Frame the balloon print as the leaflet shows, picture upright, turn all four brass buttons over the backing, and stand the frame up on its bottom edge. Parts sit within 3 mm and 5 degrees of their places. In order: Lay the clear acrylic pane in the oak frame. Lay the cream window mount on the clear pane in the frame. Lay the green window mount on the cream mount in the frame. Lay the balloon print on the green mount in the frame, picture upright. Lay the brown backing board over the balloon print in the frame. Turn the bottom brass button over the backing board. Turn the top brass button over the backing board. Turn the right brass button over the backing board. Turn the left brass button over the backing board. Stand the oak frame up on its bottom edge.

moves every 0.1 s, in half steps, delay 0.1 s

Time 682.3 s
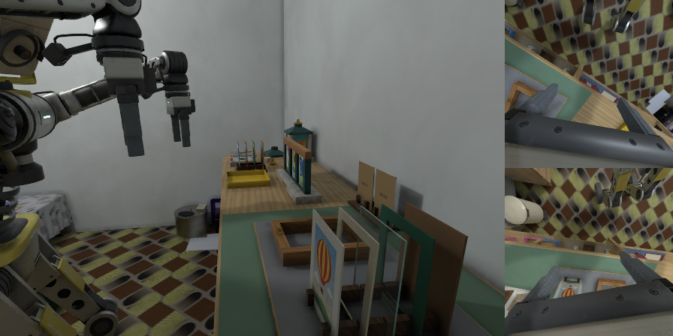C514 R450517359500600500456500590110e407476303 L447529446500600500456500590110e395480496

hold
R500494500 L500494500
R500480500e500482500 L500480500e500482500
R500464500e500464500 L500464500e500464500
R500454500e500454500 L500454500e500454500
R500450500e498452501 L500452500e499454498
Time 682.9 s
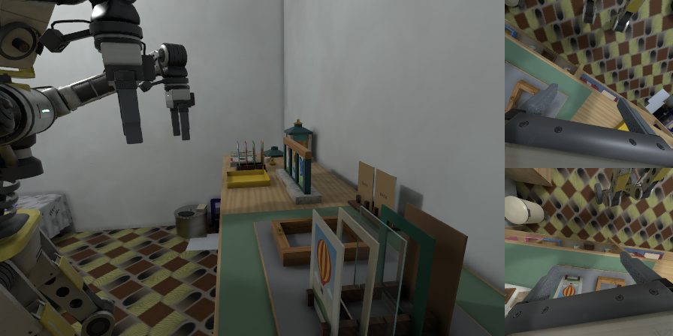C514 R450512359500600500456500590110e407471303 L447523446500600500456500590110e395476496

R500454500e498456501 L500454500e499456498
R500464500e500464500 L500464500e500462500
R500480500e502474496 L500478500e502472503
hold
R500500500
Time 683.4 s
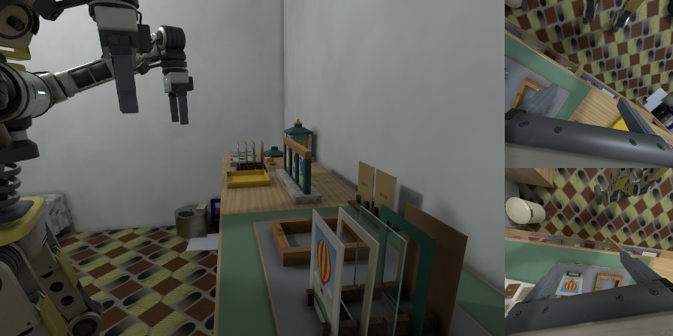C514 R450502359500600500456500590110e407461303 L447514446500600500456500590110e395465496

hold
hold
hold
B503500500
B512500500
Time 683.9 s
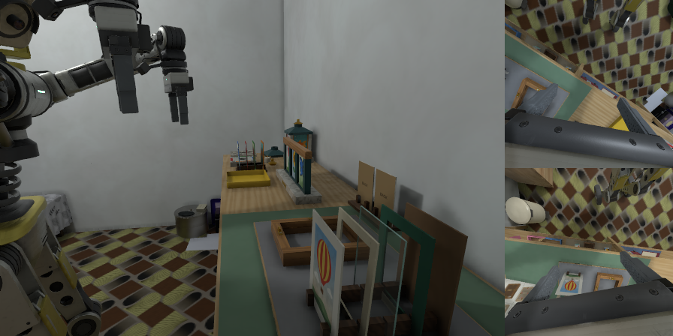C514 R450502359500600500456500590110e407461302 L447514446500600500456500590110e395465496

B525500500
B539500500
B549500500
B557500500
B561500500
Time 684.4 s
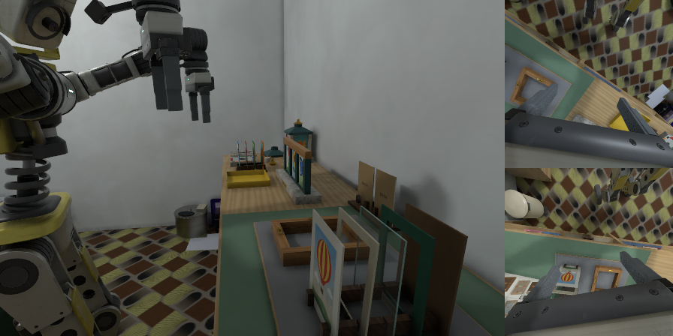C514 R467502367500600500456500590110e421461309 L463514454500600500456500590110e409465503

B563500500
B562500500
B557500500
B549500500
B540500500
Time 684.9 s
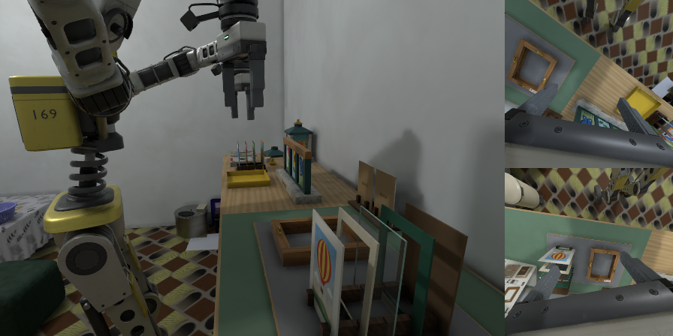C514 R496503382500600500456500590110e451461324 L493514469500600500456500590110e439465518

B528500500
B515500500
B504500504
B499500517
B498500534
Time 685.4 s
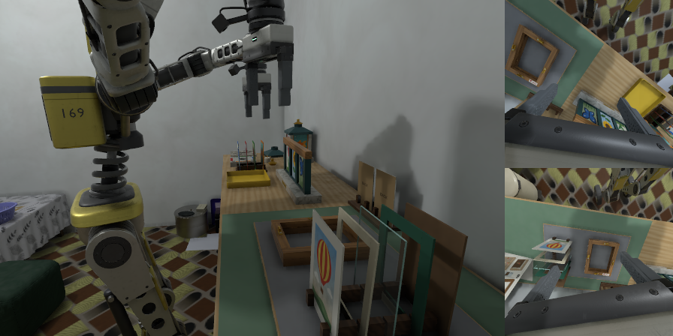C514 R506502387500600500455500589110e463461330 L502514474500600500455500589110e450465524

R502500503 L500500504 B500500550
R503500505 B501500560
L499500503 B501500565
B500500563
B500500556
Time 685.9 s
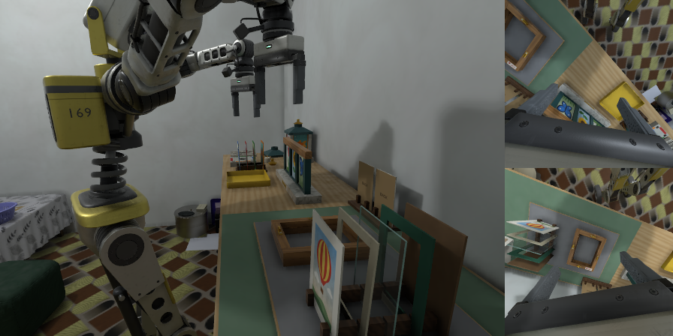C514 R514502410500600500438500578110e482460344 L492514494500600500438500578110e433465531

B500500543
B500500527
R499500498 L501500497
R500500496 L502500496
hold
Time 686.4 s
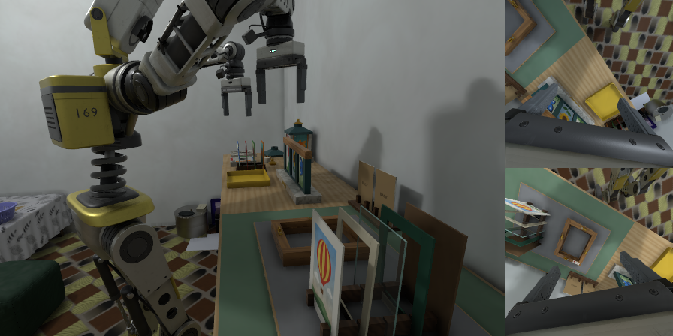C514 R516502423500600500429500571110e494460356 L484514504500600500429500571110e419465535

hold
hold
hold
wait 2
R503500498500504500500
R510502496500510500500
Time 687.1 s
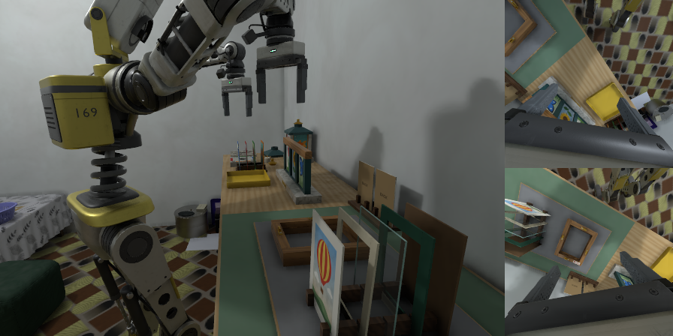C514 R516502422500600500430500571110e493461355 L485514504500600500429500571110e420465535

R518502491503518501500
R529504486504528500500e492502491
R537506479506536501500e489502490
R544508472504544502500e488502489
R551512465504552502500e488504489
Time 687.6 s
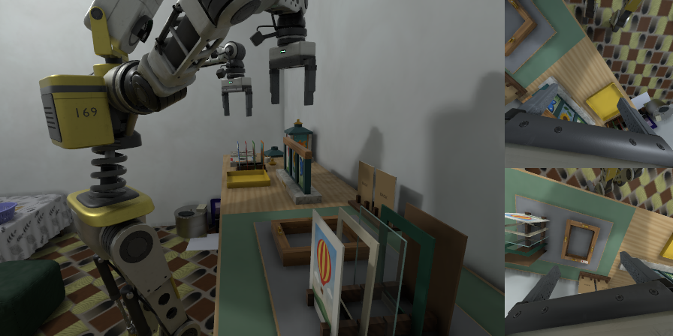C514 R523503419499600503449497586110e492461353 L485514504500600500429500571110e420465535

R557516455504558500500e486508485
R559520444506564501500e484512482
R560526434504568502500e484512482
R559532425504572502500e482512483
R557536415501574502500e481514481
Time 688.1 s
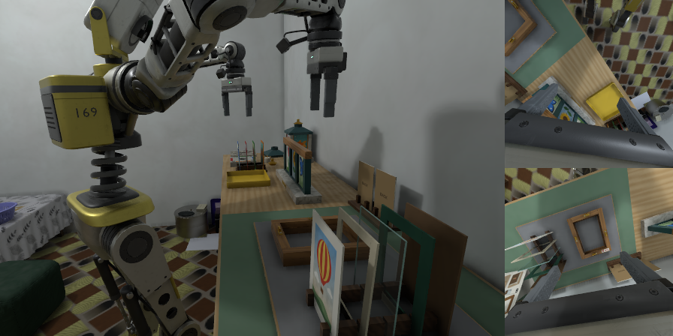C514 R539509404500600508506492600110e488464349 L485514504500600500429500571110e420465535

R551540404499576503500e484518482
R543546400500576504500e484520482
R535552398498574504500e482520483
R524554395496570505500e483518485
R516554398496566505500e483520485
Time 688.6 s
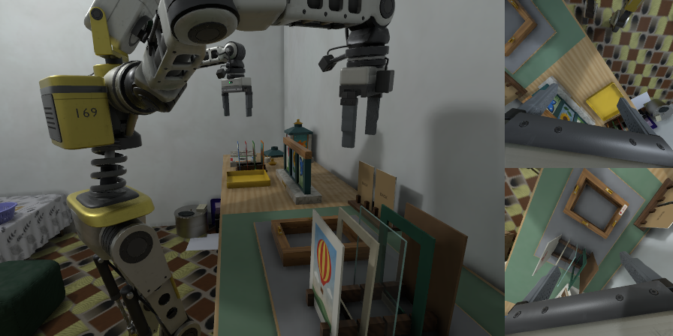C514 R550520380502600508564493576110e484469345 L485514504500600500429500571110e420465535

R509554402496560505500e486524485
R502552409495554503500e487522487
R495548421493548504500e489516490
R491542430493542504500e490514492
R490536443495534503500e493514493
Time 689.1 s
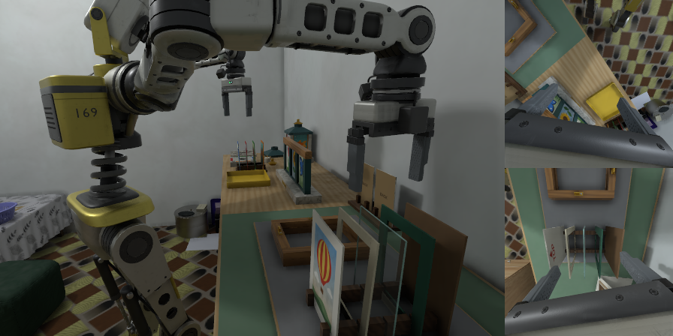C514 R551534355500600503595499531110e480474341 L485514504500600500429500571110e420465535

R491528456497526502500e494512494
R494518471497518502500e498510497
R497510483e499506498
R500504496498502501500
hold
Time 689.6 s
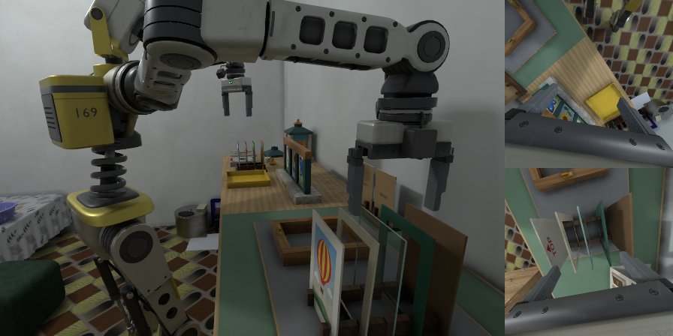C514 R549541344498600500599502510110e479477340 L485514504500600500429500571110e420465535

hold
R500500500500500500460
R498508501500500500460
R498514501500500500460
R499518503502500499460
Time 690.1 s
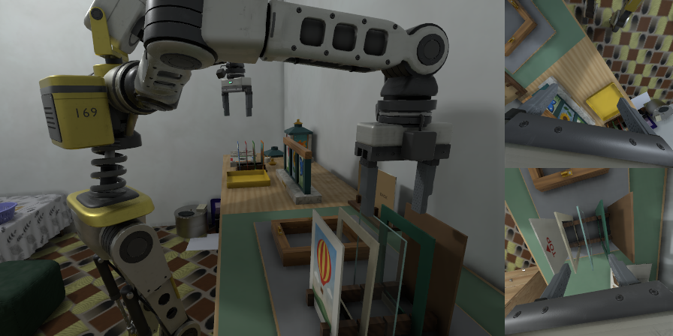C514 R549542344498600500600502510070e479477340 L485514504500600500429500571110e420465535

R501520502502502499468
R501524502
R498528501
R498536501
R500536500
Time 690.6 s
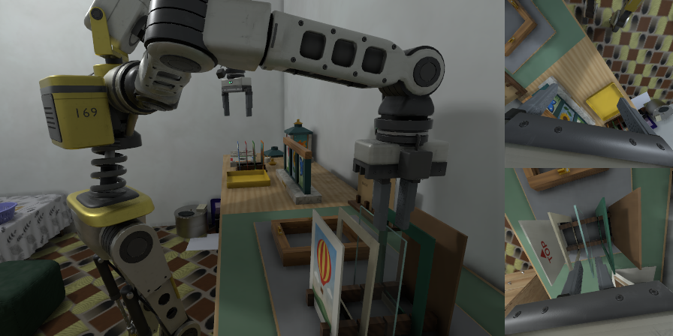C514 R549549345498600500600502509024e479478340 L485514504500600500429500571110e420465535

R500524500
R500508500
hold
R500498500500500500476
R500500500
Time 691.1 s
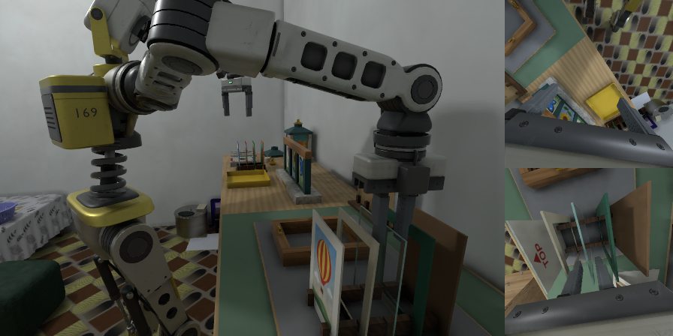C514 R549553345498600500600502509018e480479340 L485514504500600500429500571110e420465535

hold
hold
R500498500
R500490500
R500476500
R501454502
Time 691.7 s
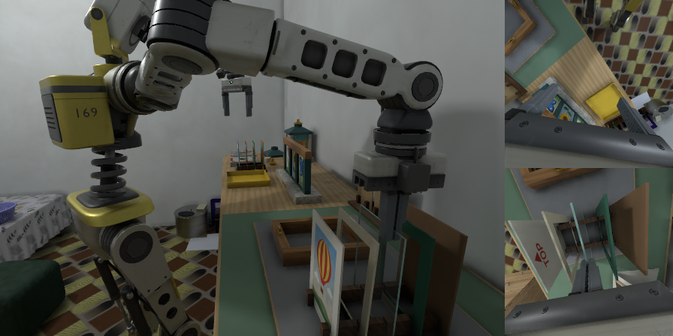C514 R549552345498600500600502509002e480479340 L485514504500600500429500571110e420465535

R500436507
R496436531
R493448561
R492472585e503504501
R492492597
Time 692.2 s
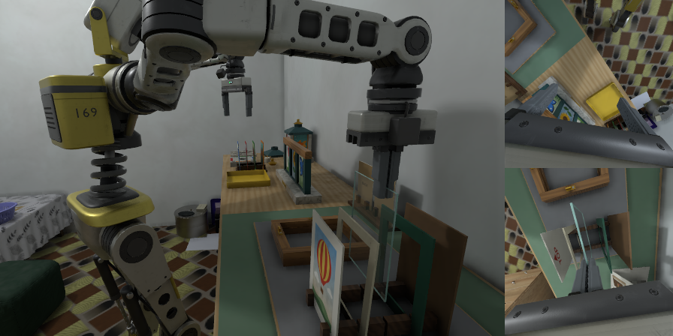C514 R548537354499600500600501509002e478475340 L485514504500600500429500571110e420465535

R491500602
R489500603502500499500
R491502602502496496500
R495504598502492492500
R501506584504486483500
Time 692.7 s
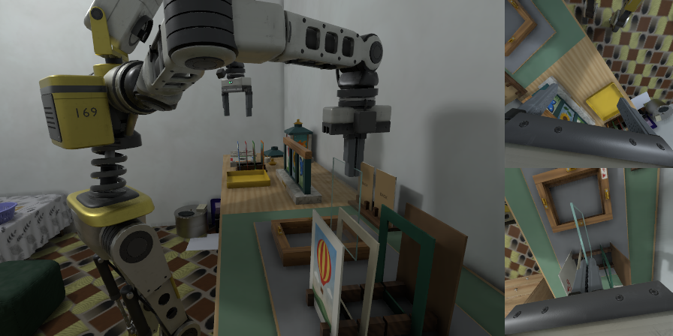C514 R546537381501600500599499511002e484478342 L485514504500600500429500571110e420465535

R505508572507482477500
R505508565507480474500
R504508563507478474500
R504506552507482477500
R503504538504486483500
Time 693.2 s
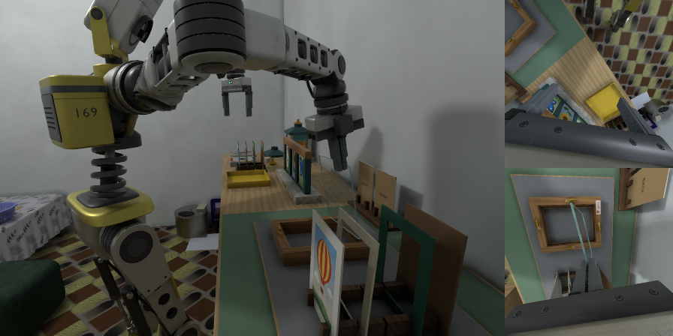C514 R547539400522597507594477527002e486479343 L485514504500600500429500571110e420465535

R502502522502492492500
R502500511502496496500
hold
hold
R501512502
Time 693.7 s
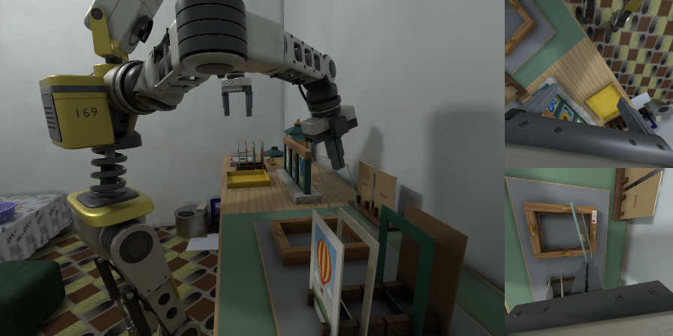C514 R548540404527596510590471531002e487479344 L485514504500600500429500571110e420465535

R502522503
R500526504
R501522502
R500520500
R500516500500502500500
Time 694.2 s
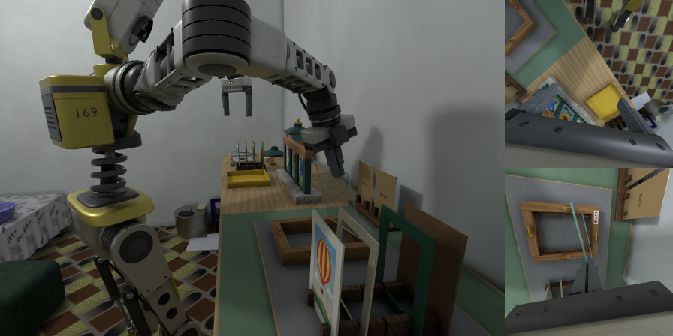C514 R548545405527596510590471531002e488479344 L485514504500600500429500571110e420465535

R501510502500506500500
R500506504500510500500
R503506505500516500500
R507508507500520500500
R508508509502522499500
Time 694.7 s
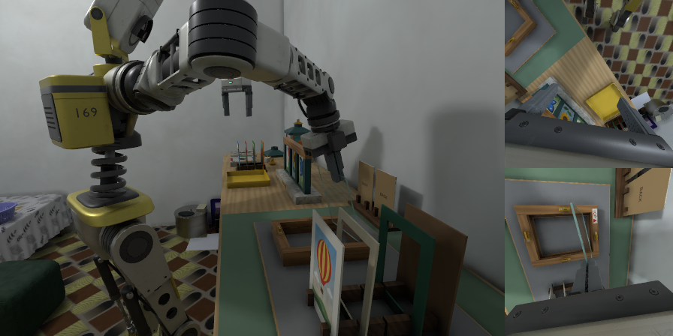C514 R549548406528596507593471522002e490480345 L485514504500600500429500571110e420465535

R508508509502520499500
R509506506500516500500
R509504506500510500540
R505502504500506500540
R500500500500502500540
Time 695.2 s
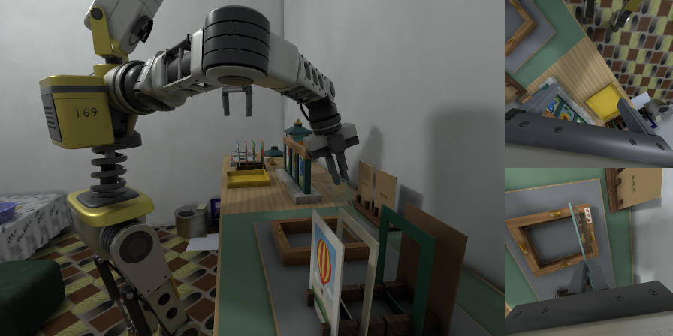C514 R551550408529596503595471509026e494483348 L485514504500600500429500571110e420465535

R500500500500500500521
hold
hold
R497502499
R483512499
R467526497
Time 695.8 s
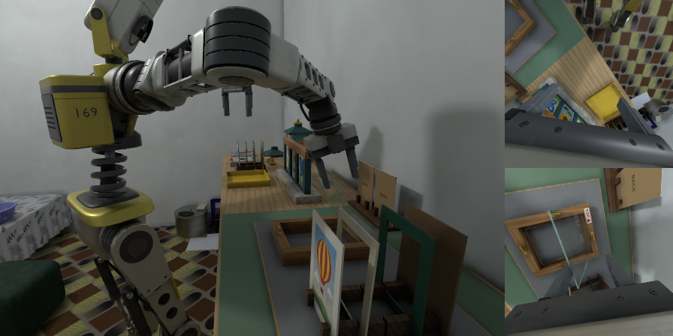C514 R551550408529596503595471508062e494483348 L485514504500600500429500571110e420465535

R455536495e483494487
R446544493e483496487
R445552495
R446560493
R452566495
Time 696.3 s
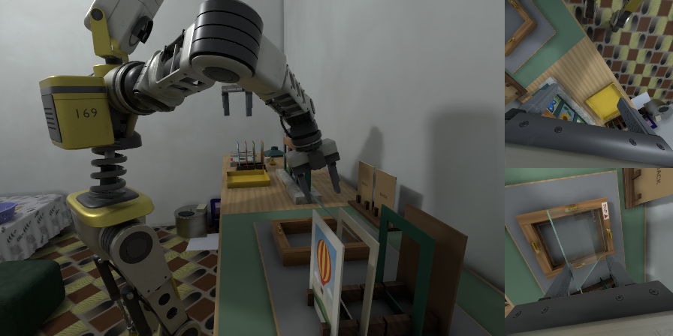C514 R539560407529596503595471508062e491481346 L485514504500600500429500571110e420465535

R460566497
R470562497
R477556498
R486544497
R492530498
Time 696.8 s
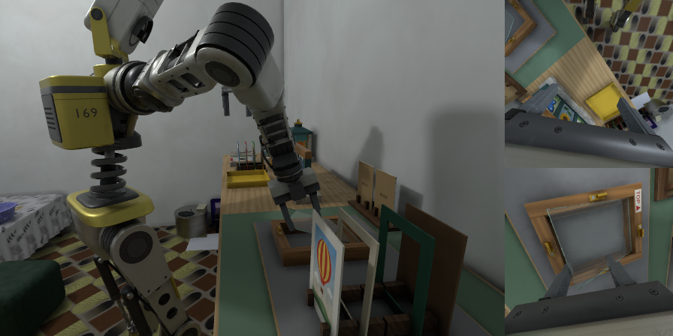C514 R529577406529596503595471508062e494483348 L485514504500600500429500571110e420465535

R490516499
R486506500
R483500499
R482498497
hold
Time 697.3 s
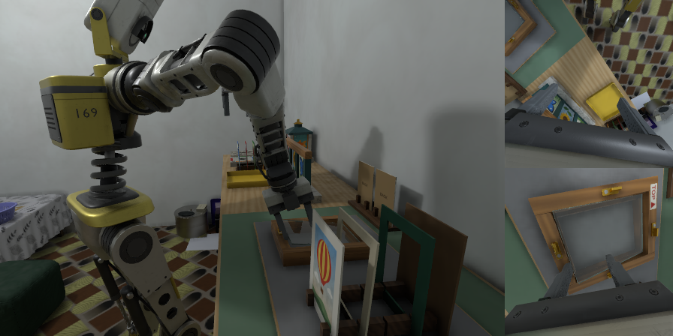C514 R525582406529596503595471508062e495484349 L485514504500600500429500571110e420465535

R494500499
hold
R500500500
R502498499500500500496
R505484490500500504500
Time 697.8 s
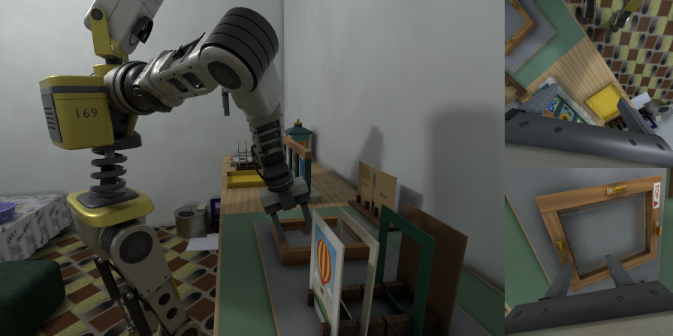C514 R524581405529596503595471508062e495484349 L485514504500600500429500571110e420465535

R512464478499500510490
R520440464497500514500
R524422452497500518491e452462476
R528414447498500523500e448468474
R527412445498500523491
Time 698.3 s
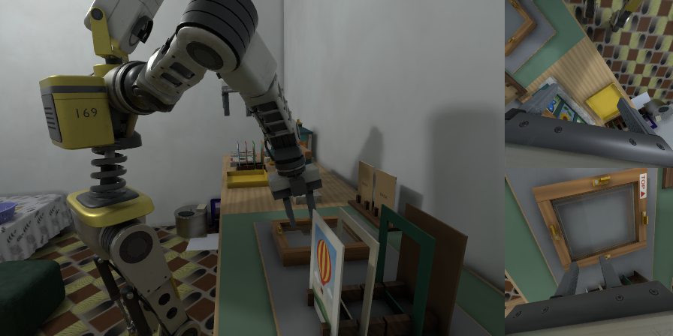C514 R528569398519598501598480508039e487476344 L485514504500600500429500571110e420465535

R527416441498498523500
R525422435498498520495
R522436422499500517500
R520452407499500513500
R518472397498500508500e475496490
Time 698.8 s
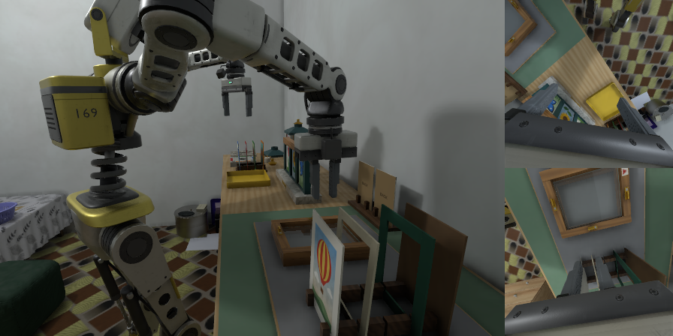C514 R534549383502600500600498509025e478471341 L485514504500600500429500571110e420465535

R513488393
R512498391
R511502397
R509502416500500500500
R506502442
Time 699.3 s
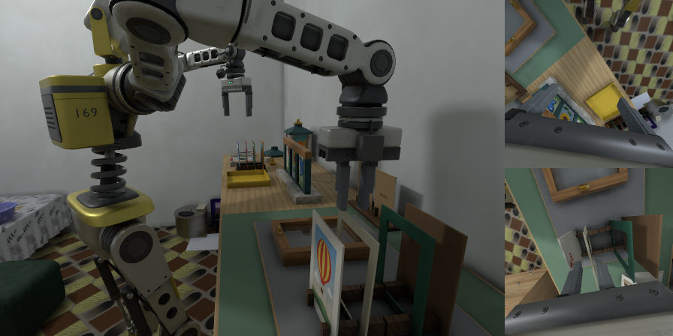C514 R538544352497600500600503508025e471470339 L485514504500600500429500571110e420465535

R503502470
R501500490
hold
hold
R500518500
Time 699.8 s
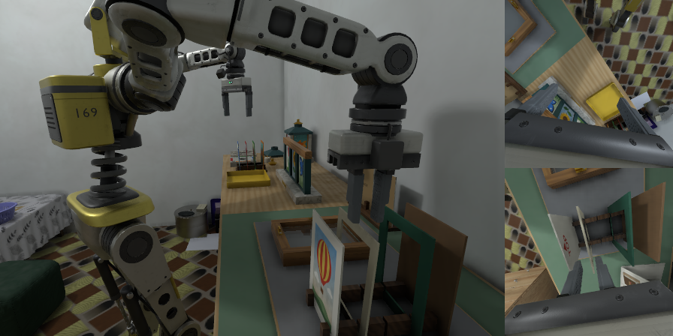C514 R539544344497600500600503509025e471470338 L485514504500600500429500571110e420465535

R500534500
R501542502
R500538500
R500522500
hold
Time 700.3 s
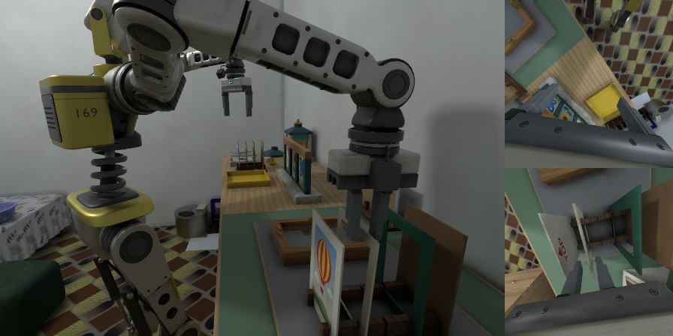C514 R539551344497600500600503509025e473472339 L485514504500600500429500571110e420465535

hold
R500500500500500500475
hold
hold
hold
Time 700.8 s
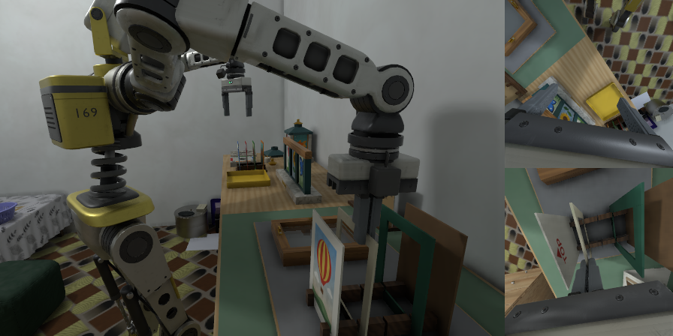C514 R539553344497600500600503509002e473472339 L485514504500600500429500571110e420465535

hold
R500490500
R500476500
R498452501500500500500e486494497
R500434507
R498436534
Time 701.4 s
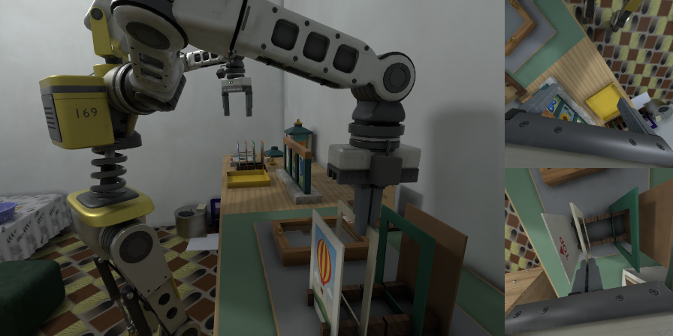C514 R539548344496600500600504509002e472471338 L485514504500600500429500571110e420465535

R494452565
R491474591
R490492601
R490500605
R492502604e530512507
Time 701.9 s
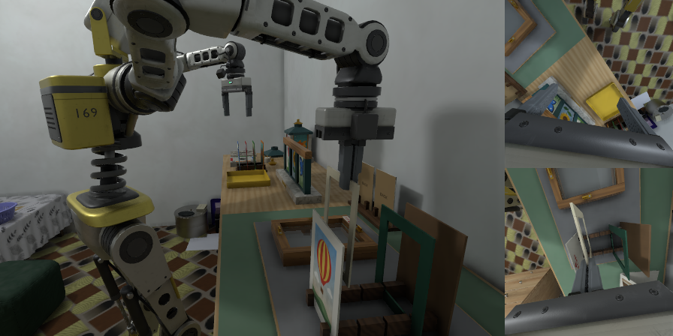C514 R537537359497600499600503509002e472468340 L485514504500600500429500571110e420465535

R500504602503496493500
R511504597504490488500
R523506585504484481500
R532508574506480475500
R538510568508480471500
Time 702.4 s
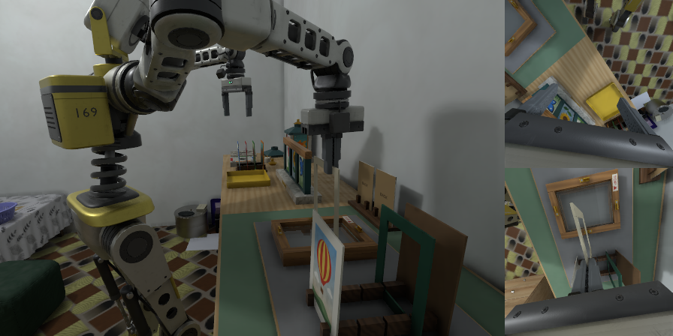C514 R539538388505600501599495515002e481471342 L485514504500600500429500571110e420465535

R538508564508480471500
R531506554505484478500
R521504541504488483500
R512502523504492491500
R505500508
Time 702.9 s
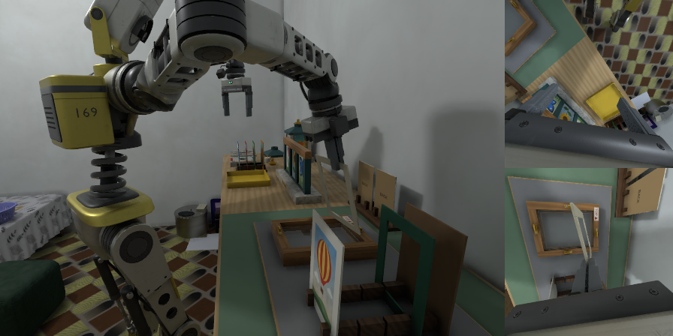C514 R548540404526596509591473530002e487475345 L485514504500600500429500571110e420465535

hold
R500500500499500498500
hold
hold
R500510500
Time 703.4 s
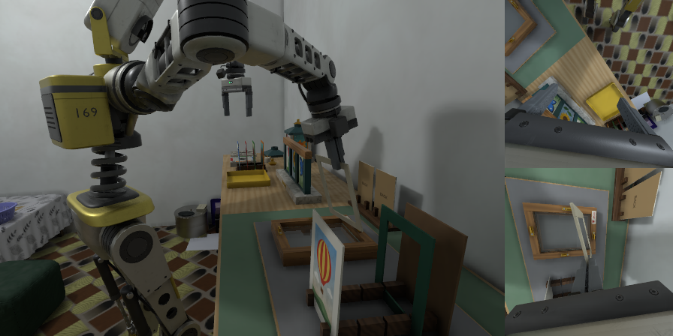C514 R548540405528596510590470531002e487475345 L485514504500600500429500571110e420465535

R500522500
R500526500
R500524500
R500520500
R500516500
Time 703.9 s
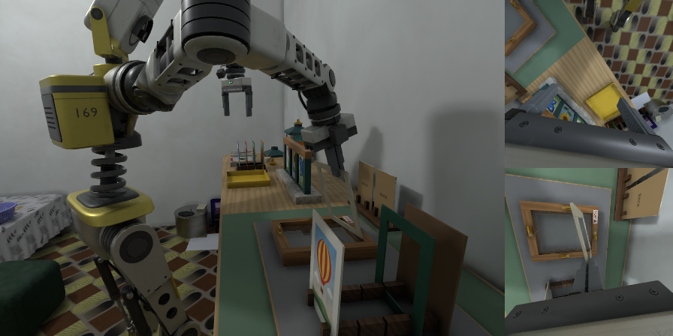C514 R548545405528596510590470531002e488476345 L485514504500600500429500571110e420465535

R499510503500506500500
R500506504500510500500
R504506507500516500500
R507506507500520500500
R508506509500522500500
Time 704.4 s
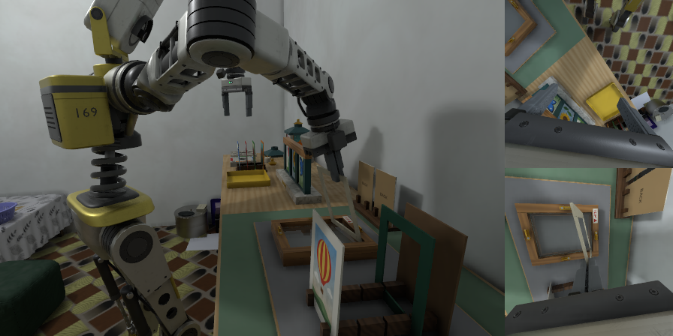C514 R549548406528596508592471525002e490477346 L485514504500600500429500571110e420465535

R510506508500520500500
R509506506500516500500
R508504505502512499540
R502502503500506500540
R500500500500502500540
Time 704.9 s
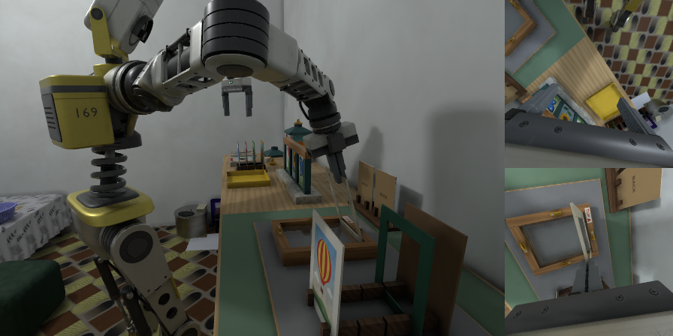C514 R551549408529596503595470509004e494480348 L485514504500600500429500571110e420465535

R500500500500500500527
hold
R500500500
R497502499
R485512498
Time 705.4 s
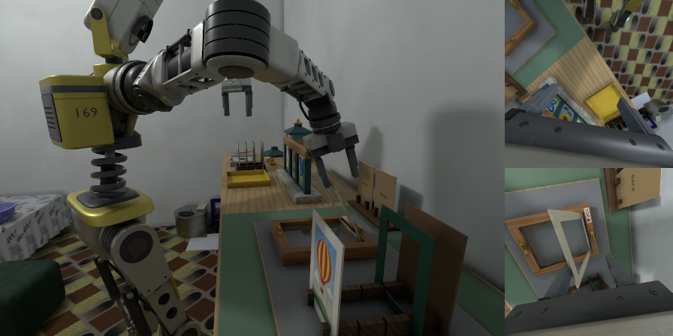C514 R551549408529596503595471508062e494480349 L485514504500600500429500571110e420465535

R467526497
R454536494e484490489
R445546495e487492491
R443554496e492494495
R446562496e500498500
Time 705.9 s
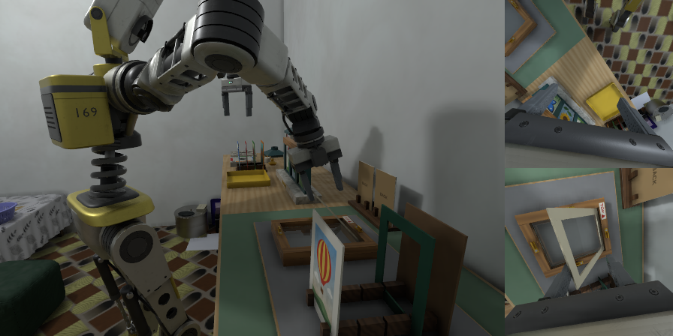C514 R541557407529596503595471508062e492478347 L485514504500600500429500571110e420465535

R452566495
R460566497
R470564497
R479558497
R486544497
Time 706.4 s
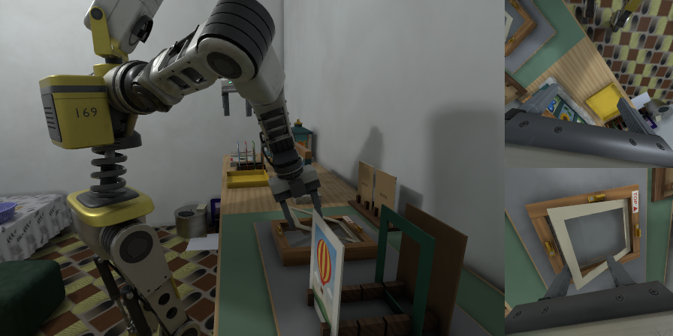C514 R529576406529596503595471508062e494480349 L485514504500600500429500571110e420465535

R490532499
R490516499
R487504499
R483500499
R482500497
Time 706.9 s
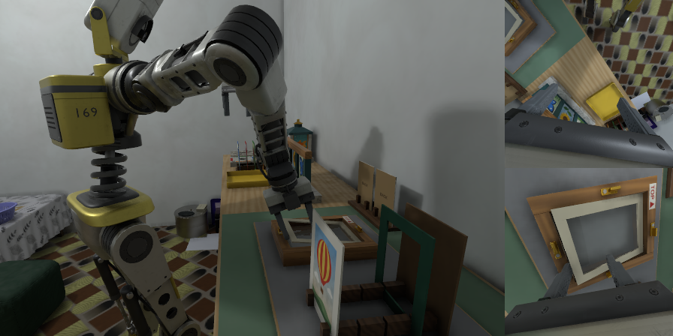C514 R526581405529596503595471508062e496483350 L485514504500600500429500571110e420465535

R489500497
hold
hold
hold
R513486494499500503496
R527470483500500507488
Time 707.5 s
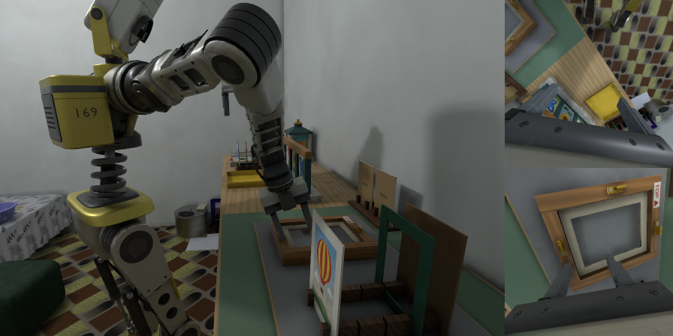C514 R524582405529596503595471508062e496482350 L485514504500600500429500571110e420465535

R544452472499500510500
R556438465499500513493
R561430462498500515500e475478487
R563428461499500517492e482490490
R563428461499500517500e492498495
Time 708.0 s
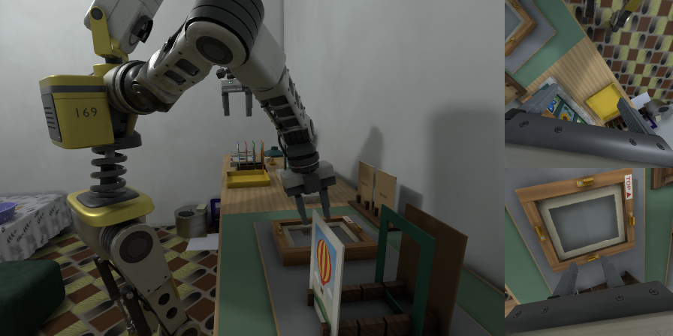C514 R534570398521598502597479508043e490475347 L485514504500600500429500571110e420465535

R560428460499500517493e503506501
R558432454498498515500
R554438443500498514496
R548450425497500511500
R539464412498500508500
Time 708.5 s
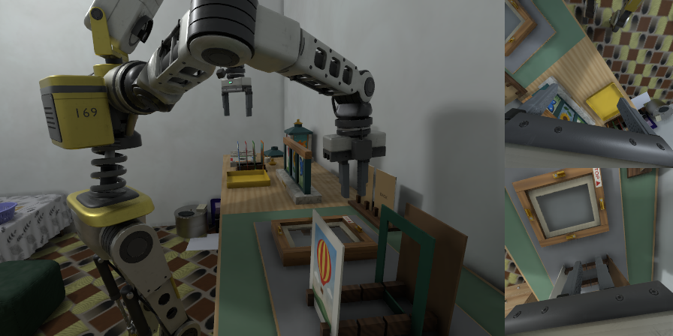C514 R552549385504600501600495509024e490476346 L485514504500600500429500571110e420465535

R527482403
R518494397
R514500394
R512500398498500501500
R508502419
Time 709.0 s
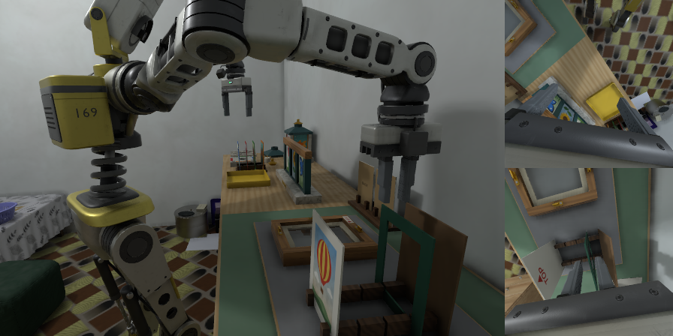C514 R559544359501600501600499509024e489475346 L485514504500600500429500571110e420465535

R505502445
R504500472
R501500490
hold
hold
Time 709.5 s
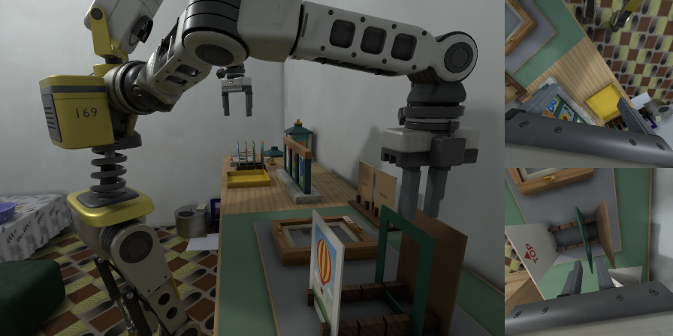C514 R560544345500600500600500509024e489476346 L485514504500600500429500571110e420465535

R500516500
R500534500
R498542501
R500538500
R500524500
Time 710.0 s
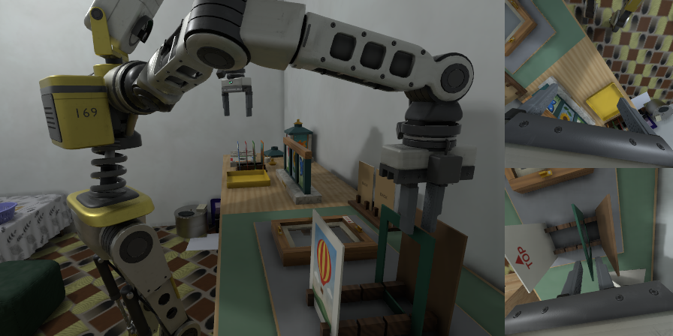C514 R560551345500600500600500509024e490477346 L485514504500600500429500571110e420465535

hold
hold
R498498501500500500476
hold
R500500500
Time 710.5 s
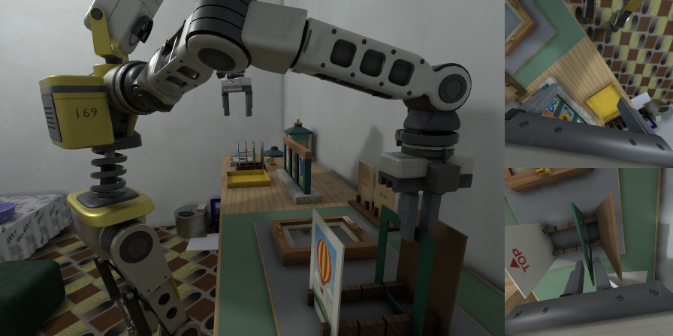C514 R560553346500600500600500509004e491477346 L485514504500600500429500571110e420465535

hold
R500498500
R500490500
R500476500e494504494
R500454500e489498493
R499436506
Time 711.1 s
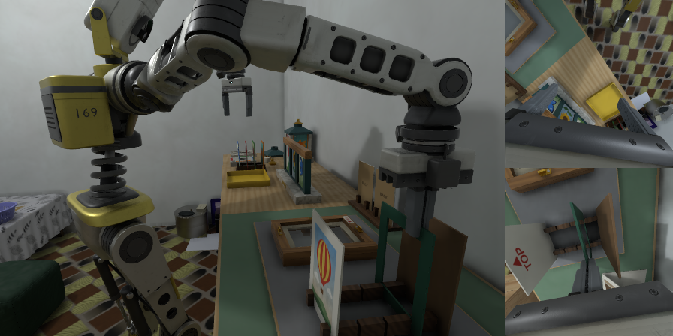C514 R560551346500600500600500509002e490477346 L485514504500600500429500571110e420465535

R496438531
R494450563
R494472584
R492490597
R489500603
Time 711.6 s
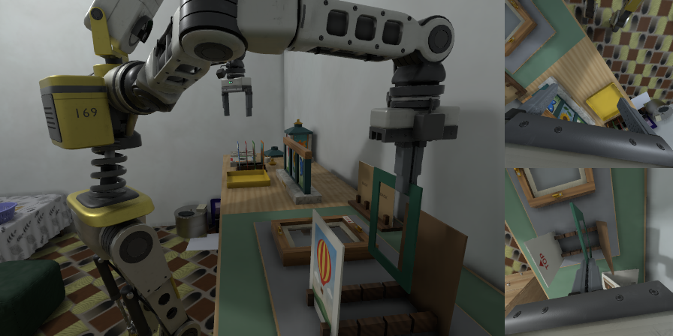C514 R559537355500600500600500509002e488474345 L485514504500600500429500571110e420465535

R489502603
R488504602502496496500
R485504597504492491500
R479506584504486483500
R475508573507482477500
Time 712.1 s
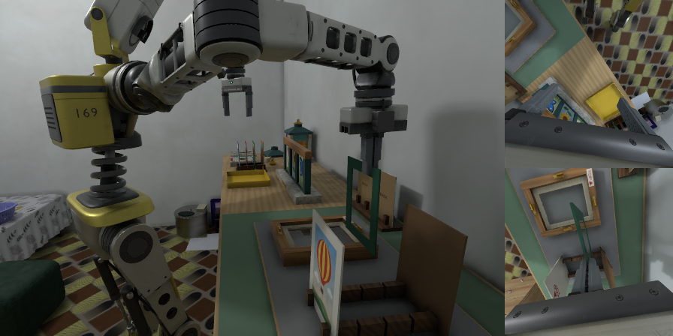C514 R556537382502600500599498511002e492476348 L485514504500600500429500571110e420465535

R472508565507478474500
R474508561506478475500e480494487
R480506550506482480500
R486504537506488487500
R491504520502494492500
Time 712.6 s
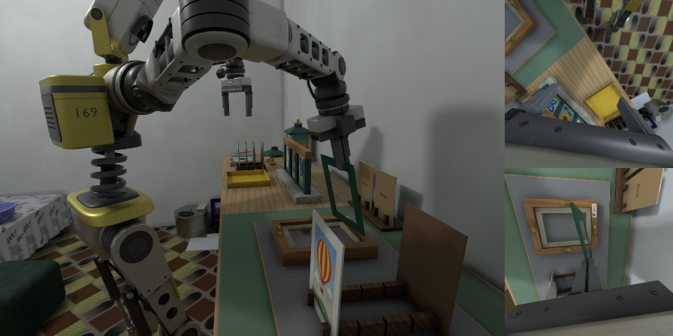C514 R550539401523597507593476527002e488474345 L485514504500600500429500571110e420465535

R496502509501496497500
hold
R500500500500500500500
R500500500
hold
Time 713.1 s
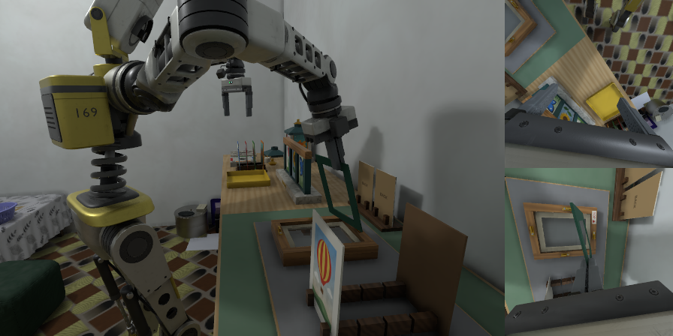C514 R548540405528596510590471531002e487474345 L485514504500600500429500571110e420465535

R500502500
R500510500
R500520500
R500524500
R500524500
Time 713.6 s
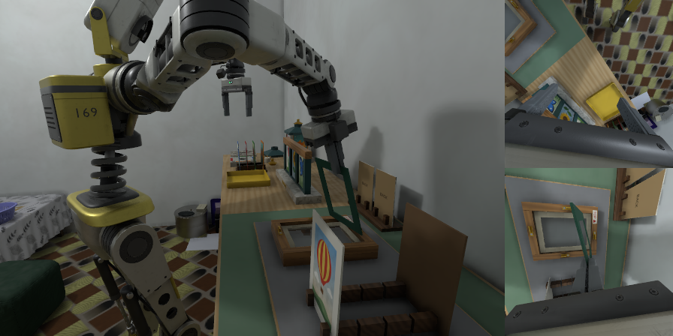C514 R548543405528596510590471531002e488474345 L485514504500600500429500571110e420465535

R500520500
R500516500
R501510502500504500500
R502504503500510500500
R504502507500516500500
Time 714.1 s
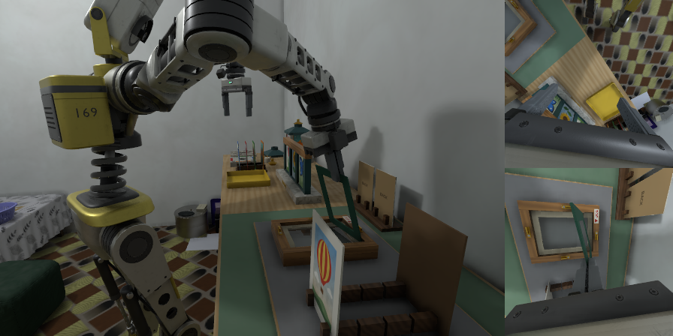C514 R548547405528596509591471529002e489475346 L485514504500600500429500571110e420465535

R505504508500520500500
R508504509500522500500
R508504509500522500500
R509502506502516499500
R508502505500512500540
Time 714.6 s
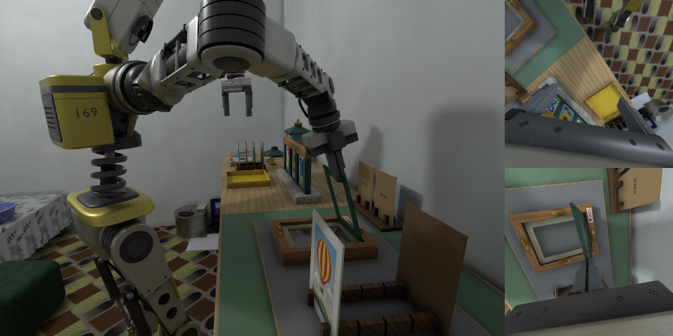C514 R550548407529596504595471512002e493478348 L485514504500600500429500571110e420465535

R504500502500506500540
R501502502500502500540
R500500500500500500520
hold
hold
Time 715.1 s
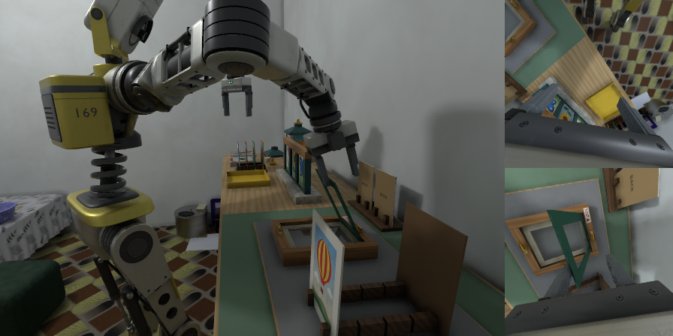C514 R551548408529596503595471508062e494479349 L485514504500600500429500571110e420465535

R497502499
R483514499
R466528498
R452538495
R445544495
R442556494
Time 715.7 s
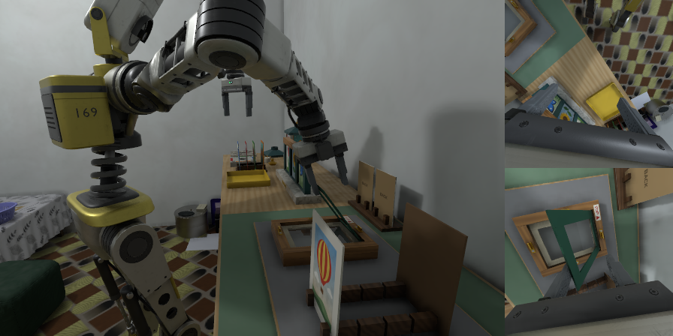C514 R543555407529596503595471508062e492477348 L485514504500600500429500571110e420465535

R445564495
R452568495
R460568497
R470566497
R480560498
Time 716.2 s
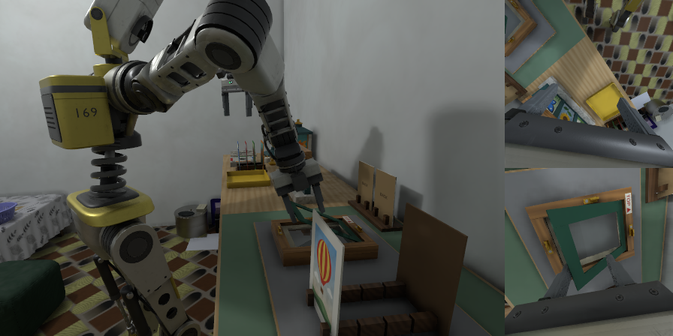C514 R530572406529596503595471508062e493477349 L485514504500600500429500571110e420465535

R487546499
R492532498
R490516499
R487506499
R485500498
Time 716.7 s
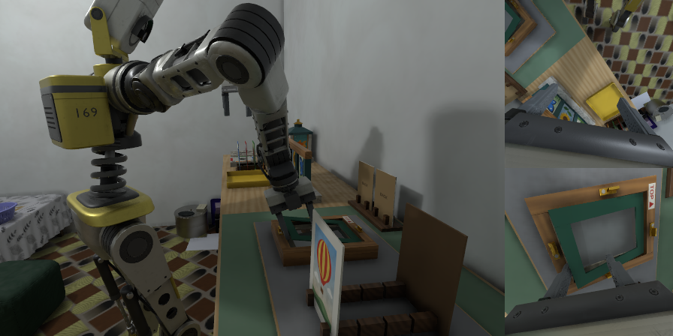C514 R526582405529596503595471508062e497482351 L485514504500600500429500571110e420465535

R483498499
R490498499
hold
hold
R500490493503514501497
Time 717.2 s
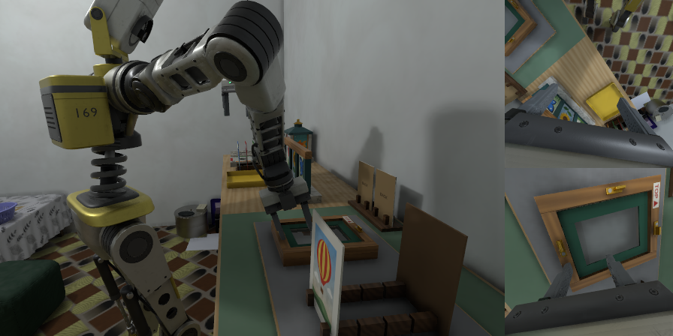C514 R524581405529596503595471508062e497481350 L485514504500600500429500571110e420465535

R499478484504530502491
R500462474506552506500e475476483
R502448466508572509492e465470477
R501438460512586511500e455466477
R498434456512592511493
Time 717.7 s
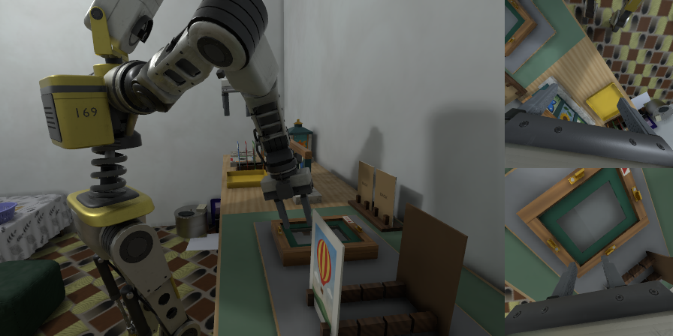C514 R524572399524597496590476464045e492476347 L485514504500600500429500571110e420465535

R500432455512594511500
R500432455514596510494
R498438456514596510500
R498444456511596510496
R500454455510596508500e462486488
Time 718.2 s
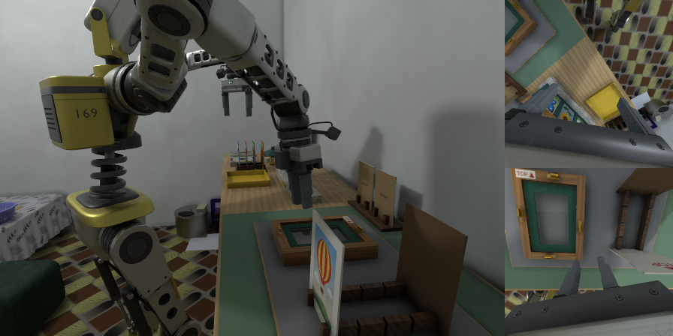C514 R524554387509599494528491404028e478467342 L485514504500600500429500571110e420465535

R502462454509598506500e465488489
R502472451508598505500e468486494
R502478451504598502496e473484498
R502484451504598502500
R504488450503596501500
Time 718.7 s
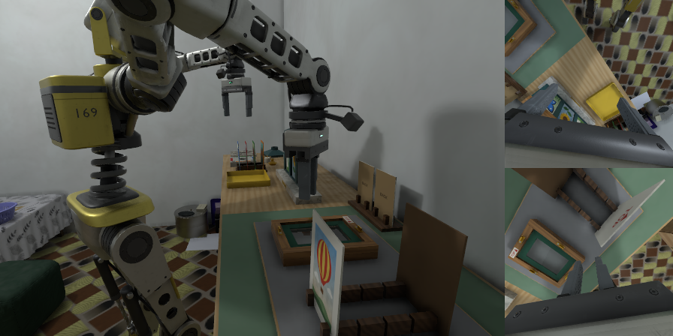C514 R524545374500600497441498419024e468463340 L485514504500600500429500571110e420465535

R506494449503596501500
R505498452500590500500e488488503
R504500462500572500500e491494501
R503500475500550500500
R501500487500526500500
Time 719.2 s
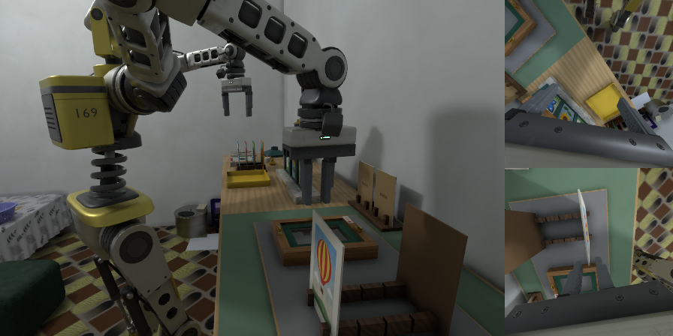C514 R525544362499600500401499485024e464459341 L485514504500600500429500571110e420465535

hold
hold
R500518500
R499534498
R499542498
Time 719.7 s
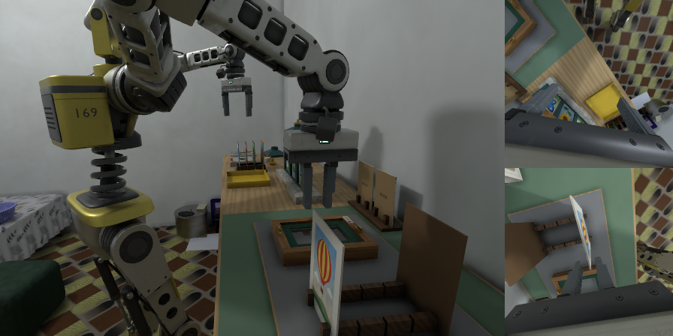C514 R525547361498600500400498492024e464459341 L485514504500600500429500571110e420465535

R499538498498500501500
R500522500
R500508500500500500476
hold
hold
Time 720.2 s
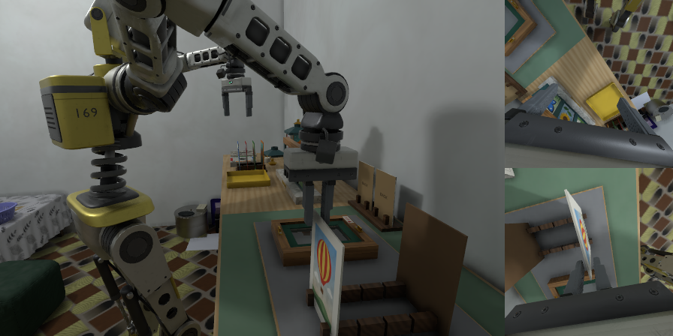C514 R525553361498600500400498492004e468461341 L485514504500600500429500571110e420465535

hold
R500498500
R500488500
R500474500
R499448503e478490499
R499430510e474486500
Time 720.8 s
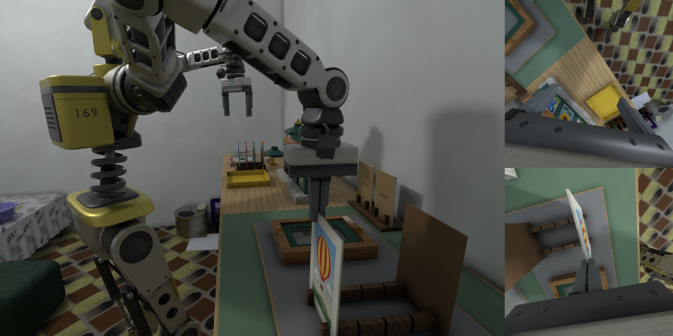C514 R525550361498600500400498492002e466460341 L485514504500600500429500571110e420465535

R496436538
R493456573
R491478595
R490494605
R490500608e551512510
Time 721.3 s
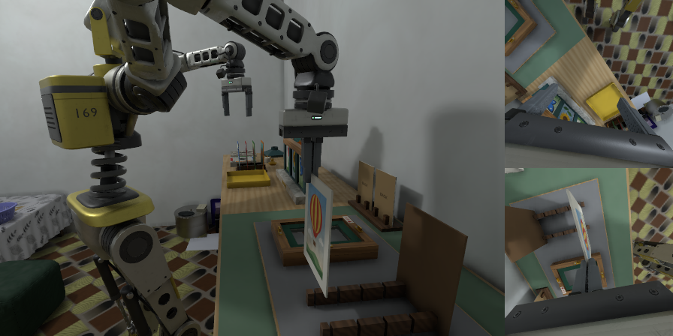C514 R524537374498600499400498492002e466456343 L485514504500600500429500571110e420465535

R492502604500496500500
R496500585500474500500
R499500559503448501500
R507500533503424501500
R511498514500408500500
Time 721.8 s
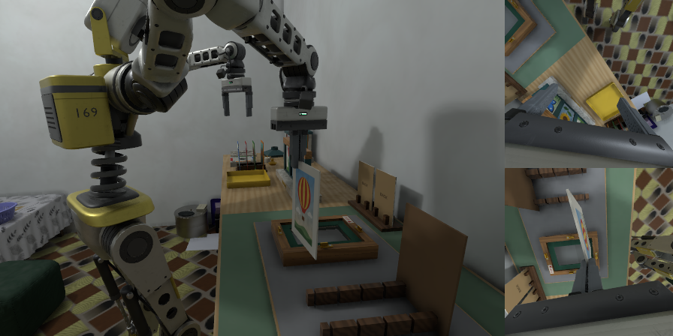C514 R522537397498600499402498478002e480460346 L485514504500600500429500571110e420465535

R513498506500402500500
R513498506500400500500
R512500504500400500500e513524499
R514500503502400499500
R513500506503398501500
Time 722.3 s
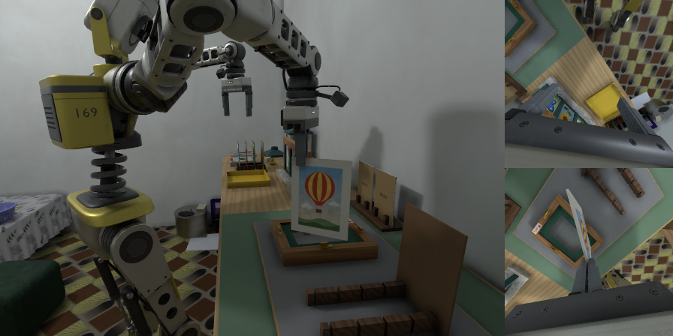C514 R526537401499600498462498408002e484466346 L485514504500600500429500571110e420465535

R511500507502398503500
R511502507503400505500
R510502505504400507500
R510504505505400508500
R510504505506400510500
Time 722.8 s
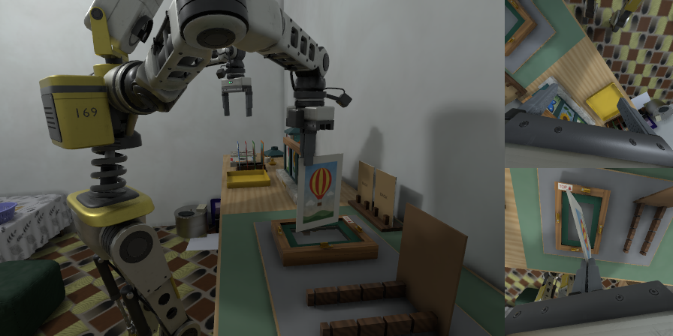C514 R529537403496600500552502415002e487471346 L485514504500600500429500571110e420465535

R509504506506400510500
R509504506506400510500
R509506504506402510500e527534514
R509506504506408510500
R508502502505428508500
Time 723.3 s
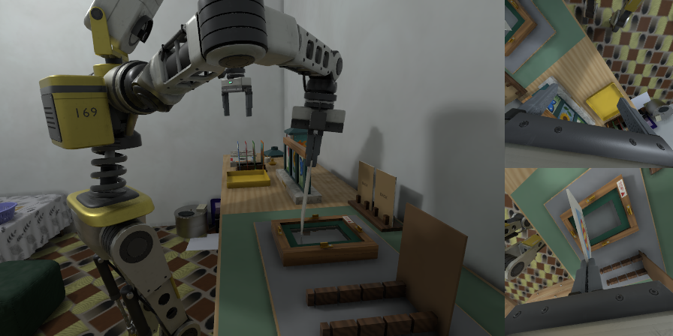C514 R531538404487599498599513491002e494478349 L485514504500600500429500571110e420465535

R506502501503452505500
R503500501501472502500
R500500500501488502500
R500500500501496502500
hold
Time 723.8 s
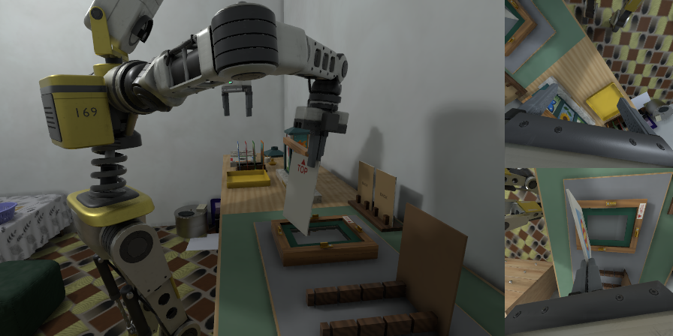C514 R533539404484599495593517532002e497481351 L485514504500600500429500571110e420465535

hold
R498510501
R498522504
R499526503497498499500
R500522500
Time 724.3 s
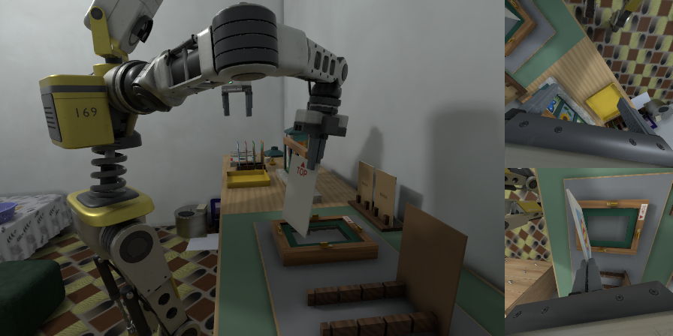C514 R533541405483598495593517532002e497481351 L485514504500600500429500571110e420465535

R500518500500500500500
R500516500
R496510498500506500500
R491504496500510500500
R484500493500516500500
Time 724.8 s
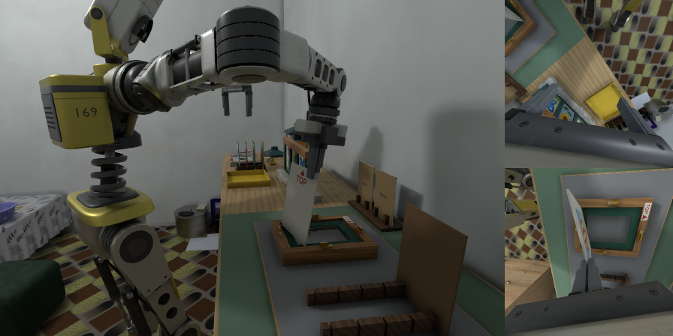C514 R532546405484598494593518531002e498482351 L485514504500600500429500571110e420465535

R480500491500520500500
R479500492500522500500
R480502494501520502500
R481502493501516502500
R485500495500512500540
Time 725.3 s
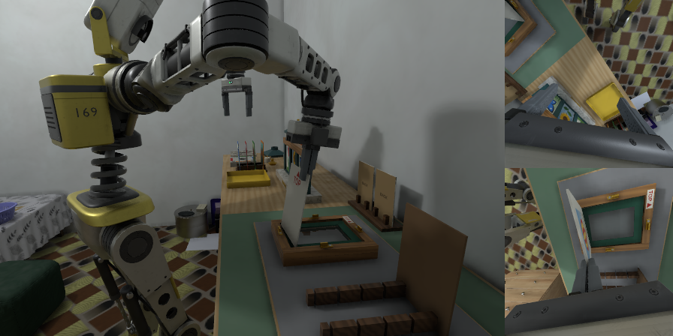C514 R527546403483598497597518514002e494477349 L485514504500600500429500571110e420465535

R492498498500506500540
R497500499500502500540
R500500500500500500540
R500500500500500500540
R500500500500500500511
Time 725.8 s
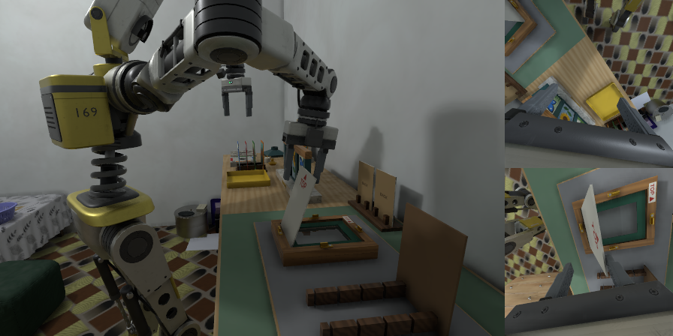C514 R525546402482598498598518509075e492475348 L485514504500600500429500571110e420465535

R503502501
R518516503
R537530503
R553542505
R563550506
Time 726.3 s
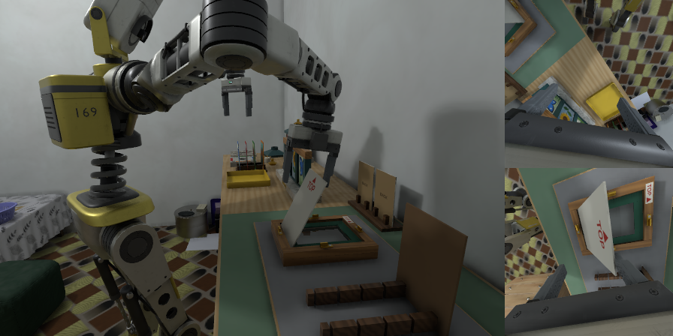C514 R529549403482598498598518509086e495478349 L485514504500600500429500571110e420465535

R564558507
R563566506
R553574505
R545576505
R533570503
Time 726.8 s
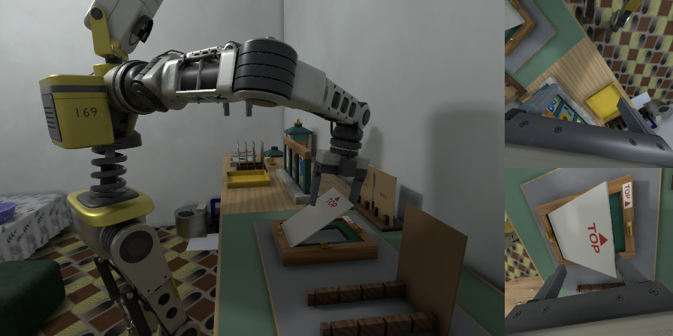C514 R545566404482598498598518509086e505492357 L485514504500600500429500571110e420465535

R523564502
R514550500
R510536501
R510518501
R510506501
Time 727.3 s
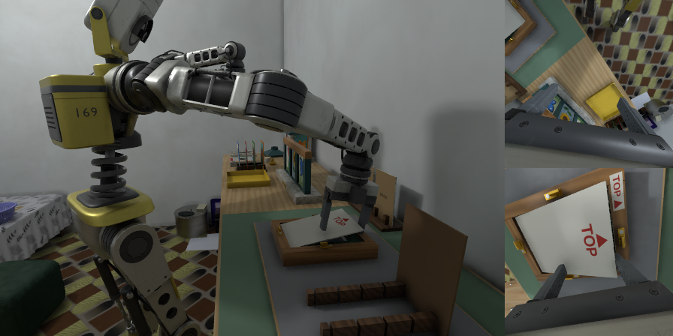C514 R551581404482598498598518509086e508501363 L485514504500600500429500571110e420465535

R513500501
R513500501
R508500502
hold
hold
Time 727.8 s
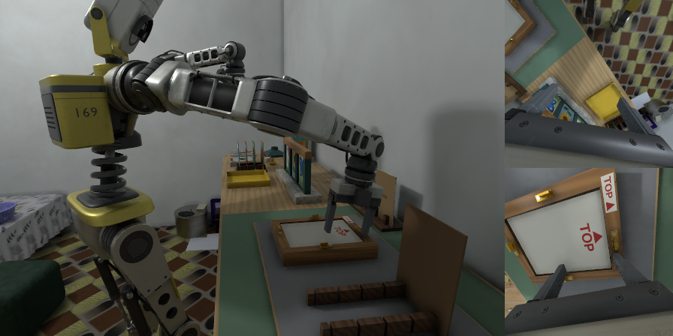C514 R554582405482598498598518509086e509503365 L485514504500600500429500571110e420465535

R500498500
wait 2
R506482491501500497493
R515462479501500494477
R524436466500500493500
R529420460501500490484
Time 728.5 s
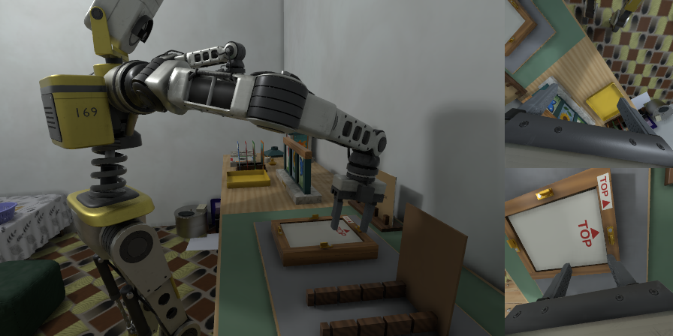C514 R556578403485599498598516509063e508501364 L485514504500600500429500571110e420465535

R533412455503500489500
R533410451501500490486
R533414444501500490500
R531420436501500490492
R527436422500502493500
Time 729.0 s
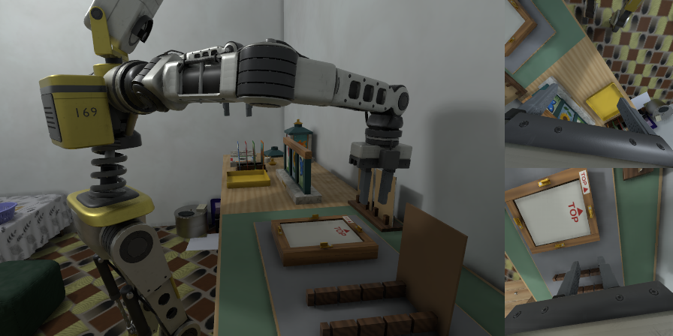C514 R564555390494600499599506509033e504490357 L485514504500600500429500571110e420465535

R524454410501502494500
R520474400
R514488394
R511498394
R510502399
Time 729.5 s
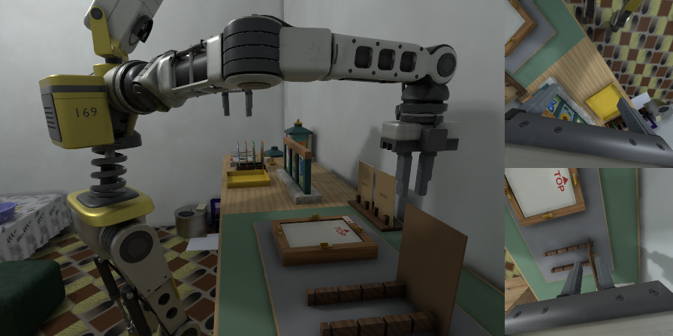C514 R570544365498600501600502508025e500484353 L485514504500600500429500571110e420465535

R507502418
R504502443
R504502472
hold
R500500500
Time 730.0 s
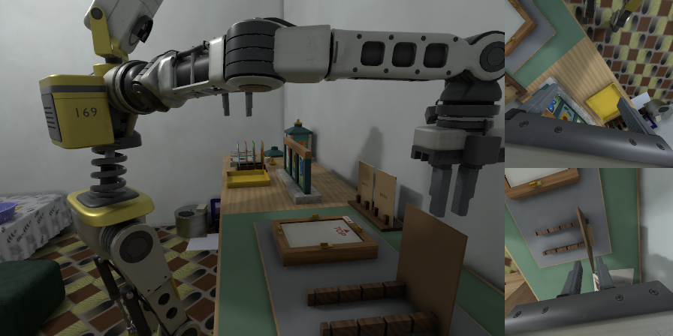C514 R571544346498600501600502508025e501485354 L485514504500600500429500571110e420465535

hold
R500502500
R500516500
R501532502
R500540504
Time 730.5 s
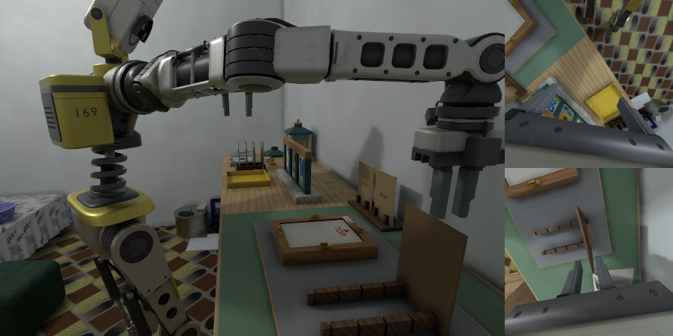C514 R571546346498600500600502508025e501485354 L485514504500600500429500571110e420465535

R501540502
R501524502
R500508500
hold
hold
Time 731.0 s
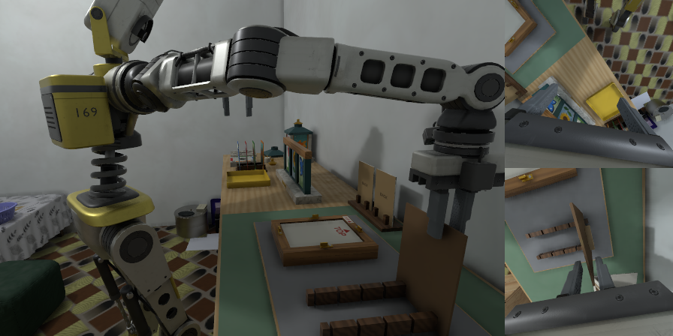C514 R572553347498600500600502508025e502487354 L485514504500600500429500571110e420465535

R500500500500498500475
hold
hold
hold
R500498500
R500488500
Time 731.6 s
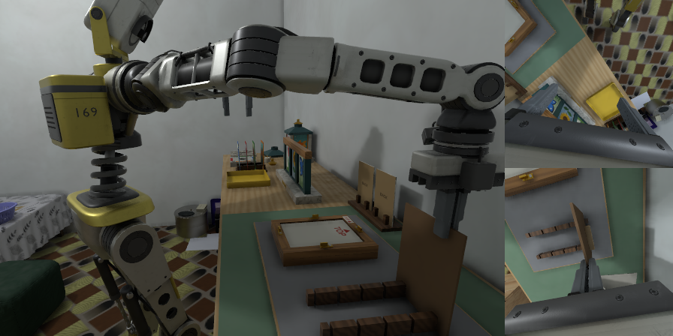C514 R572553347498600500600502509003e502487354 L485514504500600500429500571110e420465535

R500474500
R499450503
R498434508
R496436535e490494492
R494452565
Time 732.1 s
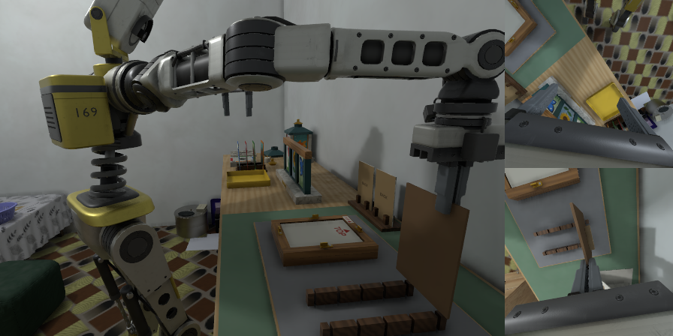C514 R571542348498600500600502509003e500485353 L485514504500600500429500571110e420465535

R492474590
R490492601
R489500606
R488502605502500499500
R480502600503496493500
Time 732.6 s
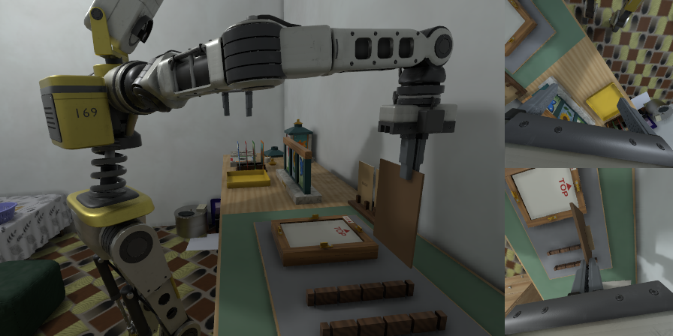C514 R569537374499600500600501509003e500485353 L485514504500600500429500571110e420465535

R469504593504490488500
R454506578504486481500
R442508565507482477500
R436508559507478474500e452460469
R438508555507478477500
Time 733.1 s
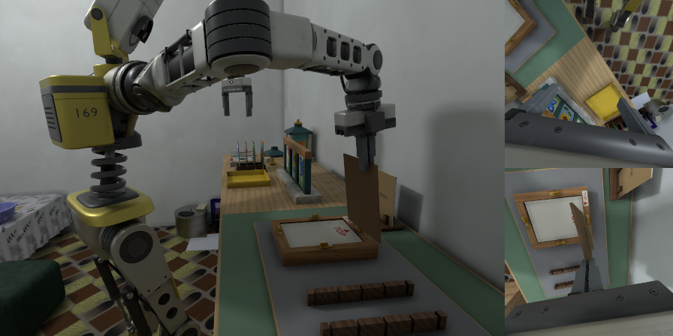C514 R558539395515599504597485520003e495479349 L485514504500600500429500571110e420465535

R452506544507482481500
R467506530504488488500
R482502516502494492500
R493500507
hold
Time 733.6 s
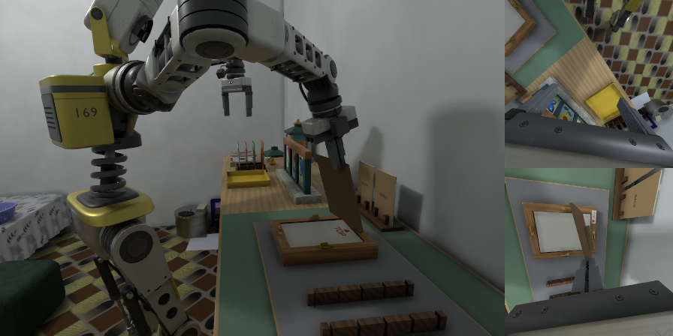C514 R548540405528596510590471531003e487474345 L485514504500600500429500571110e420465535

hold
R500500500
hold
R500502500
R500510500
R498520501
R499524503
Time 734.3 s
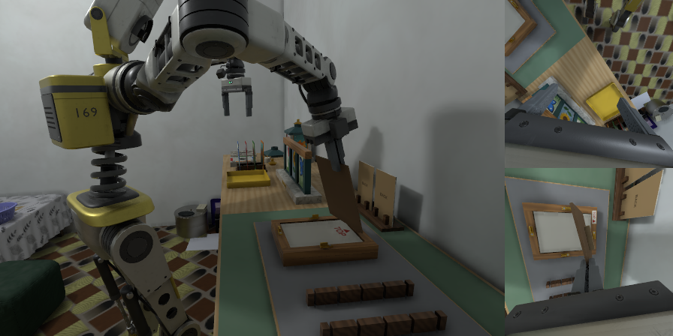C514 R548541405528596510591471531003e487474345 L485514504500600500429500571110e420465535

R501522502
R502518499
R500514500
R498508501500504500500
R500502504502510499500
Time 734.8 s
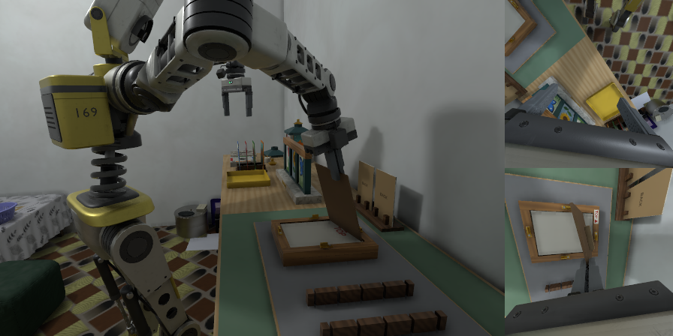C514 R548547405528596510591471530003e489474346 L485514504500600500429500571110e420465535

R504498507502516499500
R507498507500520500500
R508500509500522500500
R508500509500520500500
R507500507500516500500
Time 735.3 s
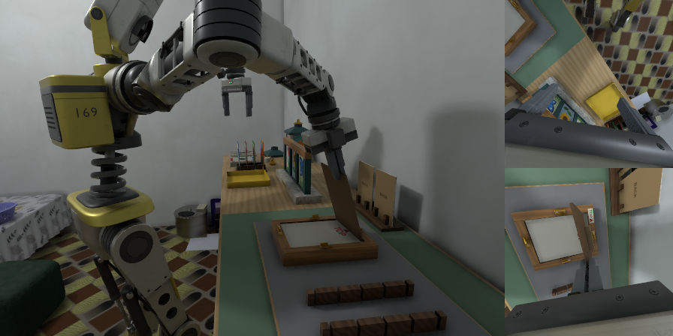C514 R550547407529596505594471515003e492476347 L485514504500600500429500571110e420465535

R506500506500512500540
R504500502500506500540
R503500501502502499540
R500500500502500499529
hold
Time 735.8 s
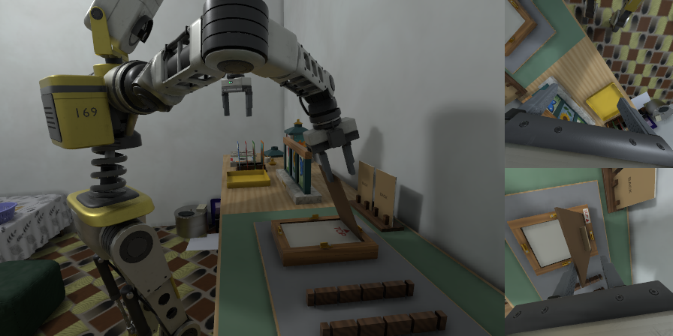C514 R551547408529596503595470508043e494478349 L485514504500600500429500571110e420465535

hold
R497502499
R482514497
R465528496
R450538496
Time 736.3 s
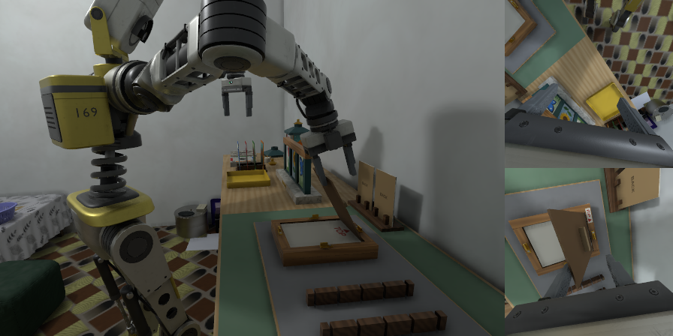C514 R548549407530595503595470508062e493478348 L485514504500600500429500571110e420465535

R443548496
R442558494
R445568495
R452572495
R460572497
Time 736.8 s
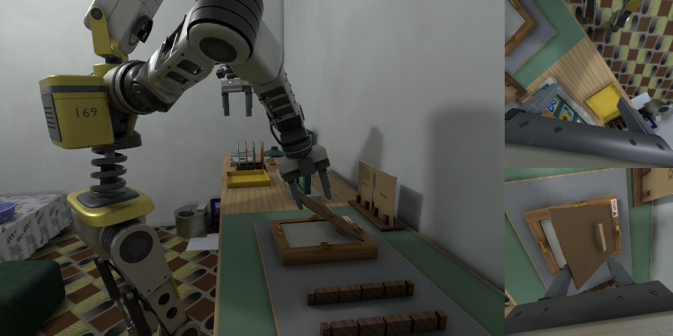C514 R533564406530595503595470508062e491475347 L485514504500600500429500571110e420465535

R470568497
R480562498
R487548499
R493534500
R492518498
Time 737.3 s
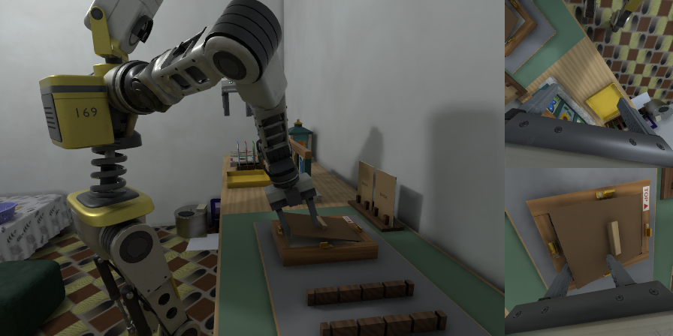C514 R527580406530595503595470508062e496481350 L485514504500600500429500571110e420465535

R489506497
R485498498
R485498498
hold
hold
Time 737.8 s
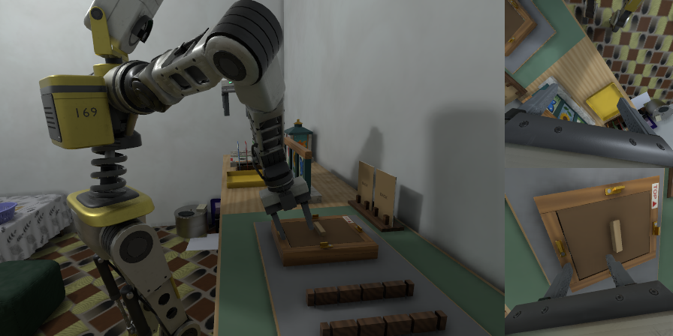C514 R524581405530595503595470508062e497481350 L485514504500600500429500571110e420465535

R500500500
hold
R498498501498500501491
R491490508500500507500
R483482518500500514479
R473486529496500524500
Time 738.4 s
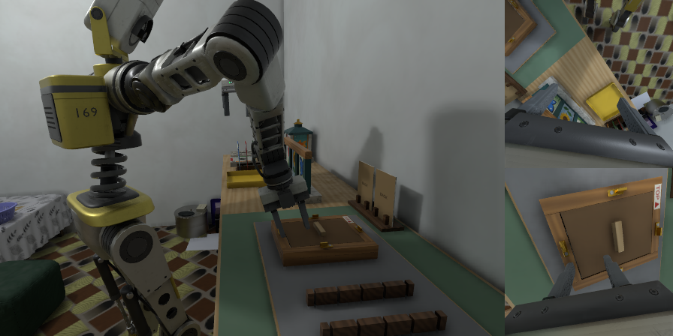C514 R522580406526596503596474508038e497481350 L485514504500600500429500571110e420465535

R463496539496500531486
R463502539497500533500
R468502532498500527500
R481500519498500515500
hold
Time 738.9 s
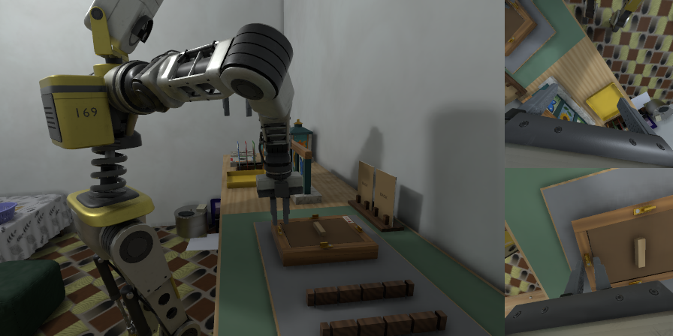C514 R514579415501600500600499508018e501487354 L485514504500600500429500571110e420465535

hold
hold
hold
R500510500
R500518500
R499522498
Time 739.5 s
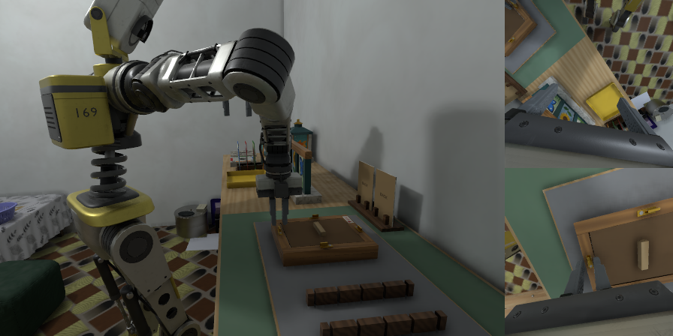C514 R514580416501600500600499508018e502489354 L485514504500600500429500571110e420465535

R501520497
R500512500
R501504502501500502482
hold
R500500500
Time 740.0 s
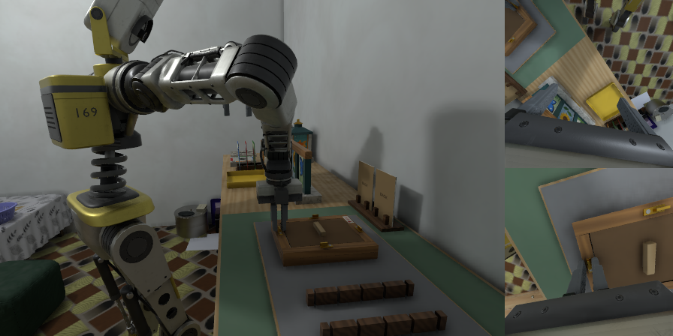C514 R514584415500600500600500508003e502490355 L485514504500600500429500571110e420465535

hold
R500500500
R502502499500510500500
R503504501500524500500
R506506499500550500500
R509506499500572500500
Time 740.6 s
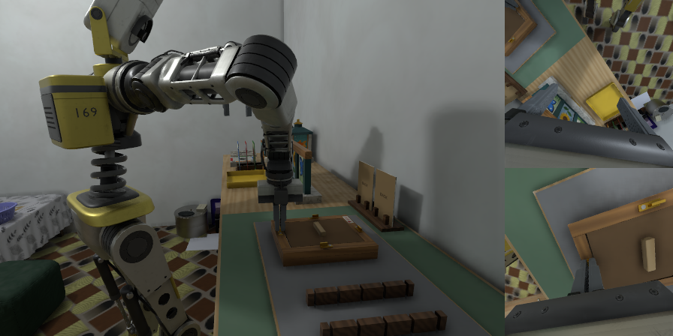C514 R514584415500600500600500496003e503490355 L485514504500600500429500571110e420465535

R511506495500590500500
R510506494500600500500
R511506491500604500500
R508506490500604500500
R505506490500596500500
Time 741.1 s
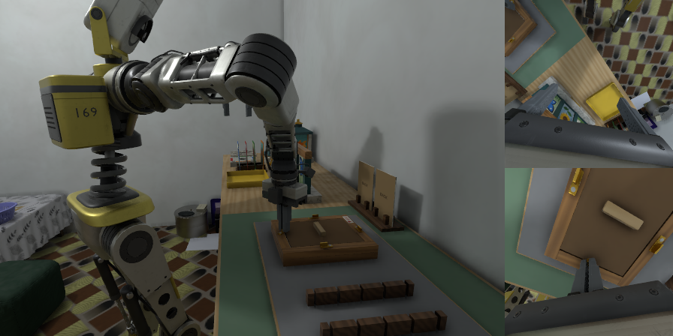C514 R517584414500600500570500429003e502490355 L485514504500600500429500571110e420465535

R504506491500582500500
R500504493500564500500
R499504494500546500500
R498504497500526500500
hold
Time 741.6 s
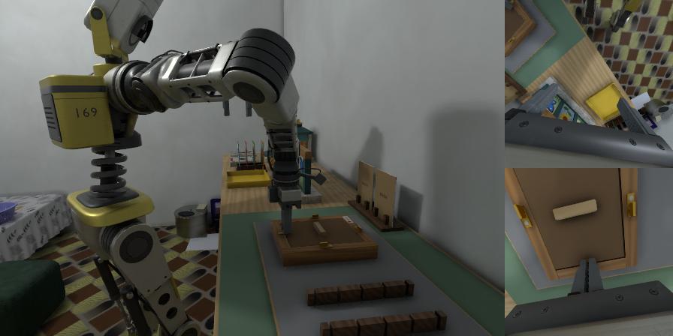C514 R518584412500600500509500400003e502489354 L485514504500600500429500571110e420465535

R498504501500504500500
hold
R500500500500500500500
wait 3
R500500500500500500515
hold
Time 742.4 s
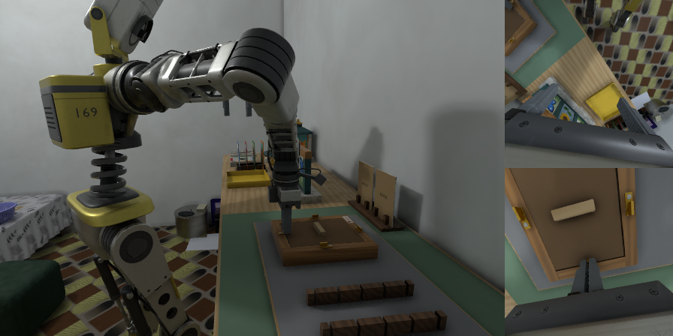C514 R518584412500600500508500400003e502489354 L485514504500600500429500571110e420465535

hold
R500500500500502500500
hold
R503486501
R507470500500494500500
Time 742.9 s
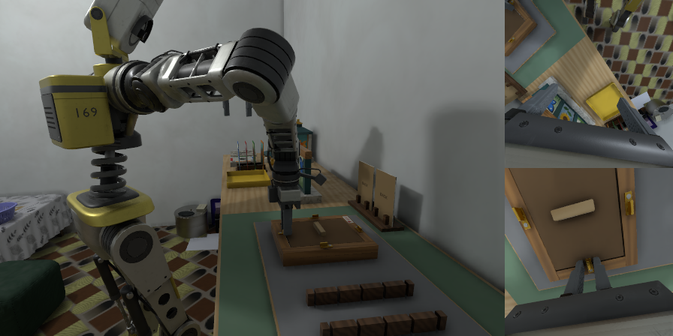C514 R518583412500600500508500400018e502488354 L485514504500600500429500571110e420465535

R533472500500468500500
R565486502500438500500
R589498503500416500500
R598500502500406500500
R603500502500402500500
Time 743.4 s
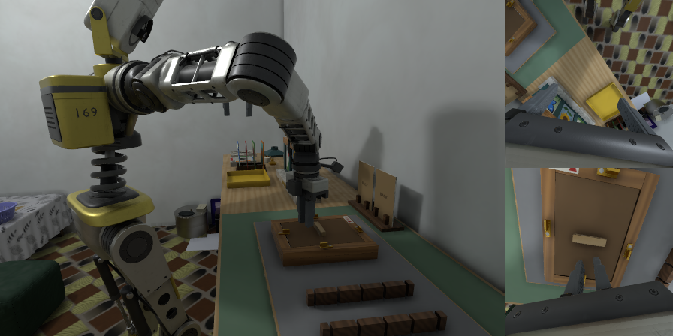C514 R533579412500600500554500416018e502489355 L485514504500600500429500571110e420465535

R603500502500400500500
R598500502500402500500
R593500501499408498500
R578500501499422498500
R557500500499444498500
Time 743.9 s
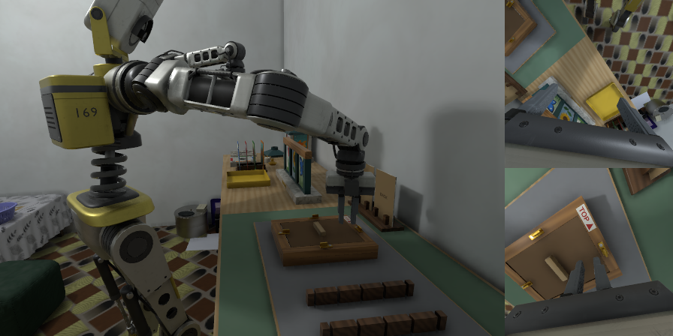C514 R559579412500600500599500487018e509501364 L485514504500600500429500571110e420465535

R535500499501466497500
R516500499502484499500
hold
hold
R498510501
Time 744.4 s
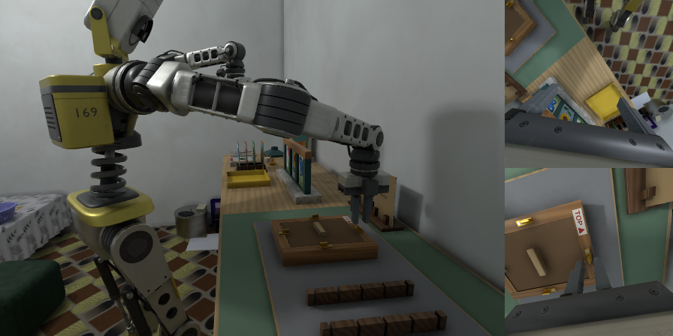C514 R566579412500600501600500509018e511504369 L485514504500600500429500571110e420465535

R500520500
R500524500
R500520500
R498512501
R498504501499500498482
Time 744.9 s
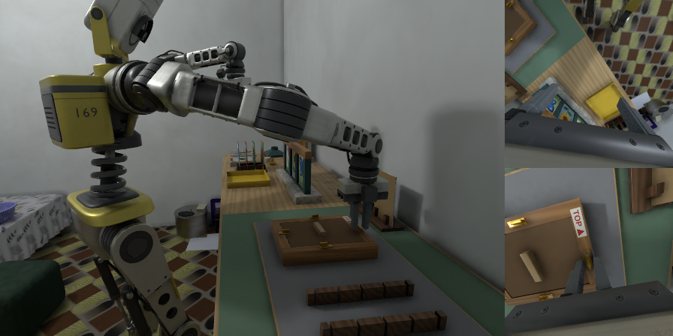C514 R566583413500600501600500508018e511506370 L485514504500600500429500571110e420465535

hold
hold
hold
hold
R499502498500510500500
R497506499500524500500
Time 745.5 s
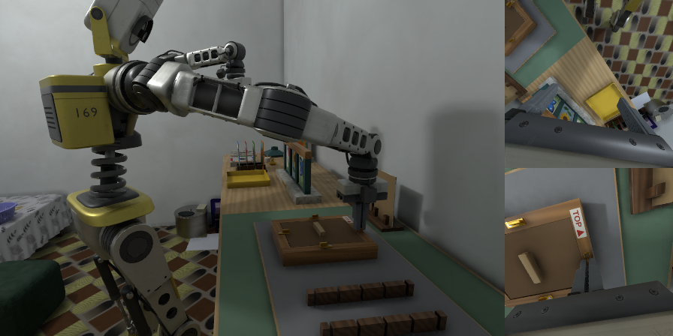C514 R566584413501600500600499508003e511506370 L485514504500600500429500571110e420465535

R493506500500550500500
R491506501501572502500
R488506503501590502500
R487506506500600500500
R488506507500604500500
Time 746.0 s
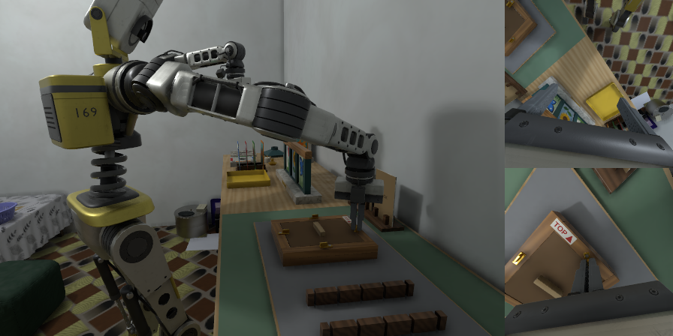C514 R564584413501600500587499451003e511506369 L485514504500600500429500571110e420465535

R489506509501602502500e500498500
R492506510501594502500e502498503
R495506510500582500500
R496504509500564500500
R497504507500546500500
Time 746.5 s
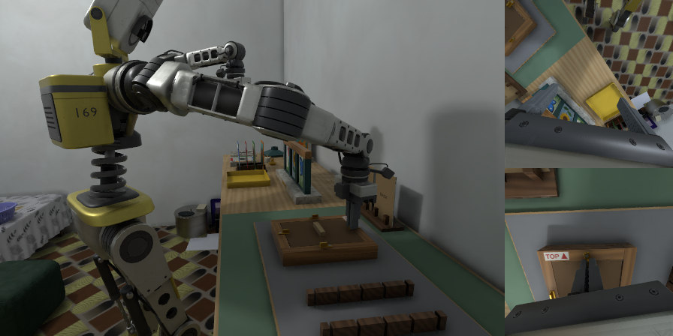C514 R562584415500600499522499402003e511506369 L485514504500600500429500571110e420465535

R498504504500526500500
hold
hold
R500500500500500500500
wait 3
R500500500500500500515
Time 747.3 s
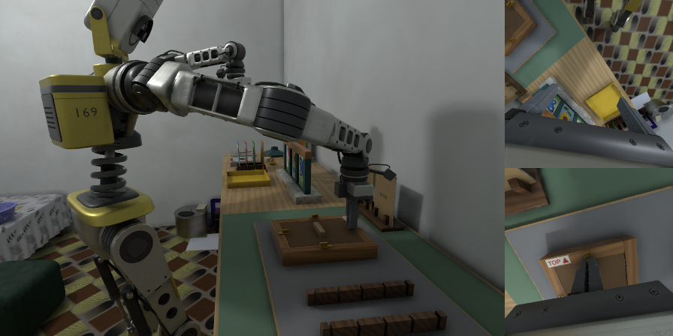C514 R562584416500600499508499400003e511506370 L485514504500600500429500571110e420465535

hold
hold
hold
R500498500500502500500
R498486501500504500500
R494472506
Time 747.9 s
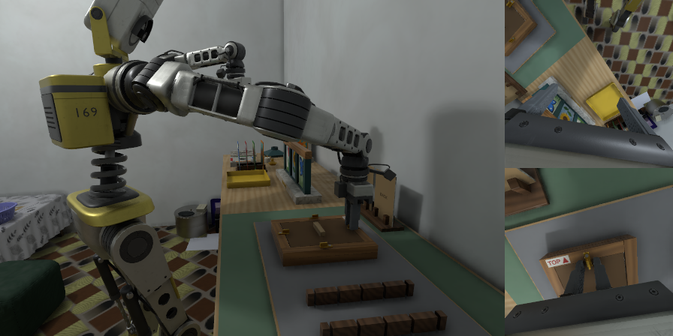C514 R562584416500600499508499400018e511506370 L485514504500600500429500571110e420465535

R472474527
R445486548501498502500
R429496561
R426500563500498500500
R439500553500498500500
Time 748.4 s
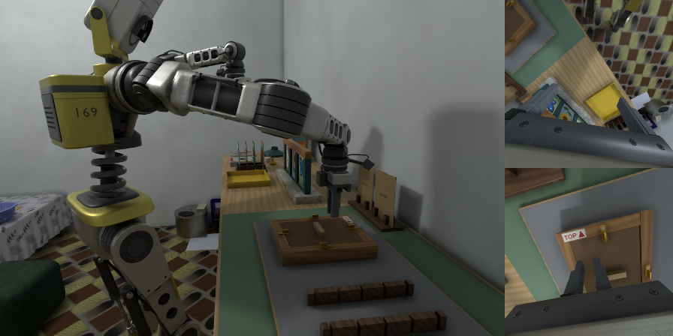C514 R550579427500600500507500400018e511504368 L485514504500600500429500571110e420465535

R456500539500498500500
R476500522
hold
hold
hold
R500510500
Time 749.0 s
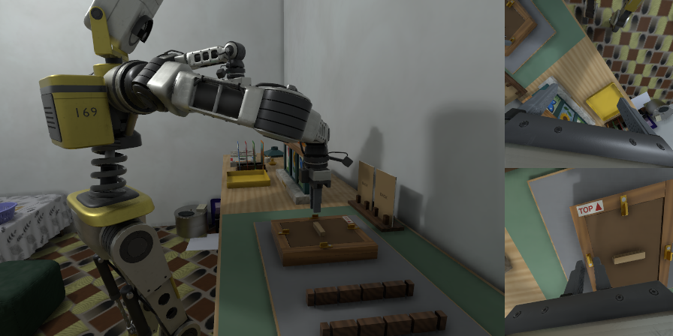C514 R542579434500600500509500400018e512506370 L485514504500600500429500571110e420465535

R500520500
R499524498
R501520497
R501512497
R500504500500500500482
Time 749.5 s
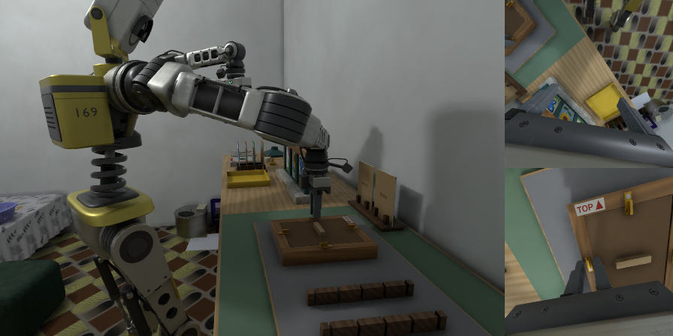C514 R542583433500600500509500400018e512508371 L485514504500600500429500571110e420465535

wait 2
R500500500
R500500500500502500500
R499504498500510500500
R501506497500524500500
R500506493500550500500
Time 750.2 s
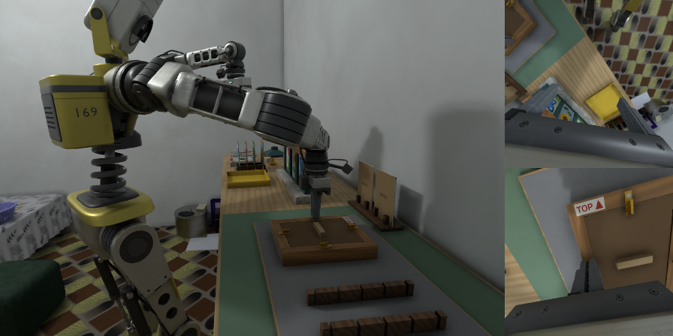C514 R541584433500600500506500400003e512508371 L485514504500600500429500571110e420465535

R499506491500574500500
R495506489500590500500
R494506487500600500500
R491506489500604500500
R489506490500604500500
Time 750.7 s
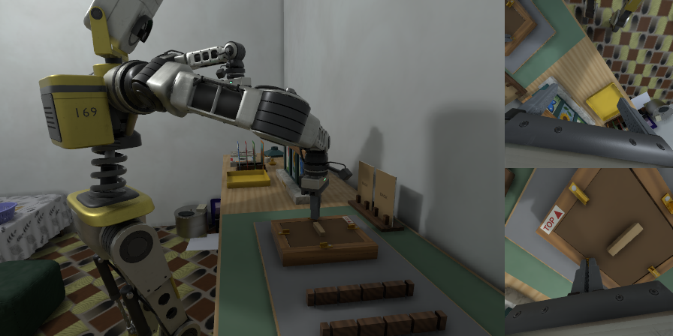C514 R541584431500600500451500413003e511507369 L485514504500600500429500571110e420465535

R489506493500594500500
R490506495501582502500
R491506496499564503500
R492504498501548502500
R494504499500526500500
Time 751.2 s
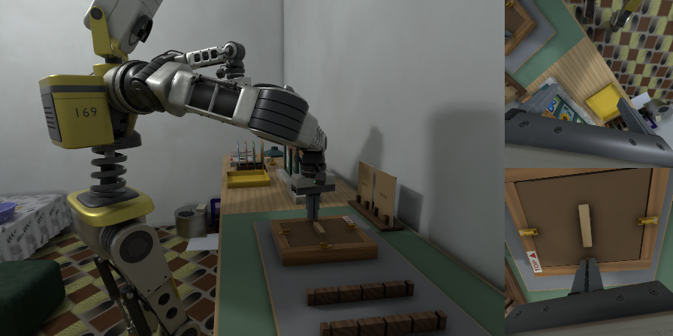C514 R539584430500600500402500482003e510507367 L485514504500600500429500571110e420465535

R497504499
R497504499501504502500
hold
hold
R500500500500500500500
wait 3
R500500500500502500515
hold
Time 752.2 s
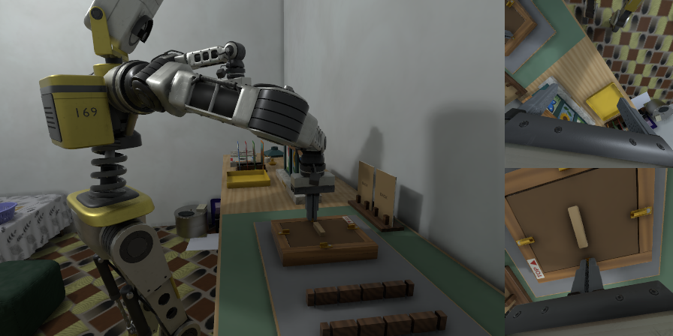C514 R538584430500600500400500492003e509507367 L485514504500600500429500571110e420465535

hold
R500500500500500500500
hold
R499486498
R497472492501494502500
R499474472500468500500
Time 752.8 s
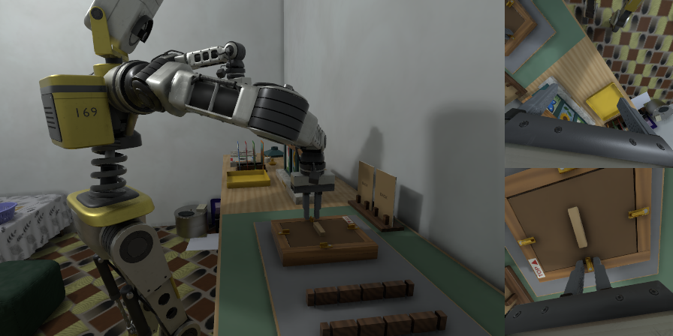C514 R538582429500600500400500492018e509506367 L485514504500600500429500571110e420465535

R500486451500436500500
R500496432498412501500
R499500423500400500500
R499500420500396500500
R499500420500396500500
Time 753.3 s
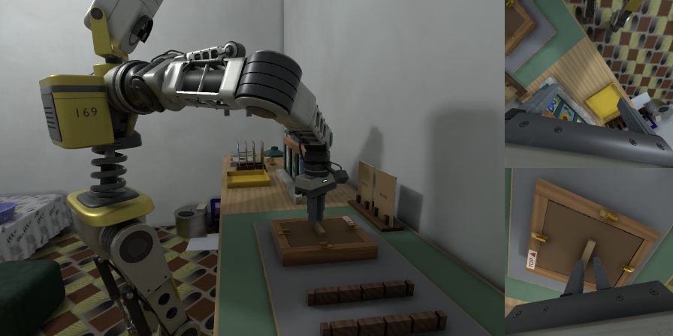C514 R538579413500600500429500430018e505495358 L485514504500600500429500571110e420465535

R500500425500400500500
R499500430500408500500
R501500445500428500500
R500500462498450501500
R500500481498472501500
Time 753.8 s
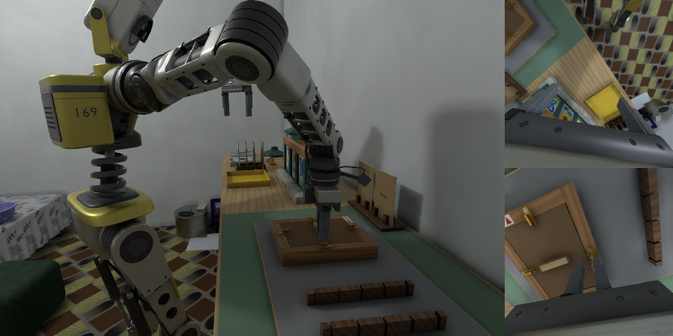C514 R537579396500600500496500400018e499481353 L485514504500600500429500571110e420465535

hold
hold
R502508499
R502518499
R500524500
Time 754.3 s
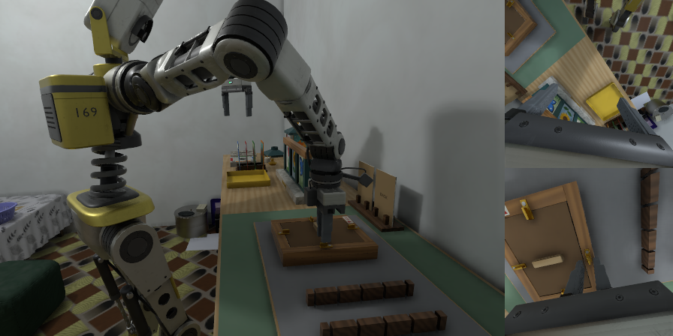C514 R538580394500600500509500400018e499480353 L485514504500600500429500571110e420465535

R498522501500502500500
R500512500
R500504500501500497482
R500500500
R500498500500500500500
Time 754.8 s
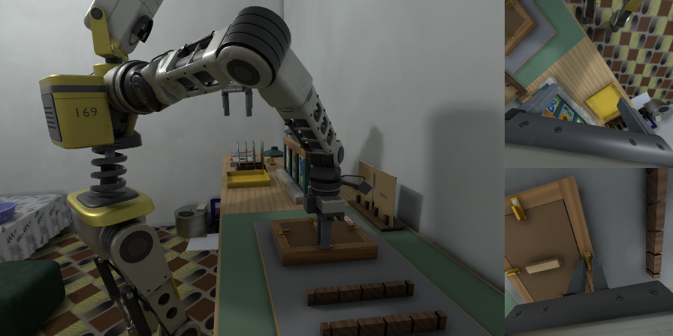C514 R538584394500600500508500400013e500482353 L485514504500600500429500571110e420465535

hold
R500498500500502500500
R501502502500512500500
R501504502500526500500
R501504506500550500500
R503504508500572500500
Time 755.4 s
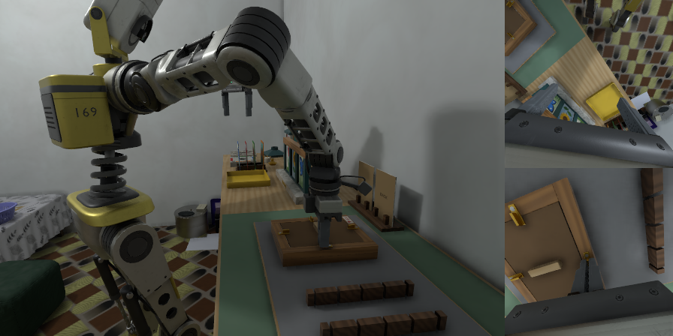C514 R537584394501600500495500400003e500482353 L485514504500600500429500571110e420465535

R505504511500590500500
R506504510500600500500
R510504508501604502500
R511504507501602502500
R510504505500594500500
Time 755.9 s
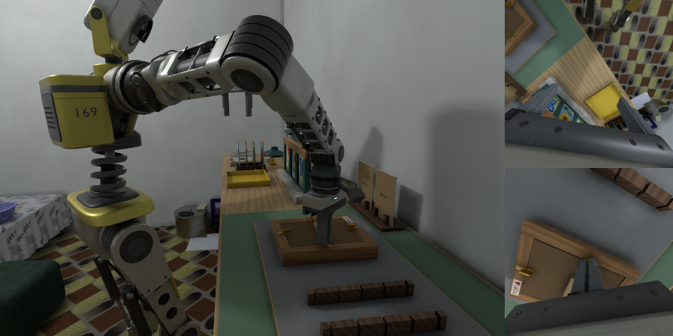C514 R539584397500600500421500438003e501485354 L485514504500600500429500571110e420465535

R511504503500582500500
R508504502500564500500
R506502499500548500500
R503502498500526500500
R502502499500510500500
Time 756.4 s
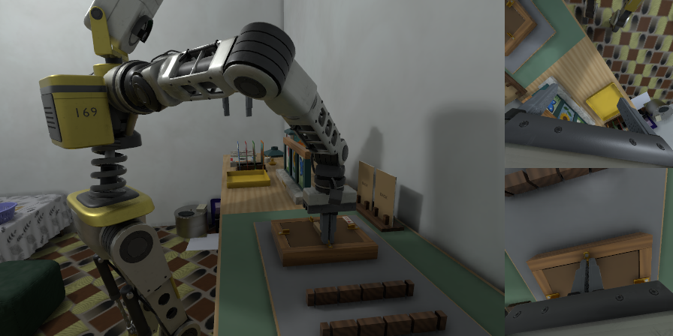C514 R541584398500600500400500491003e502487355 L485514504500600500429500571110e420465535

hold
hold
R502502499500504500515
hold
hold
hold
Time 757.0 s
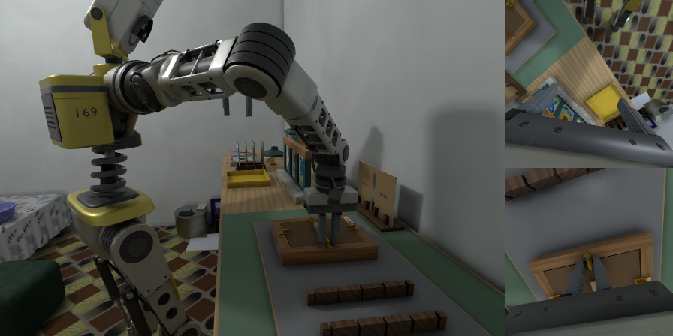C514 R541584398500600500400500494018e502487355 L485514504500600500429500571110e420465535

R498498501
R499482503
R499466510500500500509
R496472543500498500500
R493486573500496500508
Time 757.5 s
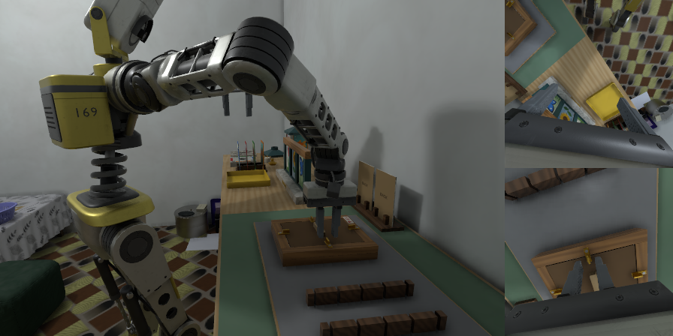C514 R541580400500600499400500495027e501485354 L485514504500600500429500571110e420465535

R493498573500496500500
R495500553
R496500528
hold
hold
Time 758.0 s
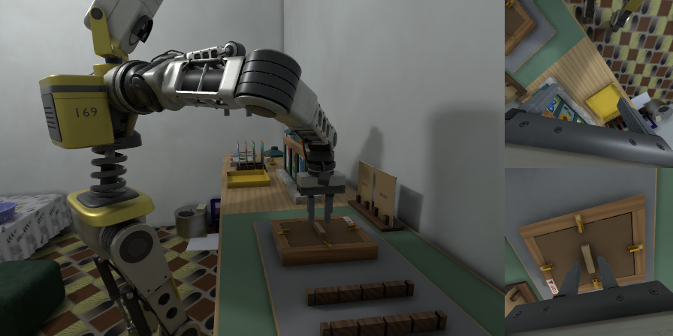C514 R540579414500600500400500493032e505494358 L485514504500600500429500571110e420465535

hold
R499512498
R499524498
R499530498
R499526498
R499516498
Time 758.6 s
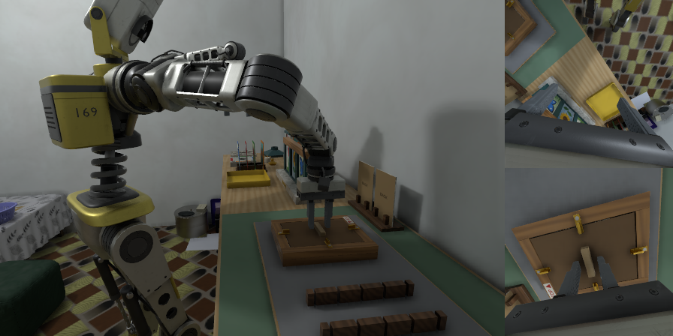C514 R540583414500600500400500493032e505496359 L485514504500600500429500571110e420465535

hold
hold
R500500500500500500468
hold
hold
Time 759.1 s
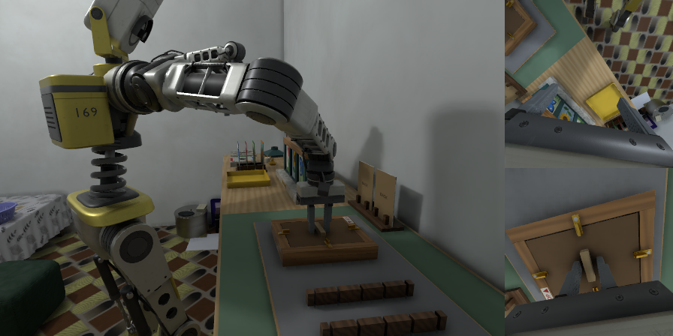C514 R539585413500600500400500493029e505497359 L485514504500600500429500571110e420465535

hold
R500496500500498500500
R500482500501494497500
R501470502502490496500
R499466503505480492500
R499468503504472488500
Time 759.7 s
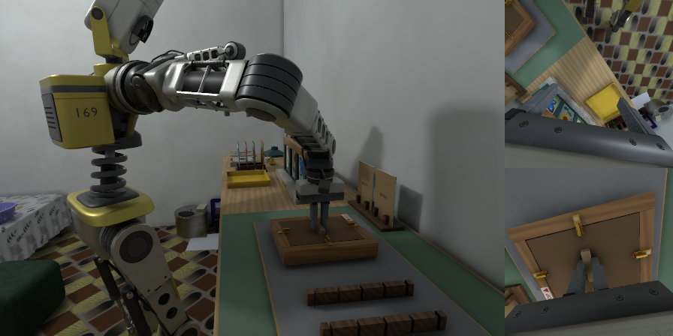C514 R539582413501600500401501488013e505495358 L485514504500600500429500571110e420465535

R498476501505468485500
R499482503506466487500
R497486502506466487500
R497486502507468489500
R498484501507468489500e485478488
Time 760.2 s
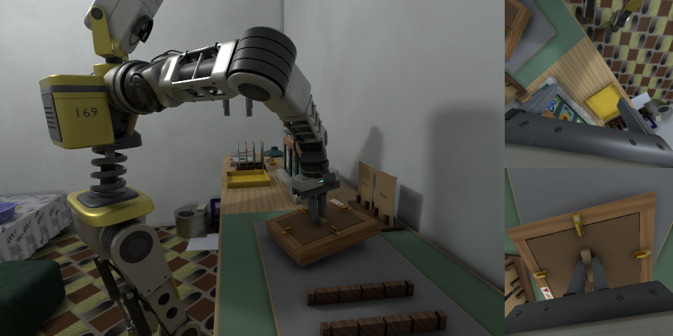C514 R539577414512599507409514460013e502487355 L485514504500600500429500571110e420465535

R499484503507466489500
R498484504509466487500
R498484501509468487500
R498486501510468489500
R500486500511468491500
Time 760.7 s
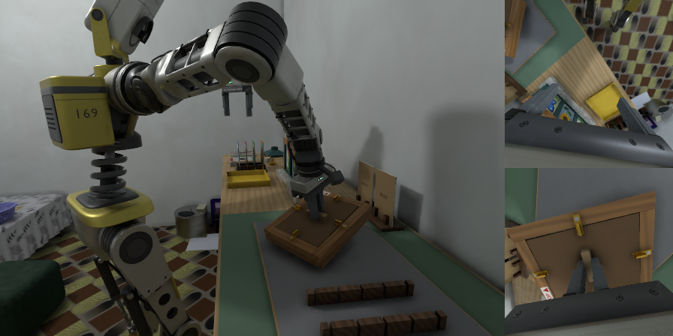C514 R539574415519596520429527435013e498480352 L485514504500600500429500571110e420465535

R500484500511466491500
R500484500511466491500
R499484503512466493500
R500484500512468493500
R500484500514468492500
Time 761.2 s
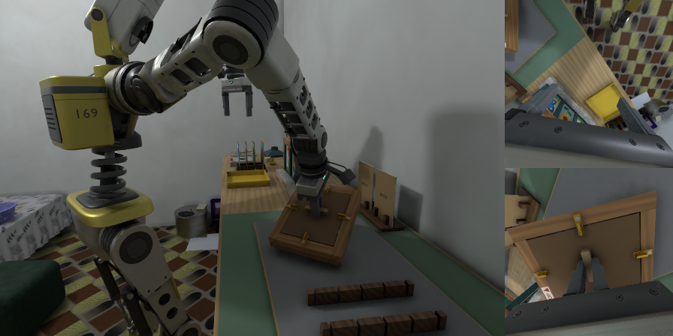C514 R539572415518592534452538421013e495475351 L485514504500600500429500571110e420465535

R500486500514468492500
R501484502516468492500
R501484502518468496500
R501484502521468496500
R499484503521470496500
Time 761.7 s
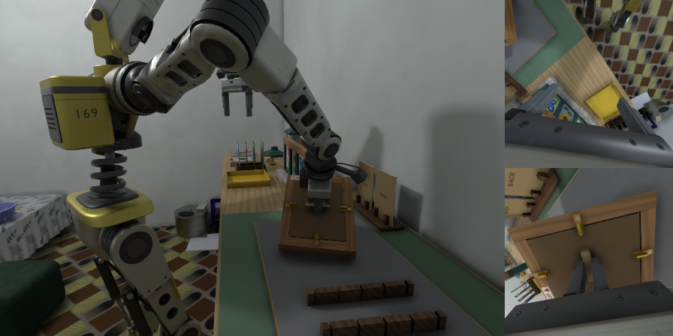C514 R539568415510585552482553417013e492477347 L485514504500600500429500571110e420465535

R500482504524472497500
R500482504527474497500
R500482504531480500500
R499482506533486500500
R498484508536492501500
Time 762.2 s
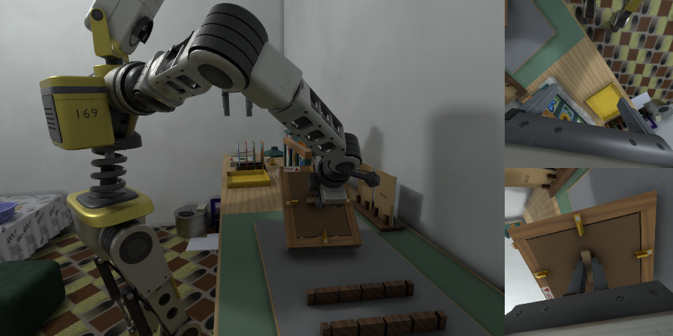C514 R539564416496570572503572430013e492484346 L485514504500600500429500571110e420465535

R498486508537498503500
R500488507537500503500
R498490508537500503500
R498492508537500503500
R498494508536500505500
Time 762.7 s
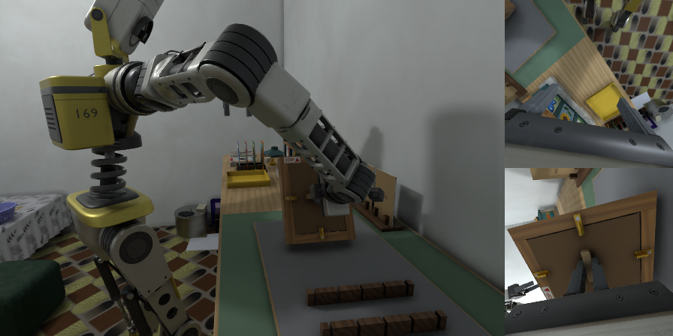C514 R539562418492542591503591458013e495489348 L485514504500600500429500571110e420465535

R499498510536500505500
R499500510537500503500
R499502510537500503500
R500502507533500503500
R499500506521500503500
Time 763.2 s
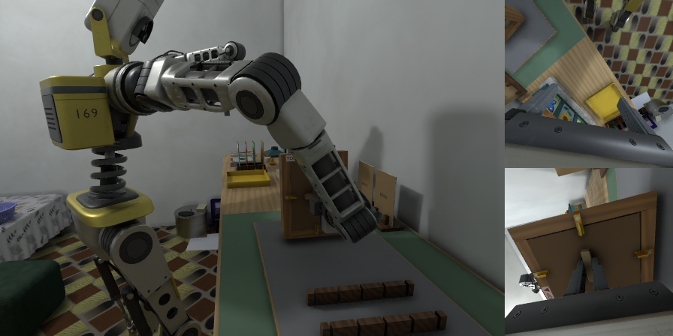C514 R539562420491512599501599488013e505497358 L485514504500600500429500571110e420465535

R499496503
hold
hold
hold
R498502501
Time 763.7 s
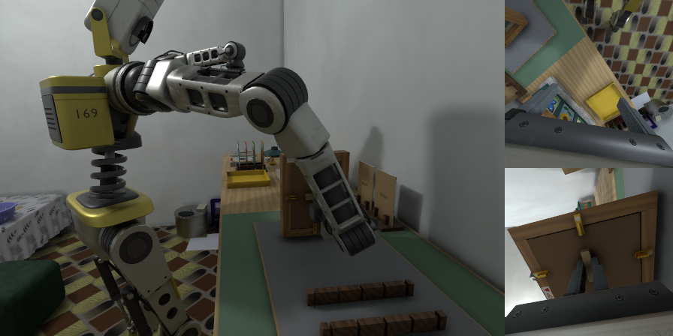C514 R539563421491501600499600499013e507500362 L485514504500600500429500571110e420465535

R498508501
R498510501
R500508500
R500504500
hold
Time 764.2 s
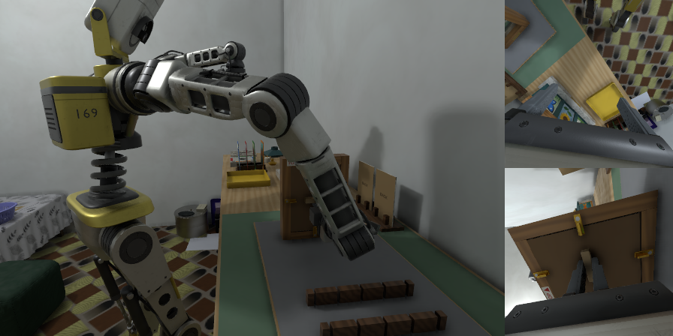C514 R539565421491500600500600500013e508502364 L485514504500600500429500571110e420465535

hold
R500502500502500499527
hold
hold
hold
R498500497
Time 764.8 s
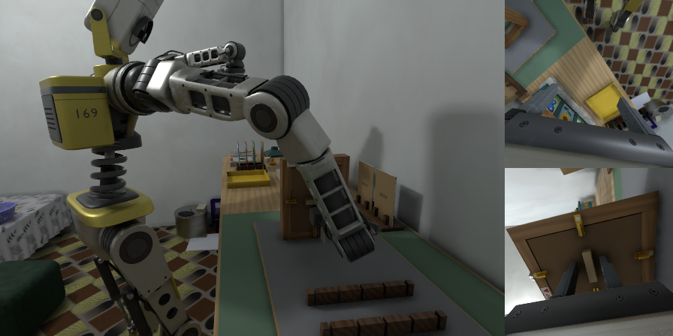C514 R539565421491499600500600501040e509503364 L485514504500600500429500571110e420465535

R500500486
R503498470498500501522
R505486452
R505468440500500500540
R505452440502500499533
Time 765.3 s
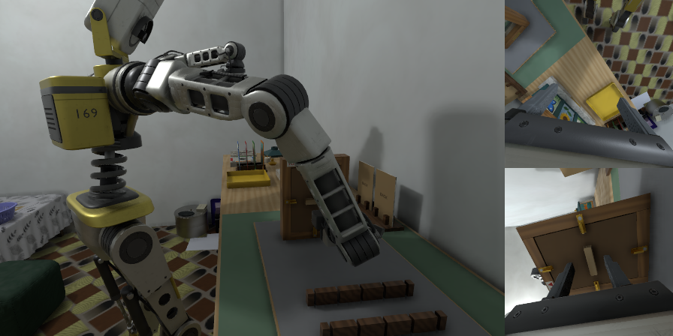C514 R539564415491500600500600500062e508502363 L485514504500600500429500571110e420465535

R505446445500500500530
R505454455
R501468468
R502484485
hold
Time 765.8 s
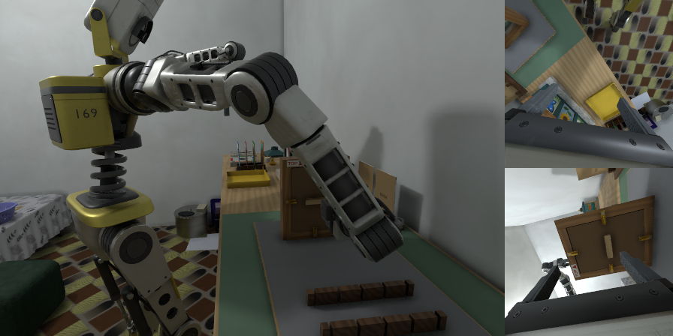C514 R540553402492500600500600500110e502495355 L485514504500600500429500571110e420465535

hold
hold
hold
hold
hold
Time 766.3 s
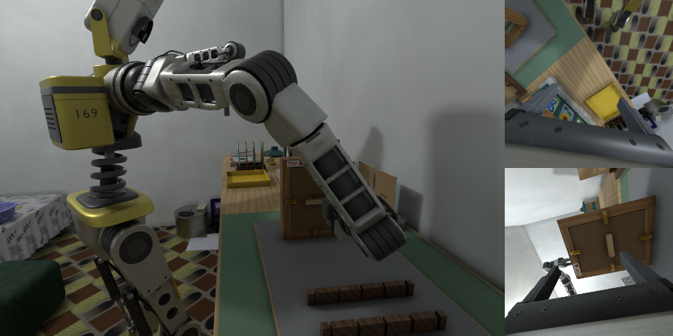C514 R541552401491500600500600500110e502495355 L485514504500600500429500571110e420465535

hold
hold
hold
hold
hold
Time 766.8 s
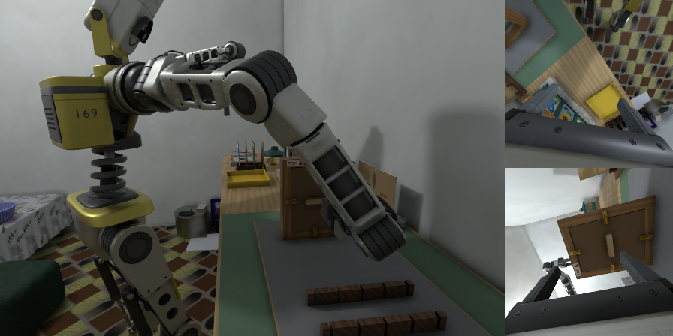C514 R541552401491500600500600500110e502495355 L485514504500600500429500571110e420465535

done
